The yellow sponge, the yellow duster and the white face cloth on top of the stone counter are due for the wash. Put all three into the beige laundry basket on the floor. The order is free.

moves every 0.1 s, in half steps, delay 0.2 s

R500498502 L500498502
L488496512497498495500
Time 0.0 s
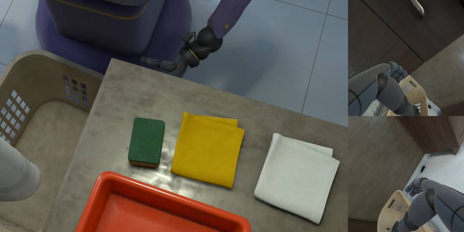C568 R353854465551516415419541459083t517489604i526592607m507592607e366794569 L487844413401516499495475597082t517511604i526408607m507408607e563792487

L469494531494496489500
R500498500 L444490546489494482500
L425484551483492477500
L410476542480492474500
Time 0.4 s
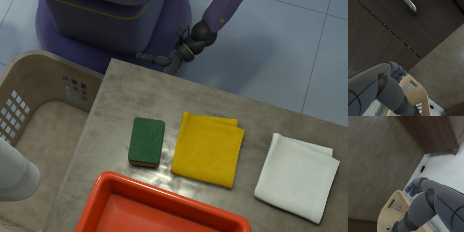C568 R353854465551516415419541459083t517489604i526592607m507592607e366794569 L482844417402521496491478597082t517511604i526408607m507408607e561793491

L401468527476494472500
L398460504476496472500
L399452486476498472500e457562467
L407448471476502474500e462570433
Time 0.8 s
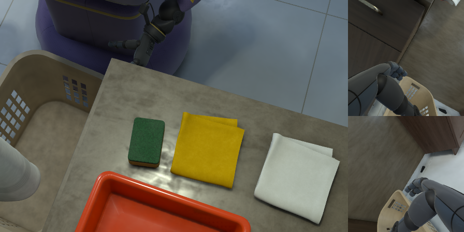C568 R353855465551516415419541459083t517489604i526592607m507592607e366794569 L460838424410541485483498599082t517511604i526408607m507408607e547802503

L416446458478502474500
L421442447479504476500
L429438440479504476500
L440436434481504477500
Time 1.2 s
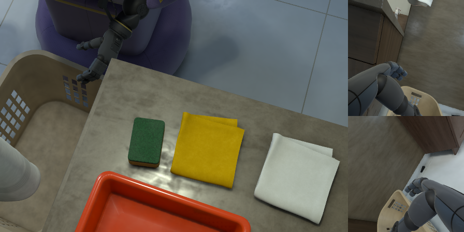C568 R353855465551516415419541459083t517489604i526592607m507592607e366795569 L441827415419554478486518597082t517511604i526408607m507408607e537817487

L449432429481506479500e437538376
L459426427481506477500e442522369
L470422424481506477500e442506369
L481416426484506475500e450492370
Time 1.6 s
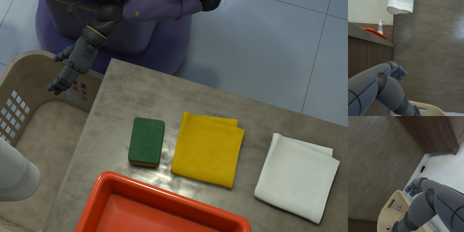C568 R353855465551516415419541459083t517489604i526592607m507592607e366794569 L429813399428564473494533594082t517511604i526408607m507408607e523826461

L497414429484504473500e460476372
L514410435486504473500e474462380
L530408442488504472500e488450387
L543408448490504472500e500442397
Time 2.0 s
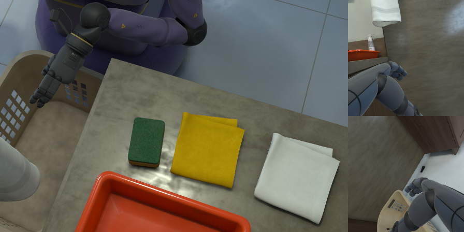C568 R353855465551516415419541459083t517489604i526592607m507592607e366794569 L427798386438572468503543590082t517511604i526408607m507408607e515824441

L554412454492502474500e510436410
L565416460494502475500
L570420465494502475500
L576426468496502475500
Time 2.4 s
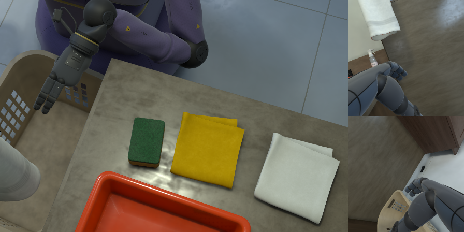C568 R353855465551516415419541459083t517489604i526592607m507592607e366794569 L438780375453581464515547587082t517511604i526408607m507408607e515812419

L582430470498500475500
L587434473500500478500
L591440474501502478500
L593446474501502478500
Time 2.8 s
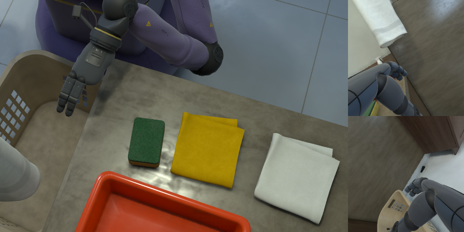C568 R353855465551516415419541459083t517489604i526592607m507592607e366794569 L455765368468587462524546585082t517511604i526408607m507408607e522797407

L595450477501500480500e573436501
L597456475501500480500e583434515
L601462474503500480500
L602468472503502480500
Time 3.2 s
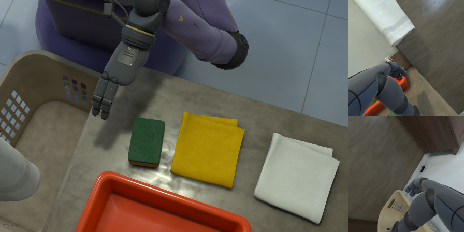C568 R353855465551516415419541459083t517489604i526592607m507592607e366794569 L475754362482591464532540586082t517511604i526408607m507408607e535784405

L602476470503502480500
L604484470503502480500
L604492468503502480500
L603498466503500480500
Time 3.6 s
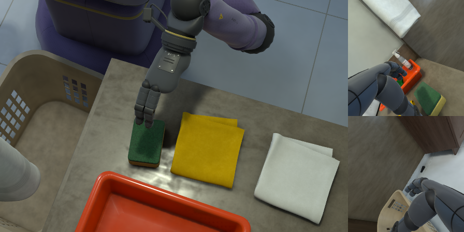C568 R353855465551516415419541459083t517489604i526592607m507592607e366794569 L497749356495594466539533586082t517511604i526408607m507408607e549774410

L601504463503500480500
L601510463505502481500
L601516463507502483500
L599522461507502483500
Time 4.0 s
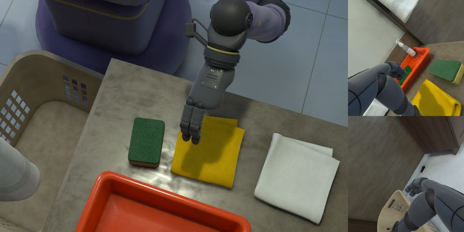C568 R354854465551516415419541459083t517489604i526592607m507592607e366794569 L523750347509595469545523586082t517511604i526408607m507408607e559769418

L597526461507502481500
L595530462509502481500
L593532462511500482500
L585536465510500485500
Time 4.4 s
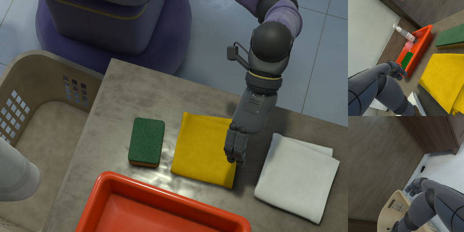C568 R354854465551516415419541459083t517489604i526592607m507592607e366794569 L544756338521595475548512587082t517511604i526408607m507408607e561766421

L576538468510500487500
L556536477507500491500
R500498502 L535534485505500495500
L517524493
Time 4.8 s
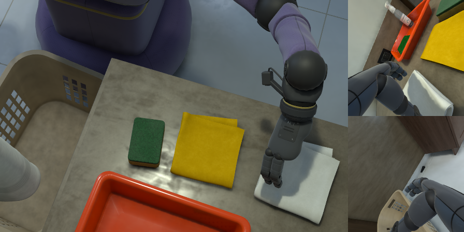C568 R354854465551516415419541459083t517489604i526592607m507592607e366794569 L561764331529594482549501587082t517511604i526408607m507408607e560764418

L506510499
hold
hold
hold
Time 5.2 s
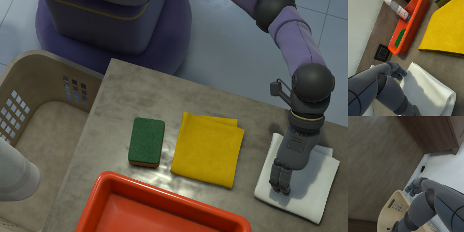C568 R354854465551516415419541459083t517489604i526592607m507592607e366794569 L563768330530594483549500587082t517511604i526408607m507408607e559764418

hold
hold
L497492504
hold
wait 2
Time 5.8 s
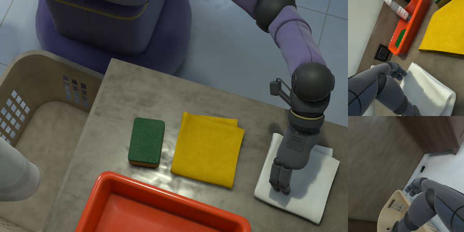C568 R354854465551516415419541459083t517489604i526592607m507592607e366794569 L563768330530594483549500587082t517511604i526408607m507408607e560764418

L500498502
L502502500
L502504498
L502506498
L504506499
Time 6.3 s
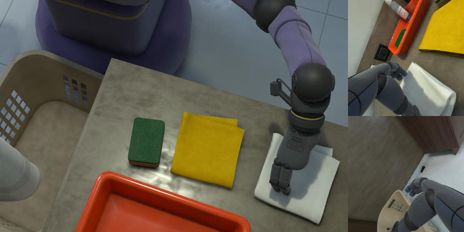C568 R354854465551516415419541459083t517489604i526592607m507592607e366794569 L563768330530594483549500587082t517511604i526408607m507408607e560764418

L504506499
L505506497
L503506496
L502504498
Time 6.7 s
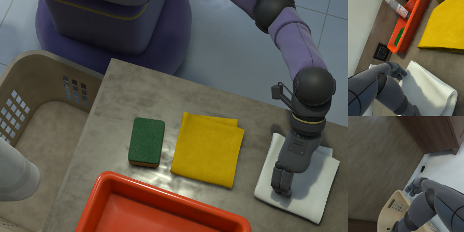C568 R354854465551516415419541459083t517489604i526592607m507592607e366794569 L564770329530594483549500587082t517511604i526408607m507408607e559765418

L504506499
L504506499
L503506496
L503506496
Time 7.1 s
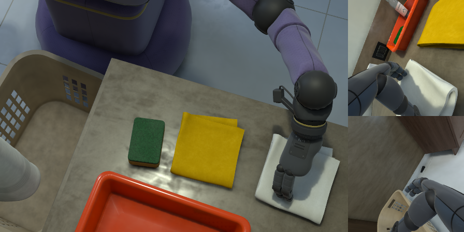C568 R354854465551516415419541459083t517489604i526592607m507592607e366794569 L565772328530594483549500587082t517511604i526408607m507408607e559765417

L505508497
L504510499
L504512499
L500498502500500500500
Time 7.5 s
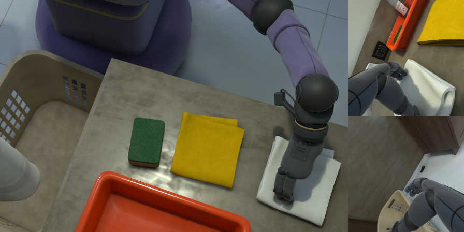C568 R354854465551516415419541459083t517489604i526592607m507592607e366794569 L566773327530594483549501587082t517511604i526408606m507408606e558766417

L497496504502500498500
hold
hold
hold
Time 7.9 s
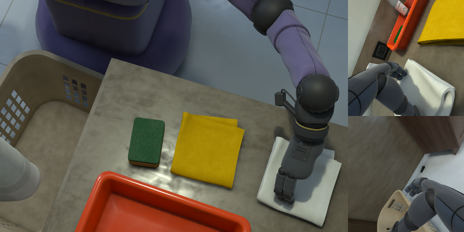C568 R354855465551516415419541459083t517489604i526592607m507592607e366794569 L566773327530594482549501587082t517511604i526408606m507408606e558766417

hold
Lt500498500i500503500m500503500
Lt500496501i500505500m500505500
L500502502i500505500m500505500
Lt500491501i500506500m500506500
L499500504i500506500m500506500
L499500504i500506501m500506501
Lt500494500i500506500m500506500
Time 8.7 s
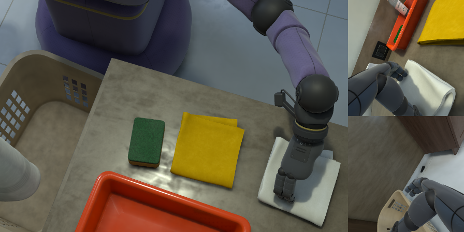C568 R354854465551516415419541459083t517489604i526592607m507592607e366794569 L566773326530594482549501587078t516505605i526412606m507412606e558766417

Lt501494500i500506500m500506500
L500502502t501494500
Lt501492500i500506500m500506500
Lt500492501i500506501m500506501
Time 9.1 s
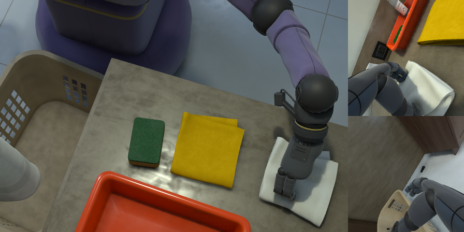C568 R354854465551516415419541459083t517489604i526592607m507592607e366794569 L566773327530594483549501587065t516499605i526418606m507418606e558766417

Li500506501m500506501
Lt500494500i500506500m500506500
L501502504t500497500i500505500m500505500
Li500505500m500505500
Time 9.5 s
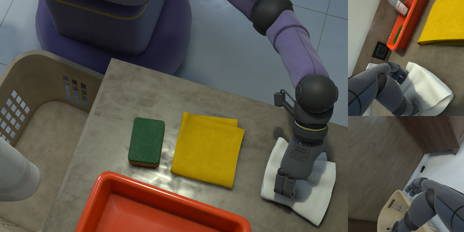C568 R354854465551516415419541459083t517489604i526592607m507592607e366794569 L566773326530594482549501587054t516492606i526423607m507423607e558766417

Lt501497500i500505500m500505500
Li500505500m500505500
Li500505500m500505500
L499500504t500496500i500505500m500505500
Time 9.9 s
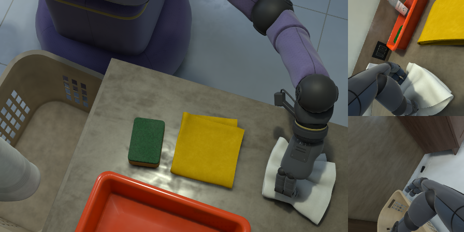C568 R354854465551516415419541459083t517489604i526592607m507592607e366794569 L566773327530594482549501587047t516490606i526427606m507427606e558766417

Li500505500m500505500
L500502502i500505500m500505500
Lt501496500i500505500m500505500
Li500505500m500505500
Lt501496500i500505500m500505500
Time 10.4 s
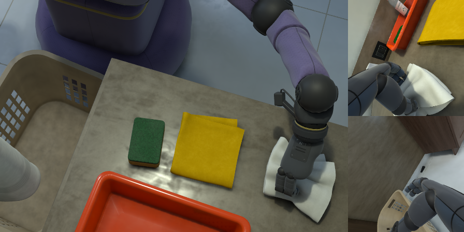C568 R354854465551516415419541459083t517489604i526592607m507592607e366794569 L566773326530594482549501587040t516488606i526432606m507432606e558766417

Lt500496500i500505500m500505500
Lt500495500i500505500m500505500
Li500501500m500501500
Lt500495500
L501500504t500494500i500499500m500499500
hold
L500502502t500493500
L500502502t500493499
Lt500495499
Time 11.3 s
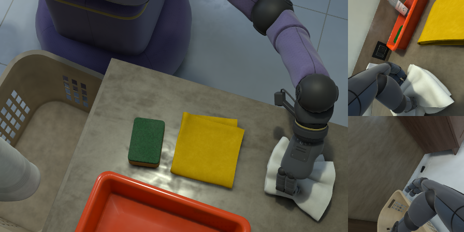C568 R354854465551516415419541459083t517489604i526592607m507592607e366794569 L566773327530594483549500587033t516484606i526435607m507435607e558766417

Lt501491498i500505499m500503499
Lt502485496i500510497m500506498
Lt502478494i500515496m500509498
hold
L499500504
Li500512497m500506499
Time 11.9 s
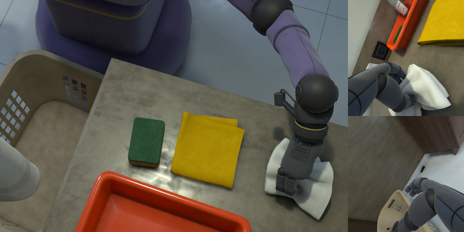C568 R354854465551516415419541459083t517489604i526592607m507592607e366794569 L566773326530594483549500587022t517475605i526438606m507438606e558766417

Lt502484495
Li500513496
Lt502483495m500507499
hold
Li500513496
L500496502500500500500m500507498
L497480504t502483494
L493460507
L479440517498502502500
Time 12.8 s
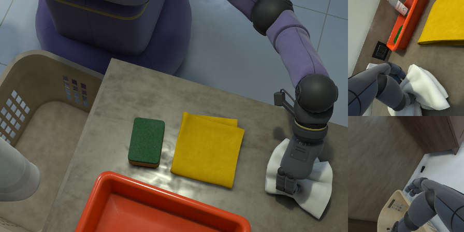C568 R354854465551516415419541459083t517489604i526592607m507592607e366794569 L565772326530594483549501587020t517475605i526439606m507439606e558765416

L459430528493504505500
L441428539490506511500
L426432547490508515500
L417440550489510518500
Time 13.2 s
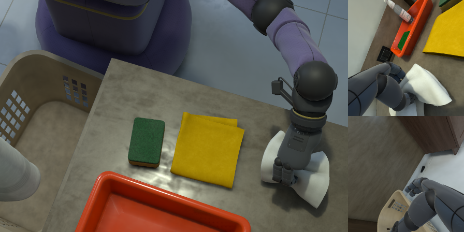C568 R354854465551516415419541459083t517489604i526592607m507592607e366794569 L559760330527594479551504586019t517474605i526439606m507439606e559763417

L413444553491510519500i500514496
L411450553493510519500
L409454552495510521500
L407460552499510522500t501484495i500514495m500508498
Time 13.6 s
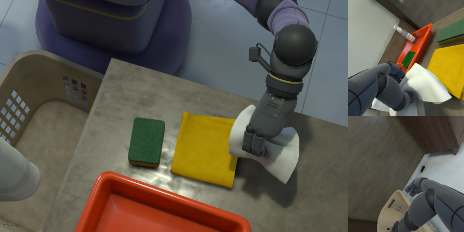C568 R354854465551516415418541459083t517489604i526592607m507592607e366794569 L544750339516595472555516582019t517473604i526439606m507439606e560764419

L405464552501510520500
L402472553501512518500
L402478553503512519500
L401486551503512519500
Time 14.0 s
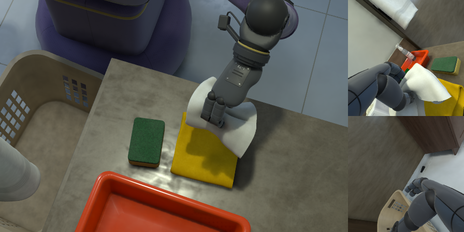C568 R354854465551516415419541459083t517489604i526592607m507592607e366794569 L523741350500595469557525578019t518473604i526439607m507439607e558765416

L401494549503512517500
L399502549506512515500
L399508549506510515500
L401516547506510515500
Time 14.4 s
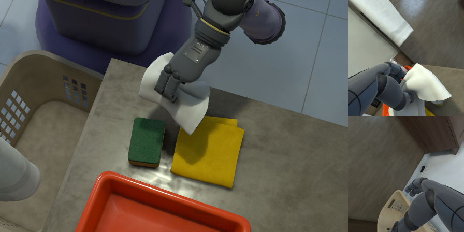C568 R354854465551516415419541459083t517489604i526592607m507592607e366794569 L502739361485595472560531574018t518473604i526439607m507439607e553768412

L401522547506510513500e452530472
L402532545508510513500
L404538543508510511500
L408544544508508511500
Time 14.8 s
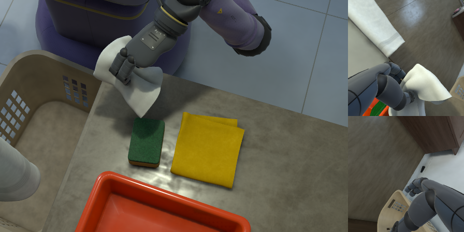C568 R354854465551516415418541459083t517489604i526592607m507592607e366794569 L480743371474594479562533571018t519473604i526439607m507439607e545772406

L410550542509506509500
L415558539509504509500
L419566538509504507500
L425574539511502506500
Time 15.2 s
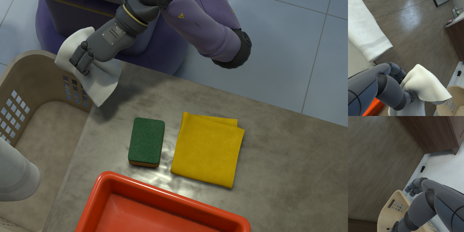C568 R353854465551516415419541459083t517489604i526592607m507592607e366794569 L460752380466593487564533570018t519473604i526439607m507439607e535779402

L432580536512498504500i500514495
L440588533512494502500
L451592531510492502500
L459598530510490500500
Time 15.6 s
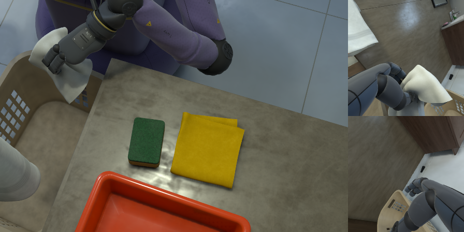C568 R353855465551516415419541459083t517489604i526592607m507592607e366794569 L441771389462592495562529573018t519473605i526439607m507439607e524794405

L465602529511490498500i500514495
L472604526511488498500t501483494
L478604525511486498500m500508498
L484606526511484496500
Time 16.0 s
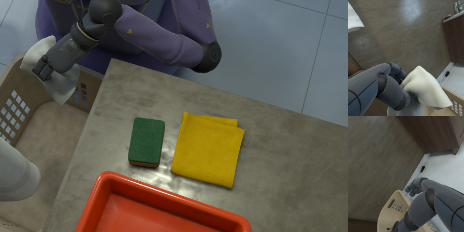C568 R353855465551516415419541459083t517489604i526592607m507592607e366794569 L433790394463593499558523578018t518474605i526439607m507439607e522803412

L488606524509484495500
L492608527509484495500i500514495
L494610527509486495500
L496608528509486495500
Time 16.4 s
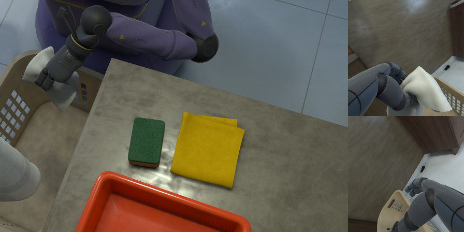C568 R353855465551516415419541459083t517489604i526592607m507592607e366794569 L429813399466594503549515586018t516474605i526440607m507440607e522814426

L498606528509486497500t503482494
L499608530509486497500m500508498e503520555
L501606531509486495500i500514495e500516551
L502606529509486495500e494516550
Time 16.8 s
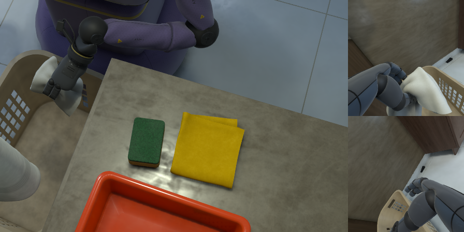C568 R353855465551516415419541459083t517489604i526592607m507592607e366794569 L428837404468595506540508591018t515474605i526440607m507440607e523821440

L501606531507486497500e490516547
L501608531507488497500t504481494
L503606529507488497500
L502606529509488497500
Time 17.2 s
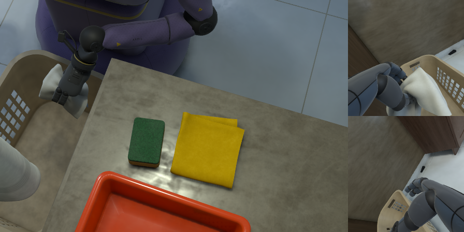C568 R353855465551516415419541459083t517489604i526592607m507592607e366794569 L428861411470595508531501595018t514474605i526441606m507441606e522824450

L502608529507488495500i500514495e469512531
L502608527507488495500e462510524
L500608522507490497500m500508498e454510521
L497608518504492499500e445510516
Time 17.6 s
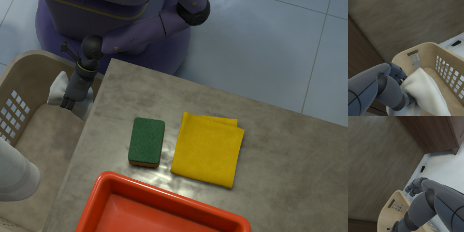C568 R353855465551516415419541459083t517489604i526592607m507592607e366794569 L428888417473595511521495598018t513475605i526441606m507441606e515828460

L494608511502492498500t505480493e432508507
L491600503502494498500
L492586499
L493568495
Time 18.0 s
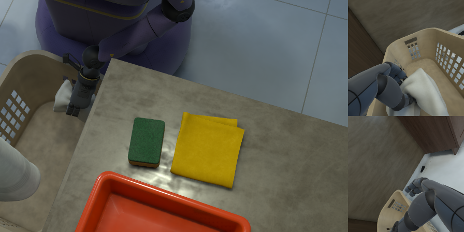C568 R353855465551516415419541459083t517489604i526592607m507592607e366794569 L427909421473595513516491598017t513475605i526442606m507442606e506829462

L494552497
L496532499e453494478
L500512500
hold
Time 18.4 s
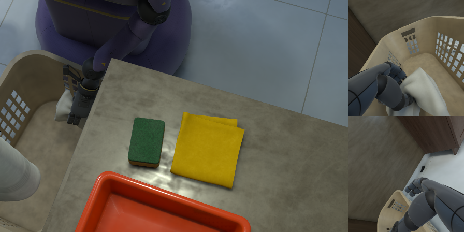C568 R353855465551516415419541459083t517489604i526592607m507592607e366794569 L425926420473595513515490598017t513475605i526442606m507442606e488828459

hold
hold
hold
L504498499
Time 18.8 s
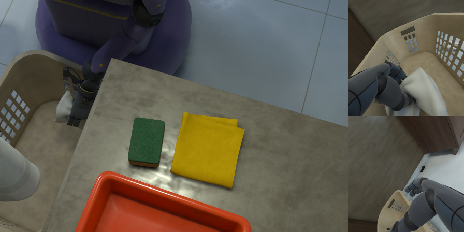C568 R353855465551516415419541459083t517489604i526592607m507592607e366794569 L425927420473595513515491598017t513475605i526442606m507442606e488828458

hold
hold
L500498500
hold
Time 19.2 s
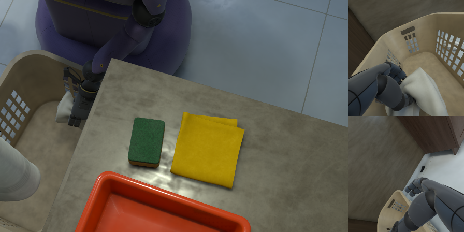C568 R353855465551516415419541459083t517489604i526592607m507592607e366794569 L426927420473595513515491598017t513475605i526442606m507442606e488828458

hold
hold
hold
R502504500e490504496 L502504502e502504488
R500512502e483508495 L502512502502498498500e504514485
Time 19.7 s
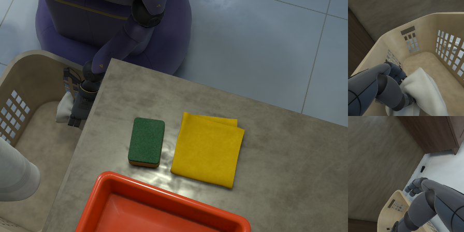C568 R353855465551516415419541459083t517489604i526592607m507592607e366794569 L426927420473595513515491598017t513475605i526442606m507442606e488828458

R500520500e481512493 L504522501e506526491
R502526500e483518491 L500526502e505534495
R502530500e483520489 L502532502e505538495
R500530502e482522489 L500532500e505538495
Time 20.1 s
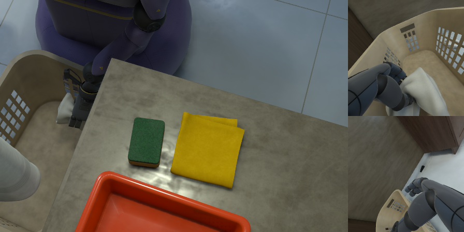C568 R353858465551516415419541459083t517489604i526592607m507592607e363796568 L426931420474596514514489598017t513475605i526442606m507442606e488831456

R500528502e482520489 L500530500e505536495
R502526500e482518489 L500524500e505532495
R502520500e483516491 L498518498e503524496
R500510500e485510492 L498510498500500502500e500516498
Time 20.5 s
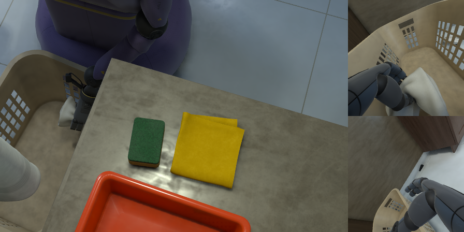C568 R353866465551516415419541459083t517489604i526592607m507592607e360800566 L426938420474596514514489598017t513475605i526442606m507442606e490839455

Re486502496 L500502498
hold
hold
hold
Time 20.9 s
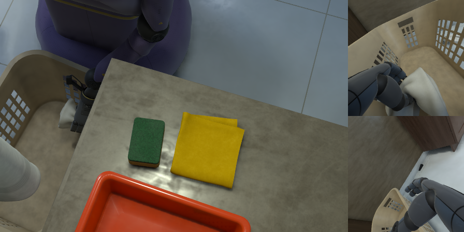C568 R353868465551516415419541459083t517489604i526592607m507592607e357802565 L426940420473595514515490598017t513475605i526442606m507442606e491843455

hold
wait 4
L500516500498500500500t505483495i500511496m500505498
L500530500t504497499i500500499m500497500
L500522502t504513500i500488500m500487500
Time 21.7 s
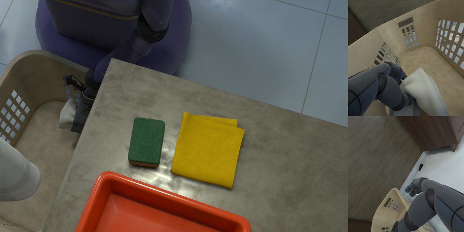C568 R353868465551516415419541459083t517489604i526592607m507592607e356802565 L426941420473595514514490598017t513475605i526442606m507442606e491843455

Lt504519500i500485500m500485500
Lt504519500i500486500m500486500
Lt502515499
Lt501505500i500498500m500497500
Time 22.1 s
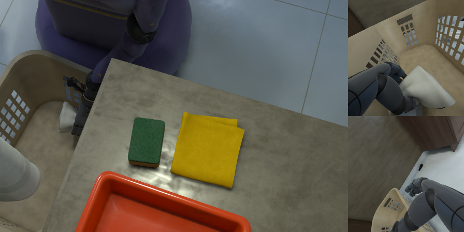C568 R353868465551516415419541459083t517489604i526592607m507592607e356802565 L426945420473596513515491598043t516488606i526429607m507429607e483842453

Lt499500500m500501500
hold
L500494500t499504500i500495500m500495500
L502478500t500514499i500483500m500485500e534506505
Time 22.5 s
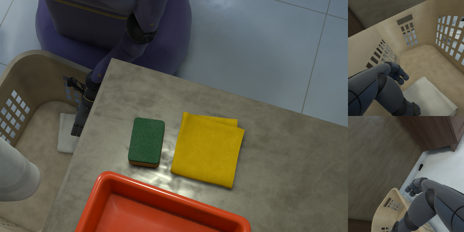C568 R353868465551516415419541459083t517489604i526592607m507592607e356802565 L426945420474596513514491598055t517496605i526425607m507425607e483842453

L506460503
L505450505t500511499m500488500
L506442503
L511430506500498500500
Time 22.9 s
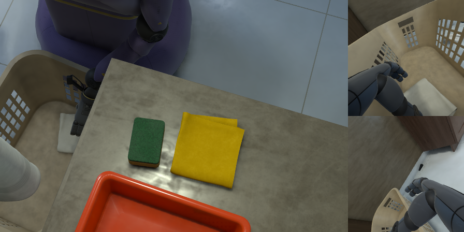C568 R353868465551516415419541459083t517489604i526592607m507592607e356802564 L426940420474596513514490598081t517508605i526411607m507411607e490843455

L520416511500496502500
L530404513497490504500e581492523
L543398513495484503500e580486529
L552400514493478503500e574482542
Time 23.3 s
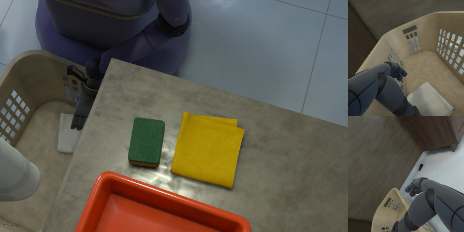C568 R353868465551516415419541459083t517489604i526592607m507592607e356802565 L429924421473595512512491599082t516511604i526408607m507408607e505843459

L561406512491472503500e564478553
L569412511489466502500e558474556
L576418506488462502500e554472555
L583424501488462502500e551468551
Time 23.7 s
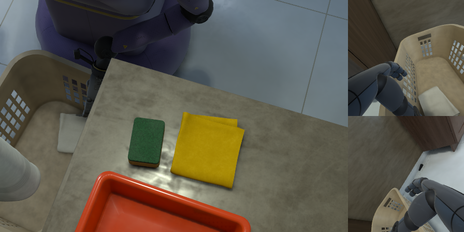C568 R353868465551516415419541459083t517489604i526592607m507592607e356802565 L443901424470595501492496600082t516511604i526408607m507408607e524837471

L588430496490462500500e548466544
L593438490492462499500e545466536
L596446483492462497500e544468527
L595452475494466497500e544468515
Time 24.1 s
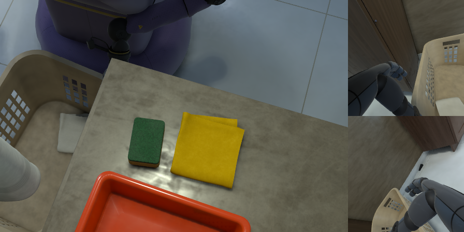C568 R353868465551516415419541459083t517489604i526592607m507592607e356802564 L459888424471595488468502595082t516511604i526408607m507408607e533832478

L598456469496468499500e545464507
L598462467498468500500e545464499
L599466463498470500500e546464493
L599466461500472498500e545464487
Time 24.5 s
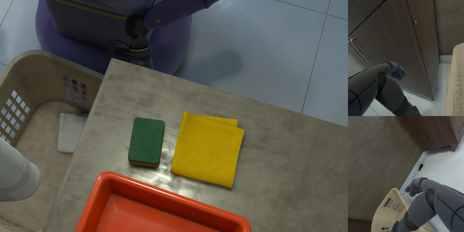C568 R353868465551516415419541459083t517489604i526592607m507592607e356802564 L480878418476595478446505584082t516511604i526408607m507408607e543824482

L598466459500474498500e545462483
L598466459500474500500e543458483
L596464459502476500500e546452479
L595460461502478498500e544448477
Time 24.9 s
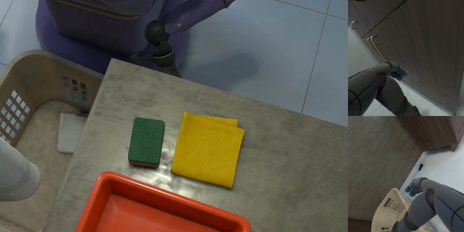C568 R353868465551516415419541459083t517489604i526592607m507592607e356802564 L501872409481595474430505571082t516511604i526408607m507408607e553816480

L593456462502480498500e544444479
L593450464502480498500e539442484
L589444464502482498500e534442489
L587438465502484498500e529444498
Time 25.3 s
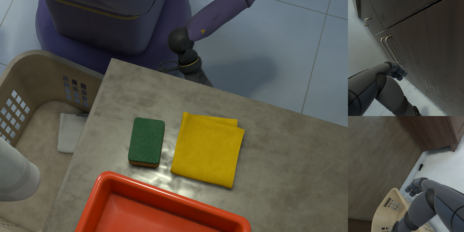C568 R354868465551516415419541459083t517489604i526592607m507592607e356802564 L522863401485595473419504559082t516511604i526408607m507408607e563804476

L584432469502486498500e519452509
L579424472500488498500e514456516
L577418476498490498500e506464515
L571414477498492498500e505472519
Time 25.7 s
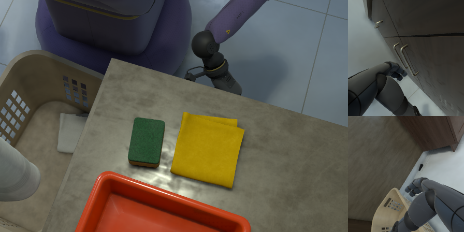C568 R354868465551516415419541459083t517489604i526592607m507592607e356802565 L540850394488596474413503550082t516511604i526408607m507408607e569792476

R500498500 L564408482498494498500e503480519
Re500504498 L557402487496496497500e501482516
L548398489494498497500e500482514
L537394494494500499500e498488510
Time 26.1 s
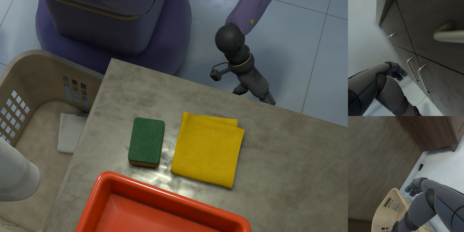C568 R354868465551516415419541459083t517489604i526592607m507592607e356802564 L555831389490596473411504545082t516511604i526408607m507408607e570785481

L529390497492500499500e501492508
L523390498492502497500e504490499
L515388496490504496500e506490489
L505386495490506498500e509488479
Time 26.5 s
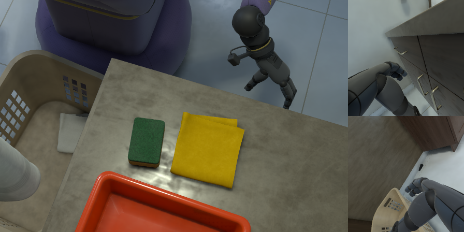C568 R354868465551516415419541459083t517489604i526592607m507592607e356802565 L563809388491594468411507545082t516511604i526408607m507408607e570782484

L493388491490508498500
L482392483492508499500
L472396473494508499500
L458408461498510500500
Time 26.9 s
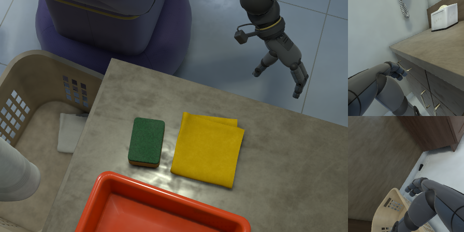C568 R354868465551516415419541459083t517489604i526592607m507592607e356802564 L562783385491592462414512549082t516511604i526408607m507408607e572779477

L443422448500510502500
L433440437504508503500
L428456428506508503500
L425470425508508503500
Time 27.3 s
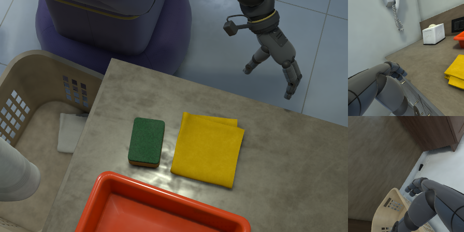C568 R354868465551516415419541459083t517489604i526592607m507592607e356802564 L553767376487592462417511555082t516511604i526408607m507408607e575773461

L423480423510506504500
L423488423510506502500
L425498425510506502500
L434506433510504502500
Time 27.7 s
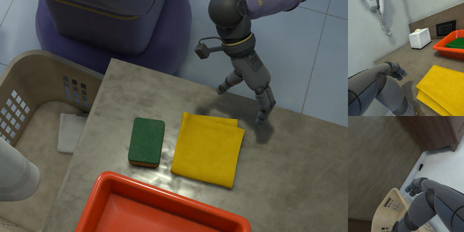C568 R354868465551516415419541459083t517489604i526592607m507592607e356802564 L535762358483594471420505560082t516511604i526408607m507408607e570761431

L446514445506504501500
L465524464502502500500
L481526481
L493514493500500500500
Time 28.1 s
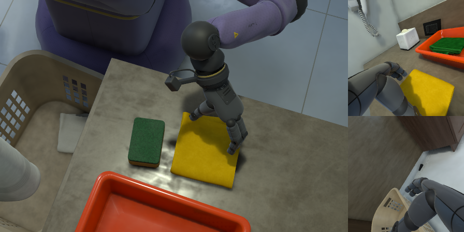C568 R354868465551516415419541459083t517489604i526592607m507592607e356802565 L523764346482595476422501562082t516511604i526408607m507408607e564756419

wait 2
L499496504
hold
L500498502
L500502500
L500506498
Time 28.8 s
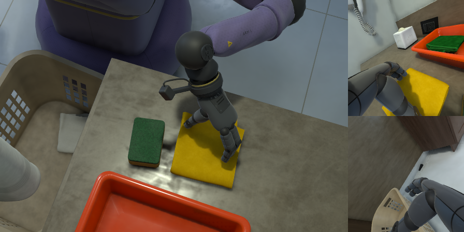C568 R354868465551516415419541459083t517489604i526592607m507592607e356802565 L522767345482595476422501562082t516511604i526408607m507408607e563756418

L500508498
L500508498
L500506498
L500506498
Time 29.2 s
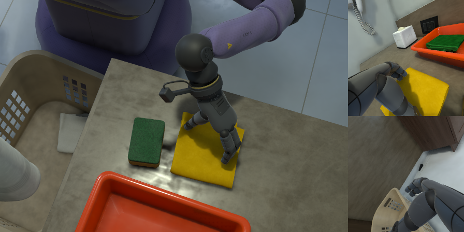C568 R354868465551516415419541459083t517489604i526592607m507592607e356802565 L522769344482595476422501562082t516511604i526408607m507408607e563757418

L502508500
L502508500500502500500
L500506498
L498506498
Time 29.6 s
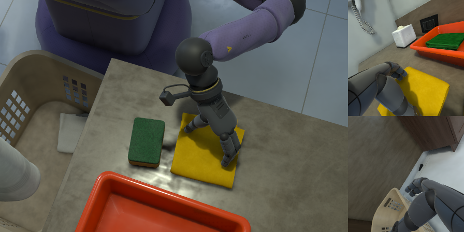C568 R354868465551516415419541459083t517489604i526592607m507592607e356802565 L522771343482595476422501562082t516511604i526408607m507408607e563757418

L498508498500500502500
L500510498
L500512498t501500500
L498514500
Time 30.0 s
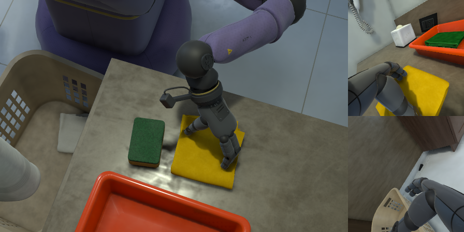C568 R354868465551516415419541459083t517489604i526592607m507592607e356802565 L522773342481595476422500563082t516511604i526408607m507408607e563758418

L500498502500500500500t501500500m500500499
L502496502502500500500
hold
hold
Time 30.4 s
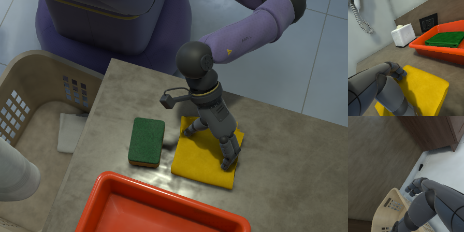C568 R353868465551516415419541459083t517489604i526592607m507592607e356802564 L522773342482595475422501563082t517511604i526408607m507408607e563758418

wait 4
Lt500490502i500506500m500506500
L500502502
L500504502i500506500m500506500
L500506502t499493500i500506500m500506500
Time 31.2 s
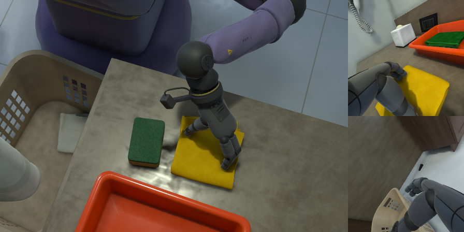C568 R354868465551516415419541459083t517489604i526592607m507592607e356802565 L522773342481595476422501563082t517510604i526409606m507409606e563758418

Li500507501m500507501
Lt499495500i500507501m500507501
L498506502t499493501i500507501m500507501
Lt500493500
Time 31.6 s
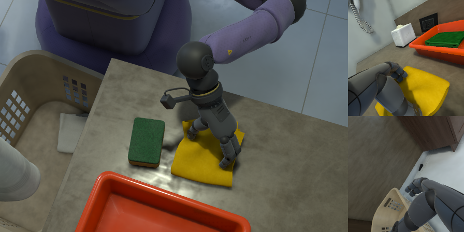C568 R354868465551516415419541459083t517489604i526592607m507592607e356802565 L522773342481595476422501563072t517502605i526414606m507414606e563758418

Li500505500m500505500
Li500505500m500505500
L500508502t499494500i500505500m500505500
Lt499494500i500506500m500506500
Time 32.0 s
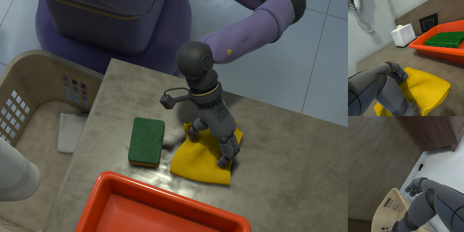C568 R354868465551516415419541459083t517489604i526592607m507592607e356802564 L522773342482595475422501563062t517497605i526419606m507419606e563758418

hold
Lt499495500i500506500m500506500
Lt499495500i500505500m500505500
Li500505500m500505500
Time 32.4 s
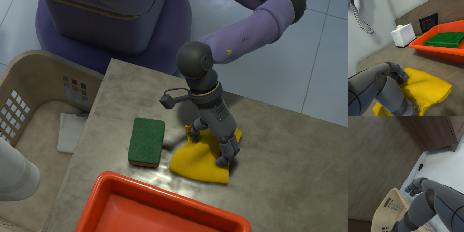C568 R353868465551516415419541459083t517489604i526592607m507592607e356802564 L522774342482595475422501563055t517493605i526422606m507422606e563758418

Lt499500500i500505500m500505500
Li500505500m500505500
Li500505500m500505500
Li500505500m500505500
hold
Li500502500m500502500
Lt500494500i500504500
Lt500486499i500509499m500504500
Lt501478497i500514498m500508500
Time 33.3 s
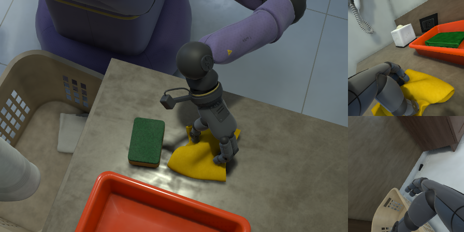C568 R354868465551516415419541459083t517489604i526592607m507592607e356802564 L522774342482595475422501563046t517491605i526429606m507429606e563758418

Lt500480496i500515497m500508499
Lt500483496i500514497m500508499
Lt500487497i500513497m500507499
Li500512498
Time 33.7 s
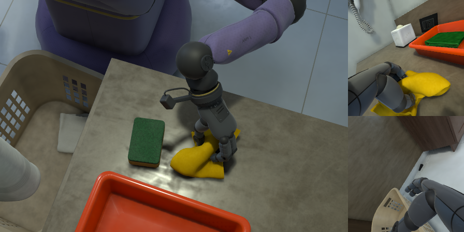C568 R353868465551516415419541459083t517489604i526592607m507592607e356802564 L522774342482595475422501563023t519476604i526437605m507437605e563758418

Lt500488497i500512498m500506500
Lt500487496i500512497m500506499
Li500513497m500507499
Lt500486496
hold
Lt500485496i500513497m500507499
L502492502i500513496
L501474504t500485495
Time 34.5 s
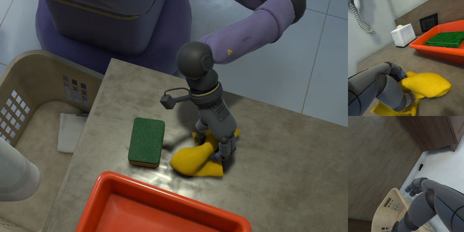C568 R354868465551516415419541459083t517489604i526592607m507592607e356802564 L522774342482595475422501563018t519474604i526441606m507441606e563758418

L508456513500502500500t500484494i500514495m500507498
L521440532496504499500m500507498
L539434551492506501500
L552440567490508498500t500484495
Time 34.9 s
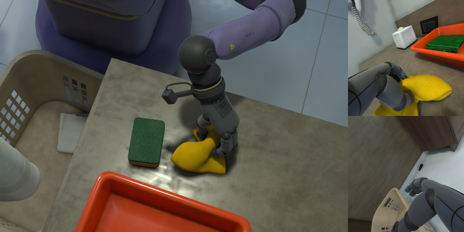C568 R354868465551516415419541459083t517489604i526592607m507592607e356802565 L523767344481595476423501564017t518474605i526442606m507442606e563757418

L563448577488510496500
L566456581486510496500m500507498
L568464584486508496500
L571474586488506496500t500483494e520546580
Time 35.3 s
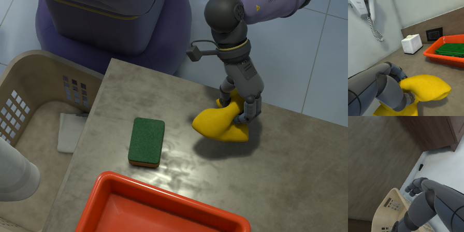C568 R354868465551516415419541459083t517489604i526592607m507592607e356802565 L535756358481593469427508568017t519474605i526442606m507442606e569760430

L571486586491504494500e517548582
L572504584493500495500e511554583
L569528578497494495500t500483495e503558585
L562554567500488498500
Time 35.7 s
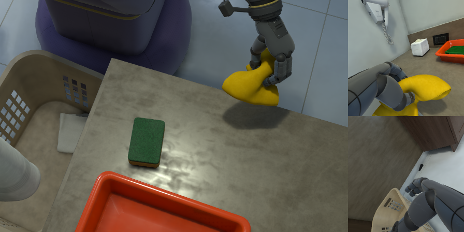C568 R354868465551516415419541459083t517489604i526592607m507592607e356802564 L550752376483591462430516569016t519474605i526442606m507442606e575770447

L552572555504482501500
L540590539510478502500i500514495m500508498
L530600527512476504500
L521604520512474504500
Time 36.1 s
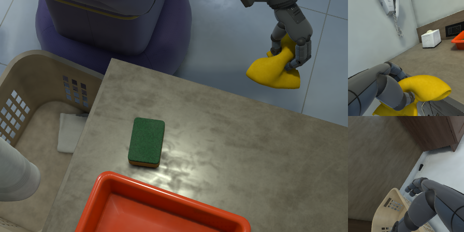C568 R354868465551516415419541459083t517489604i526592607m507592607e356802565 L563765389488592462423516562016t518474605i526442606m507442606e573783466

L514606514512474504500t501483494
L506608511512474504500i500514495e485510540
L503608509511476506500
L497608508510478504500t502482494
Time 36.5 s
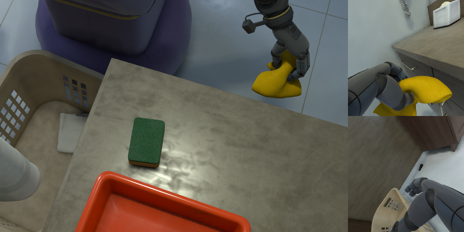C568 R354868465551516415419541459083t517489604i526592607m507592607e356802565 L567789392491594468412508548016t517474605i526442606m507442606e569790478

L491608507510480504500m500508497
L485608508508482503500i500515494e493510505
L478606509508484503500e496510499
L470604511506486503500e495514495
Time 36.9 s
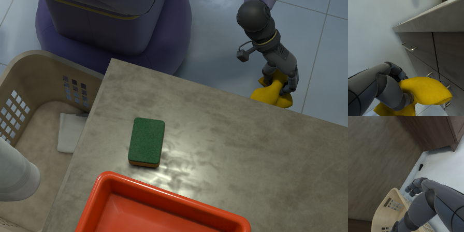C568 R354868465551516415419541459083t517489604i526592607m507592607e356802564 L566816394493596474405502532016t516474605i526442607m507442607e566793484

L461600514504492501500e494516497
L452596519e492520501
L444592521500502502500e486526502
L436584522497506504500e485526504
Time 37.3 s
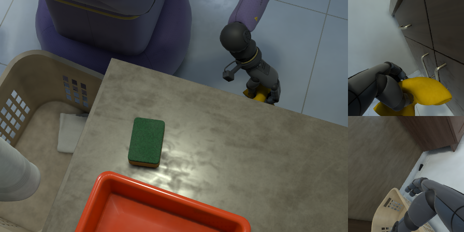C568 R354868465551516415419541459083t517489604i526592607m507592607e356802564 L559836396494597477403500526016t515474605i526443607m507442607e565796485

L427578525496510501500e483528505
L419570528496514501500e481530507
L414564531495518503500e478530511
L410556532497522506500e476530512
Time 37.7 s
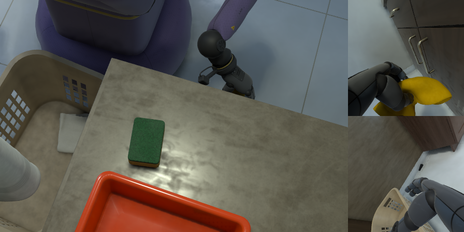C568 R354868465551516415419541459083t517489604i526592607m507592607e356802565 L545854401492597476405500531016t515474605i526443606m507443606e562801486

L408548532497524508500e472530510
L404542531497526508500e474528508
L402538533499526508500i500514495e475530506
L400534533501528508500e475530502
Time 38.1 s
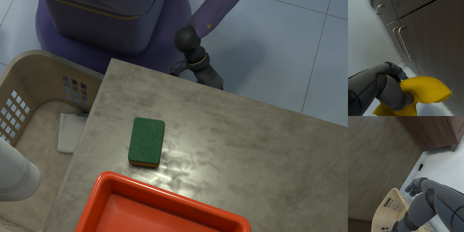C568 R354868465551516415419541459083t517489604i526592607m507592607e356802564 L525866407484596475411498546016t517474605i526443606m507443606e556808489

L400530533503530509500e474530500
L400526533505530509500m500508498e472532498
L398526530507530509500e469536493
L398524530509530509500e465538488
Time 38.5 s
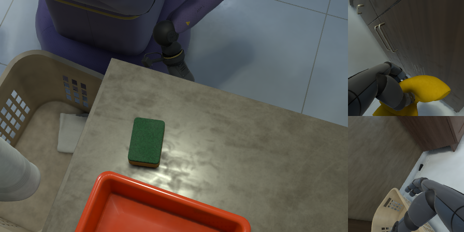C568 R353868465551516415419541459083t517489604i526592607m507592607e356802565 L503873414475595480423493564016t518475605i526443606m507443606e551814490

L396524530511530508500e460542484
L396524528511528506500e456544481
L397524526511530506500t500480493i500513495e451544480
L399526526512530504500e445544479
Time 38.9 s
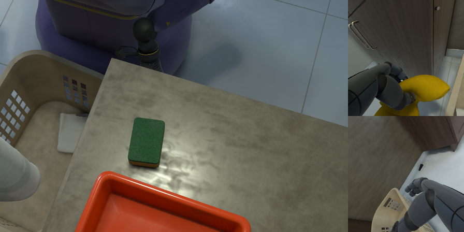C568 R353868465551516415419541459083t517489604i526592607m507592607e356802564 L480879420467594493439485578015t519475605i526444606m507444606e543822488

L397530524512528502500e437544476
L399536522512526500500i500513495e431542473
L402544519510524500500e427540472
L406556515508520499500m500507498e425536472
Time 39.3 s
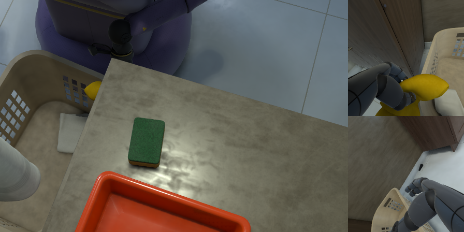C568 R353868465551516415419541459083t517489604i526592607m507592607e356802564 L458886426465593508457477587015t520475606i526445606m507445606e530832484

L416566509506514499500e435530453
L429580501503508496500i500513495e437524448
L444592493e436520457
L457598489498498500500e434514469
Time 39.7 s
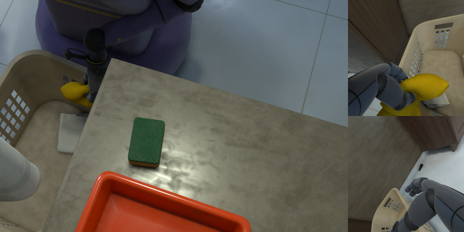C568 R353868465551516415419541459083t517489604i526592607m507592607e356802565 L438899428469593517468473591015t520475606i526445606m507445606e515839477

L470600487498494500500e434510471
L478594488498494500500
L483590489
L485580492e438500456
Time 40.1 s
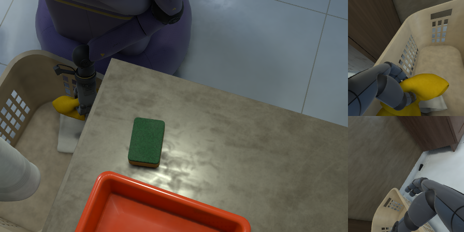C568 R353868465551516415419541459083t517489604i526592607m507592607e356802564 L429921426470594515465474590015t520475606i526445606m507445606e501843469

L489572494e438496444
L493562495e436492445
L495552495e431486452
L498534498500500500500e441486466
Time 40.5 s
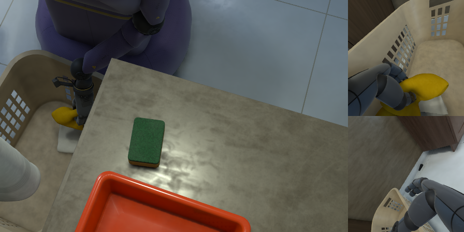C568 R353868465551516415419541459083t517489604i526592607m507592607e356802565 L426940424469594514465475590015t520475606i526445606m507445606e484842458

L500514498e466492482
Le489498494
hold
L502496500
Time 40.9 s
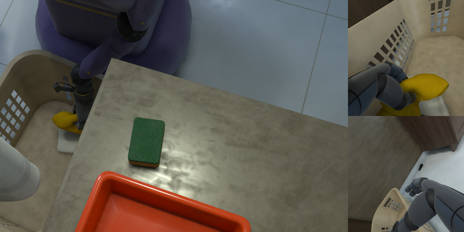C568 R353868465551516415419541459083t517489604i526592607m507592607e356802564 L425945424469594514464475590015t520475606i526445606m507445606e476840453

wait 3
Lt499482494i500511495m500505498
L502494500500500500500t497495498i500500499m500497500
Lt497511500i500487500m500486500
L500496500t497518500i500482500m500482500
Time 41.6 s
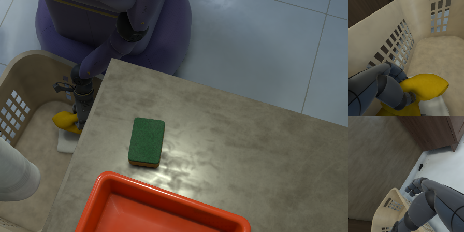C568 R353868465551516415419541459083t517489604i526592607m507592607e356802565 L425944424469594514464475590015t520475606i526445606m507445606e477840453

Lt497519500i500483500m500483500
Lt498516499m500489500
Lt499506500i500497500m500496500
Lt500500499m500501500
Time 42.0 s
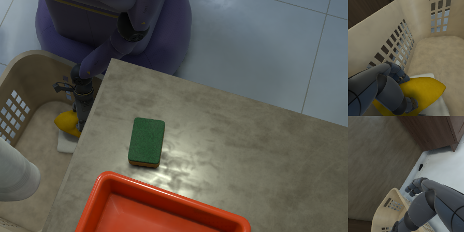C568 R353868465551516415419541459083t517489604i526592607m507592607e356802565 L425944424470594514464475590046t517490606i526428607m507428607e477840454

Lt500497500
L500496500
hold
hold
hold
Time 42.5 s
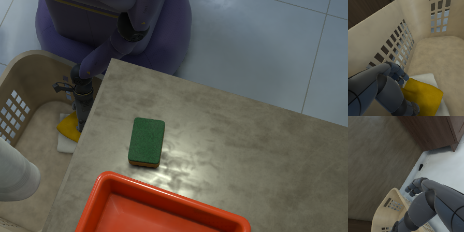C568 R353868465551516415419541459083t517489604i526592607m507592607e356802565 L425944424470594514464475590053t517494605i526425607m507425607e477840454

L504480501t500512500i500488500m500488500e533508495
L508460503t501515499i500483500m500483500e565514496
L513444508500502500500t500515499e579514502
L513432508498504500500e578510508
L515422506496510501500t500504499e580504507
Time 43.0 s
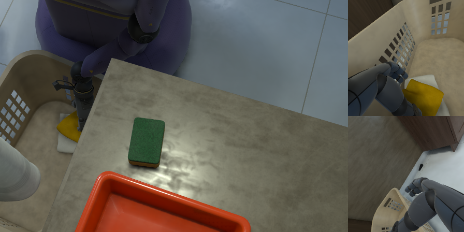C568 R353868465551516415419541459083t517489604i526592607m507592607e356802564 L426939424470594514464475590076t517505605i526414607m507414607e484842453

L519414507493518505500
L525414506489526506500
L526424502487532506500
L524438500485536506500
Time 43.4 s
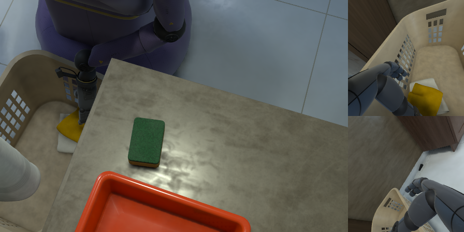C568 R353868465551516415419541459083t517489604i526592607m507592607e356802565 L430922425469594513474478594082t517511604i526409607m507409607e502843455

L522446500485538506500
L522450500485536506500
L522452500485536506500
L522456500485536506500
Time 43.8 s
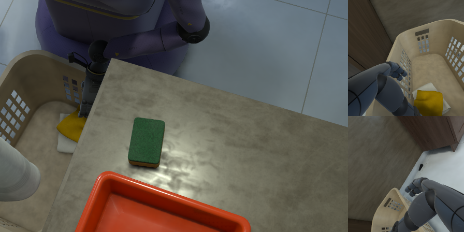C568 R353868465551516415419541459083t517489604i526592607m507592607e356802564 L436908425469594511503490599082t517511604i526409607m507409607e522839451

L525456498485536506500
L525456498485534506500
L526454500485534506500
L526454500485536504500
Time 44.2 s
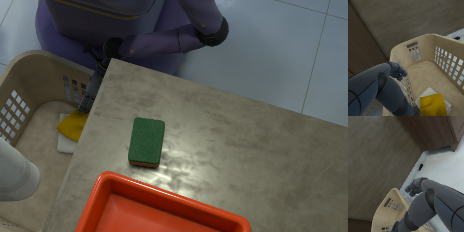C568 R353868465551516415419541459083t517489604i526592607m507592607e356802564 L440900425468594509526500596082t517511604i526409607m507409607e531834447

L529454498485536504500e549456461
L531452497485536504500e549452459
L535448497485534504500e548448465
L537446498487534504500
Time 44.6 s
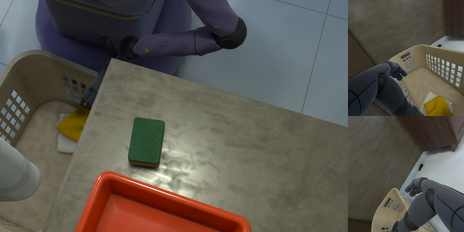C568 R353868465551516415419541459083t517489604i526592607m507592607e356802564 L447889424467594506554513583082t517511604i526409607m507409607e545823438

L541442496486536502500
L545438495486536502500
L548432493486536502500
L550430492486536502500
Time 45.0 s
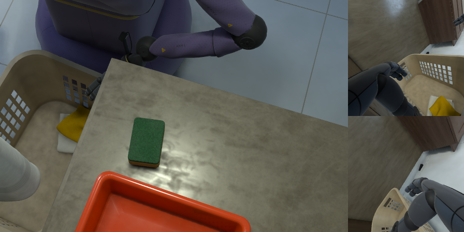C568 R354868465551516415419541459083t517489604i526592607m507592607e356802565 L455877424467594505573522565082t517511604i526409607m507409607e556810432

L554426490485536504500
L557424487485534504500
L557422483485534504500
L556420481485536504500
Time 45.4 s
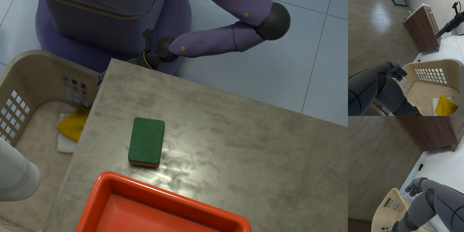C568 R354868465551516415419541459083t517489604i526592607m507592607e356802565 L465863422467594503585529544082t517511604i526409607m507409607e563795430

L558418479483536503500
L556414479483534505500
L556410477483532505500
L554406476483530503500
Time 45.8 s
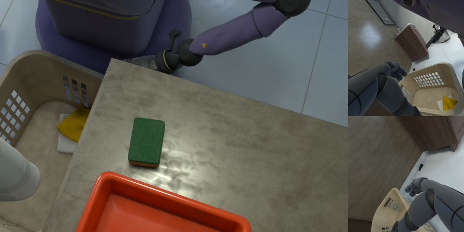C568 R354868465551516415419541459083t517489604i526592607m507592607e356802564 L477846417465594500592535516082t517511604i526409607m507409607e570771433

L550402478484528501500
L544398481484524497500e499430555
L537394482485520496500
L531392483485516496500
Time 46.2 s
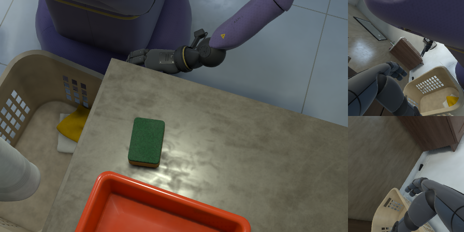C568 R354868465551516415419541459083t517489604i526592607m507592607e356802564 L490823411463593495593536489082t517511604i526409607m507409607e572747446

L525392482486512496500
L521390481489508494500
L516388478489504492500
L512388476491502493500e492480525
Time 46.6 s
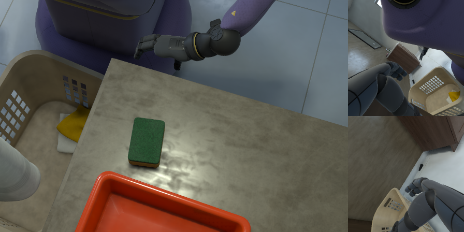C568 R354868465551516415419541459083t517489604i526592607m507592607e356802564 L495803408466593490592531478082t517511604i526409607m507409607e571738455

L507390471491500494500
L502392460491498493500
L498400447491496491500
L493414432491494491500
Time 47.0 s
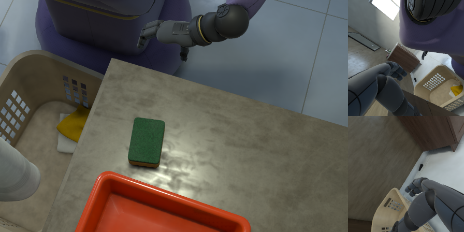C568 R354868465551516415419541459083t517489604i526592607m507592607e356802565 L498779402471594483594524474082t517511604i526409607m507409607e568732462

L489432415491492491500
L487450403492490489500
L486468398492490489500
L484480396492490489500
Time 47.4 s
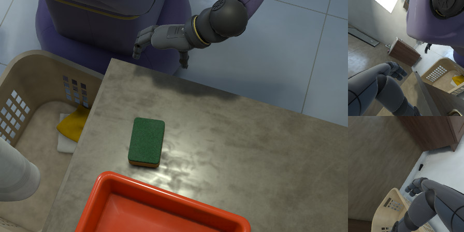C568 R354868465551516415419541459083t517489604i526592607m507592607e356802564 L496762383481595476597513478082t517511604i526409607m507409607e563724448

L482492394494488489500
L482502396496488489500
L485512406497492491500
L488522425497494493500
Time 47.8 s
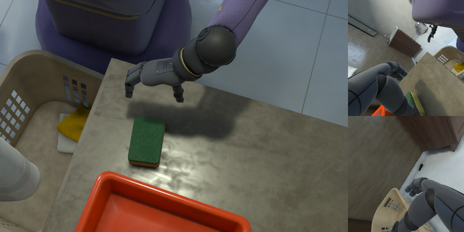C568 R354868465551516415419541459083t517489604i526592607m507592607e356802565 L493760360492595471599504486082t517511604i526409607m507409607e552716432

L492530450497496495500
L496528473
L499514492498498500500
hold
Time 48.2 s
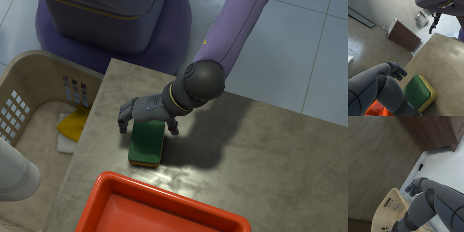C568 R354868465551516415419541459083t517489604i526592607m507592607e356802565 L491765349496595470599500489082t517511604i526409607m507409607e545715423

hold
L500498502
L500506500t500490502i500505500m500505500
L499524496
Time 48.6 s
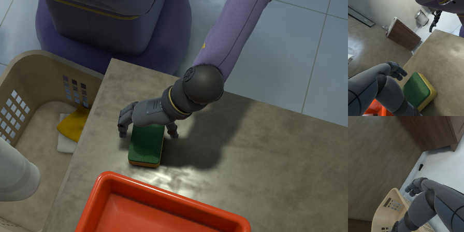C568 R354868465551516415419541459083t517489604i526592607m507592607e356802565 L491767348496595470599500490082t517511604i526409607m507409607e545716422

L497538493t500491501
L497538491t500495500i500505500m500505500
L499526496t500496500i500505500m500505500
L500512500t500495500i500505500m500505500
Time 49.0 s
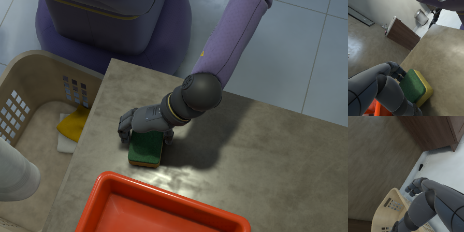C568 R354868465551516415419541459083t517489604i526592607m507592607e356802565 L491774346496595470599500490071t517501606i526414607m507414607e545718419

Lt500494500i500505500m500505500
Lt500495500i500505500m500505500
Lt500495500i500505500m500505500
Lt500495500i500505500m500505500
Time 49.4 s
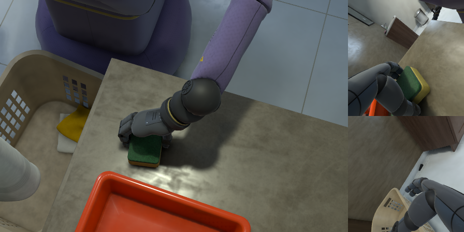C568 R354868465551516415419541459083t517489604i526592607m507592607e356802565 L490775346496595470599501490062t517496606i526418606m507418606e545719418

Li500505500m500505500
Lt500496500i500505500m500505500
Lt500496500i500501500m500501500
hold
Lt500499500i500502500m500501500
Lt500495500i500505500m500503500
Lt500491500i500508500m500505500
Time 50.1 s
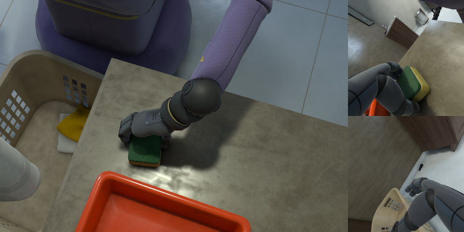C568 R354868465551516415419541459083t517489604i526592607m507592607e356802565 L490775346496595470599501490057t517493606i526420606m507420606e545719418

Lt500490500i500509500
Lt500490499i500509500m500505500
Lt500491499i500509500m500505500
Li500509500m500505500
L502500502500502498500t500492499m500506500
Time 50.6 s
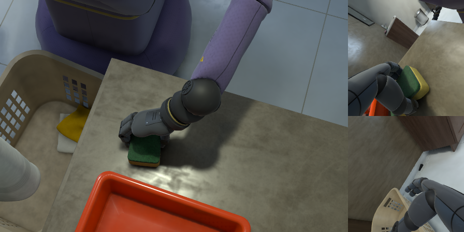C568 R354868465551516415419541459083t517489604i526592607m507592607e356802565 L490775346496595470599501490049t517488606i526423606m507423606e545719418

L502492502i500509499
L501472506m500505500
L503448517t500492499i500508499m500505500
L508432538498504500500i500508499
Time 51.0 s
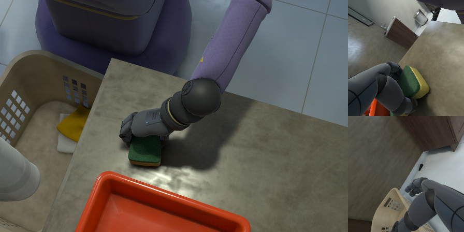C568 R354868465551516415419541459083t517489604i526592607m507592607e356802565 L490774346496595470599500489044t517486605i526426606m507426606e545719418

L512432563498508502500t500491499m500504500
L517438584500512502500i500507499m500504500
L523448599499516504500i500507499
L523460607499518504500t500491499i500507499m500504500
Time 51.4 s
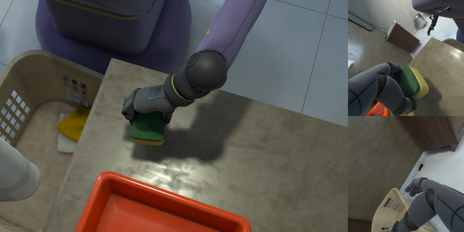C568 R354868465551516415419541459083t517489604i526592607m507592607e356802565 L492761355494595469599501485041t517485605i526429606m507429606e548715426

L523472609499520504500i500507499
L523486611501522504500i500507499m500504500
L523502613505524505500i500507499
L521526609507526505500t501491499i500507499
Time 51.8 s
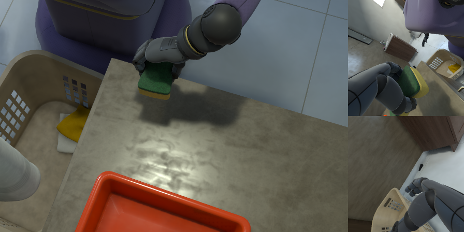C568 R354868465551516415419541459083t517489604i526592607m507592607e356802565 L497754378487594469596503471038t517484605i526430606m507430606e558718442

L517548600507528505500i500507499m500504500
L512568587509526506500
L508582574510524504500i500507499
L505594558508520501500t500491499i500507499
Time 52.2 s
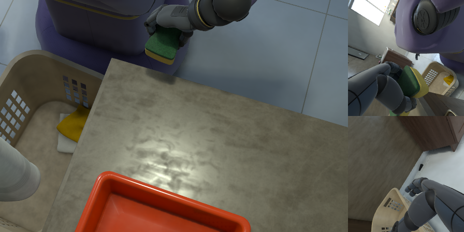C568 R354868465551516415419541459083t517489604i526592607m507592607e356802564 L501762400478595476588509454036t517483605i526431606m507431606e568730455

L499602544506518501500
L495606532504514503500i500507499m500504500
L491608521502508502500
L488608512500506502500t500491498m500504499
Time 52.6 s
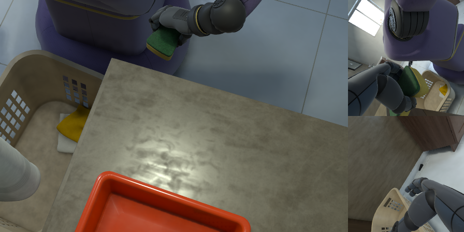C568 R354868465551516415419541459083t517489604i526592607m507592607e356802564 L501783411474595484581513442035t517482605i526431607m507431607e570736461

L483610507i500507498
L477608506m500504499e509544441
L472606508500502502500i500507499
L468604507t500491499
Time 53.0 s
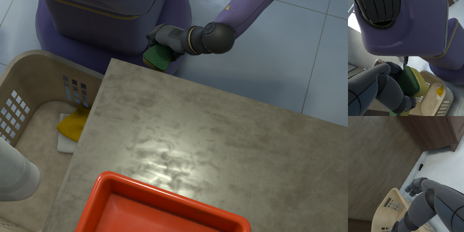C568 R354868465551516415419541459083t517489604i526592607m507592607e356802564 L497810413472595486578515440033t517481605i526433606m507433606e572743451

L464604510
L457600515
L450598518498502502500
L448594522i500507499
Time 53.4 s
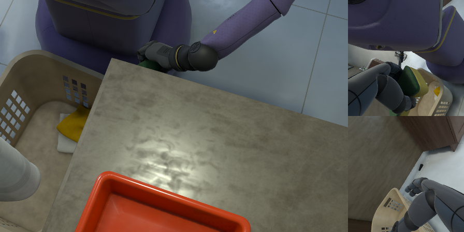C568 R354868465551516415419541459083t517489604i526592607m507592607e356802565 L490831414470595486578515439033t517481605i526433606m507433606e572753440

L446594524500502500500
L441590525500502498500
L439590525496502497500m500504500
L435588524494502497500e451604474
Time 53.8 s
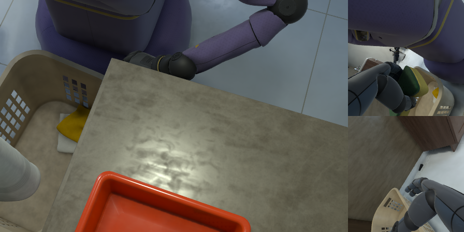C568 R354868465551516415419541459083t517489604i526592607m507592607e356802565 L479852419469594487577516438033t517481605i526433606m507433606e569775430

L434586522493502495500
L432586520491504494500t500491498
L432586520491502493500
L429584515489502490500
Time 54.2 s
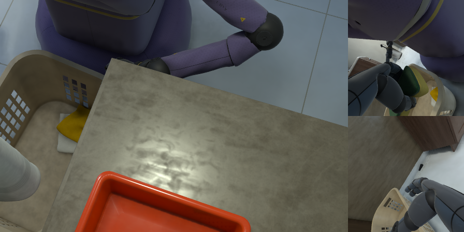C568 R354868465551516415419541459083t517489604i526592607m507592607e356802565 L464871423472595484576512436032t517481605i526433607m507433607e559797425

L427584513488502488500t500491498
L428584509486502488500
L426586506486502486500e407574513
L426586504487500482500e399564510
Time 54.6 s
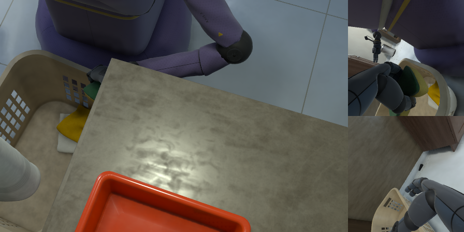C568 R353868465551516415419541459083t517489604i526592607m507592607e356802565 L447893426480595476575499434032t517481605i526433607m507433607e539822427

L429586503489500480500
L433588501493500483500
L439588498494502485500
L450586498496502487500
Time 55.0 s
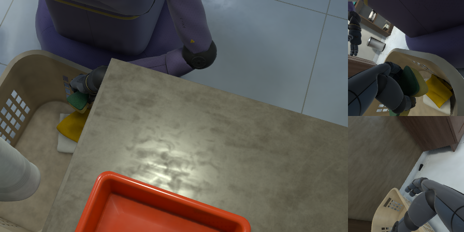C568 R353868465551516415419541459083t517489604i526592607m507592607e356802565 L434910427491595470574486435032t517480605i526433607m507433607e522832429

L460584496498500489500e399512508
L472578496499500494500e408506508
L483570495e413500512
L488562496e416496519
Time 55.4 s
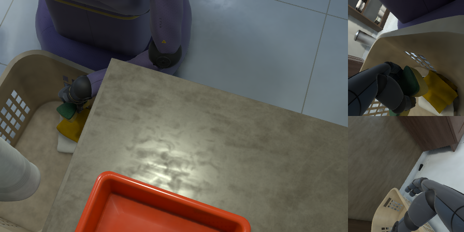C568 R353868465551516415419541459083t517489604i526592607m507592607e356802565 L423929426499595468572478434032t517480605i526433607m507433607e499838432

L493550495
L497532495
L500512498
Lt500493499i500506499
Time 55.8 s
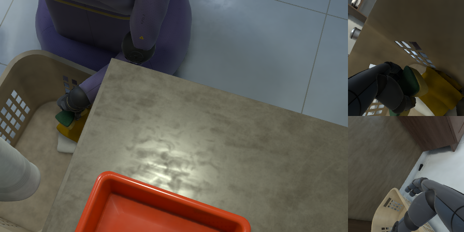C568 R353868465551516415419541459083t517489604i526592607m507592607e356802565 L421941425500595468572478434032t517480605i526433607m507433607e481837435

Lt500496500i500504500m500502500
Lt500497500i500503500
hold
Li500504499
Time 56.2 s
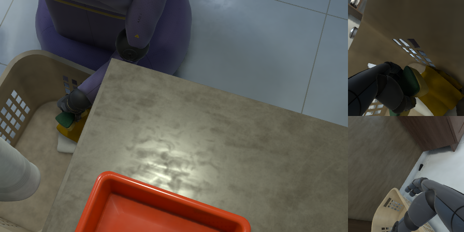C568 R353868465551516415419541459083t517489604i526592607m507592607e356802565 L420942425500595468572478434034t517482606i526432607m507432607e477837437

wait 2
L502494502m500503499
L502492502t500499500i500500499m500499500
Lt500510501i500492500m500491500
Lt500517500i500487500m500487500
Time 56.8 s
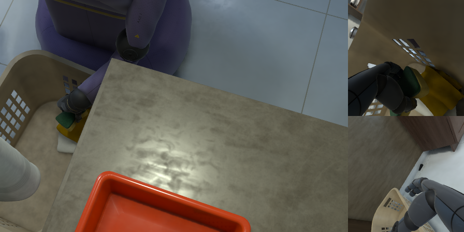C568 R353868465551516415419541459083t517489604i526592607m507592607e356802565 L421942425500595468572478434037t517484606i526432607m507432607e478837437

Lt500516499i500488499m500488499
Lt500512498i500491499m500491499
L502496500t500506499i500496500m500496500
Lt500501500i500499500m500499500
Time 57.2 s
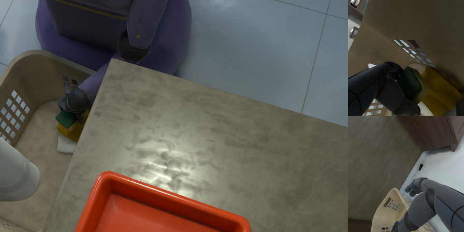C568 R353868465551516415419541459083t517489604i526592607m507592607e356802565 L421942425500595468572478434063t517499606i526420607m507420607e479837436

L502490500t500507499i500492500m500492500
L504476503
L510458504
L511440506
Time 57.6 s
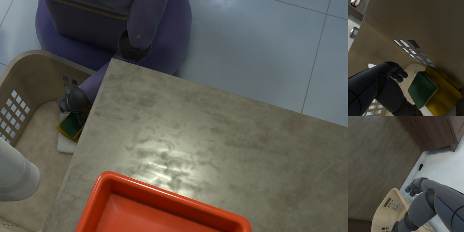C568 R353868465551516415419541459083t517489604i526592607m507592607e356802565 L421942425500595468572478434075t517505605i526415606m507415606e480837436

L513426506
L515412506
L515404504e571488477
L515400504e561484475
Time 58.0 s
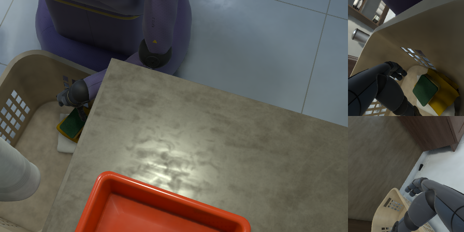C568 R353868465551516415419541459083t517489604i526592607m507592607e356802565 L423930426500595467572478434082t517511604i526408606m507408606e495838431

L516400503e552484478
L516402501e546484479
L516408501e536482479
L514420502500500498500e527484482
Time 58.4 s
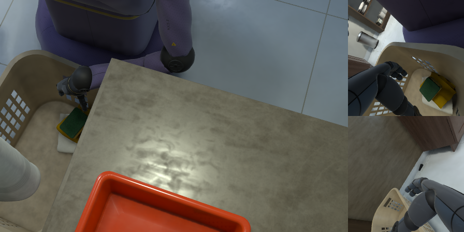C568 R353868465551516415419541459083t517489604i526592607m507592607e356802564 L426910426500594467572478434082t517511604i526408606m507408606e509835427

L510434502e519488485
L508450501e512490488
L506466501
L502482500
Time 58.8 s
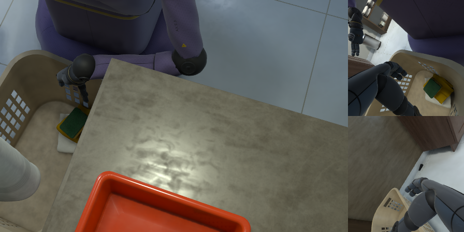C568 R353868465551516415419541459083t517489604i526592607m507592607e356802564 L429893427500595467572477435082t517511604i526408606m507408606e516831423

hold
hold
hold
hold
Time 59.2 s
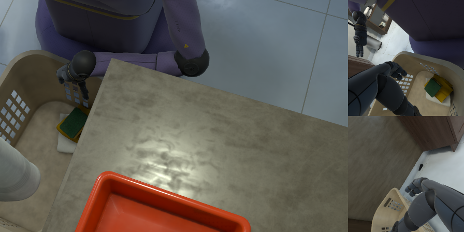C568 R353868465551516415419541459083t517489604i526592607m507592607e356802565 L430889426500595467572477434082t517511604i526408606m507408606e517830422

hold
L500500502
hold
hold
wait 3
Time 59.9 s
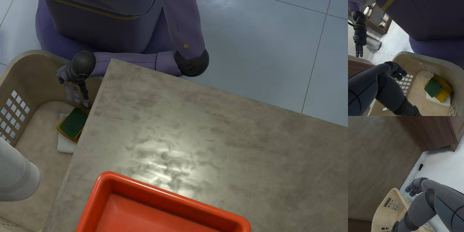C568 R353868465551516415419541459083t517489604i526592607m507592607e356802565 L430889427500595467572477434082t517511604i526408606m507408606e517831422

hold
hold
hold
hold
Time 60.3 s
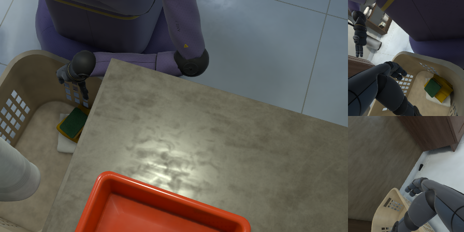C568 R353868465551516415419541459083t517489604i526592607m507592607e356802565 L430889427500595467572477434082t517511604i526408606m507408606e517831422

hold
hold
hold
hold
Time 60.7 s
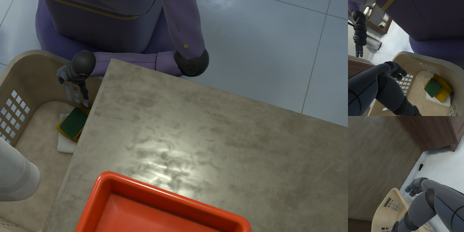C568 R353868465551516415419541459083t517489604i526592607m507592607e356802565 L430889427500595467572477434082t517511604i526408606m507408606e517831422

done
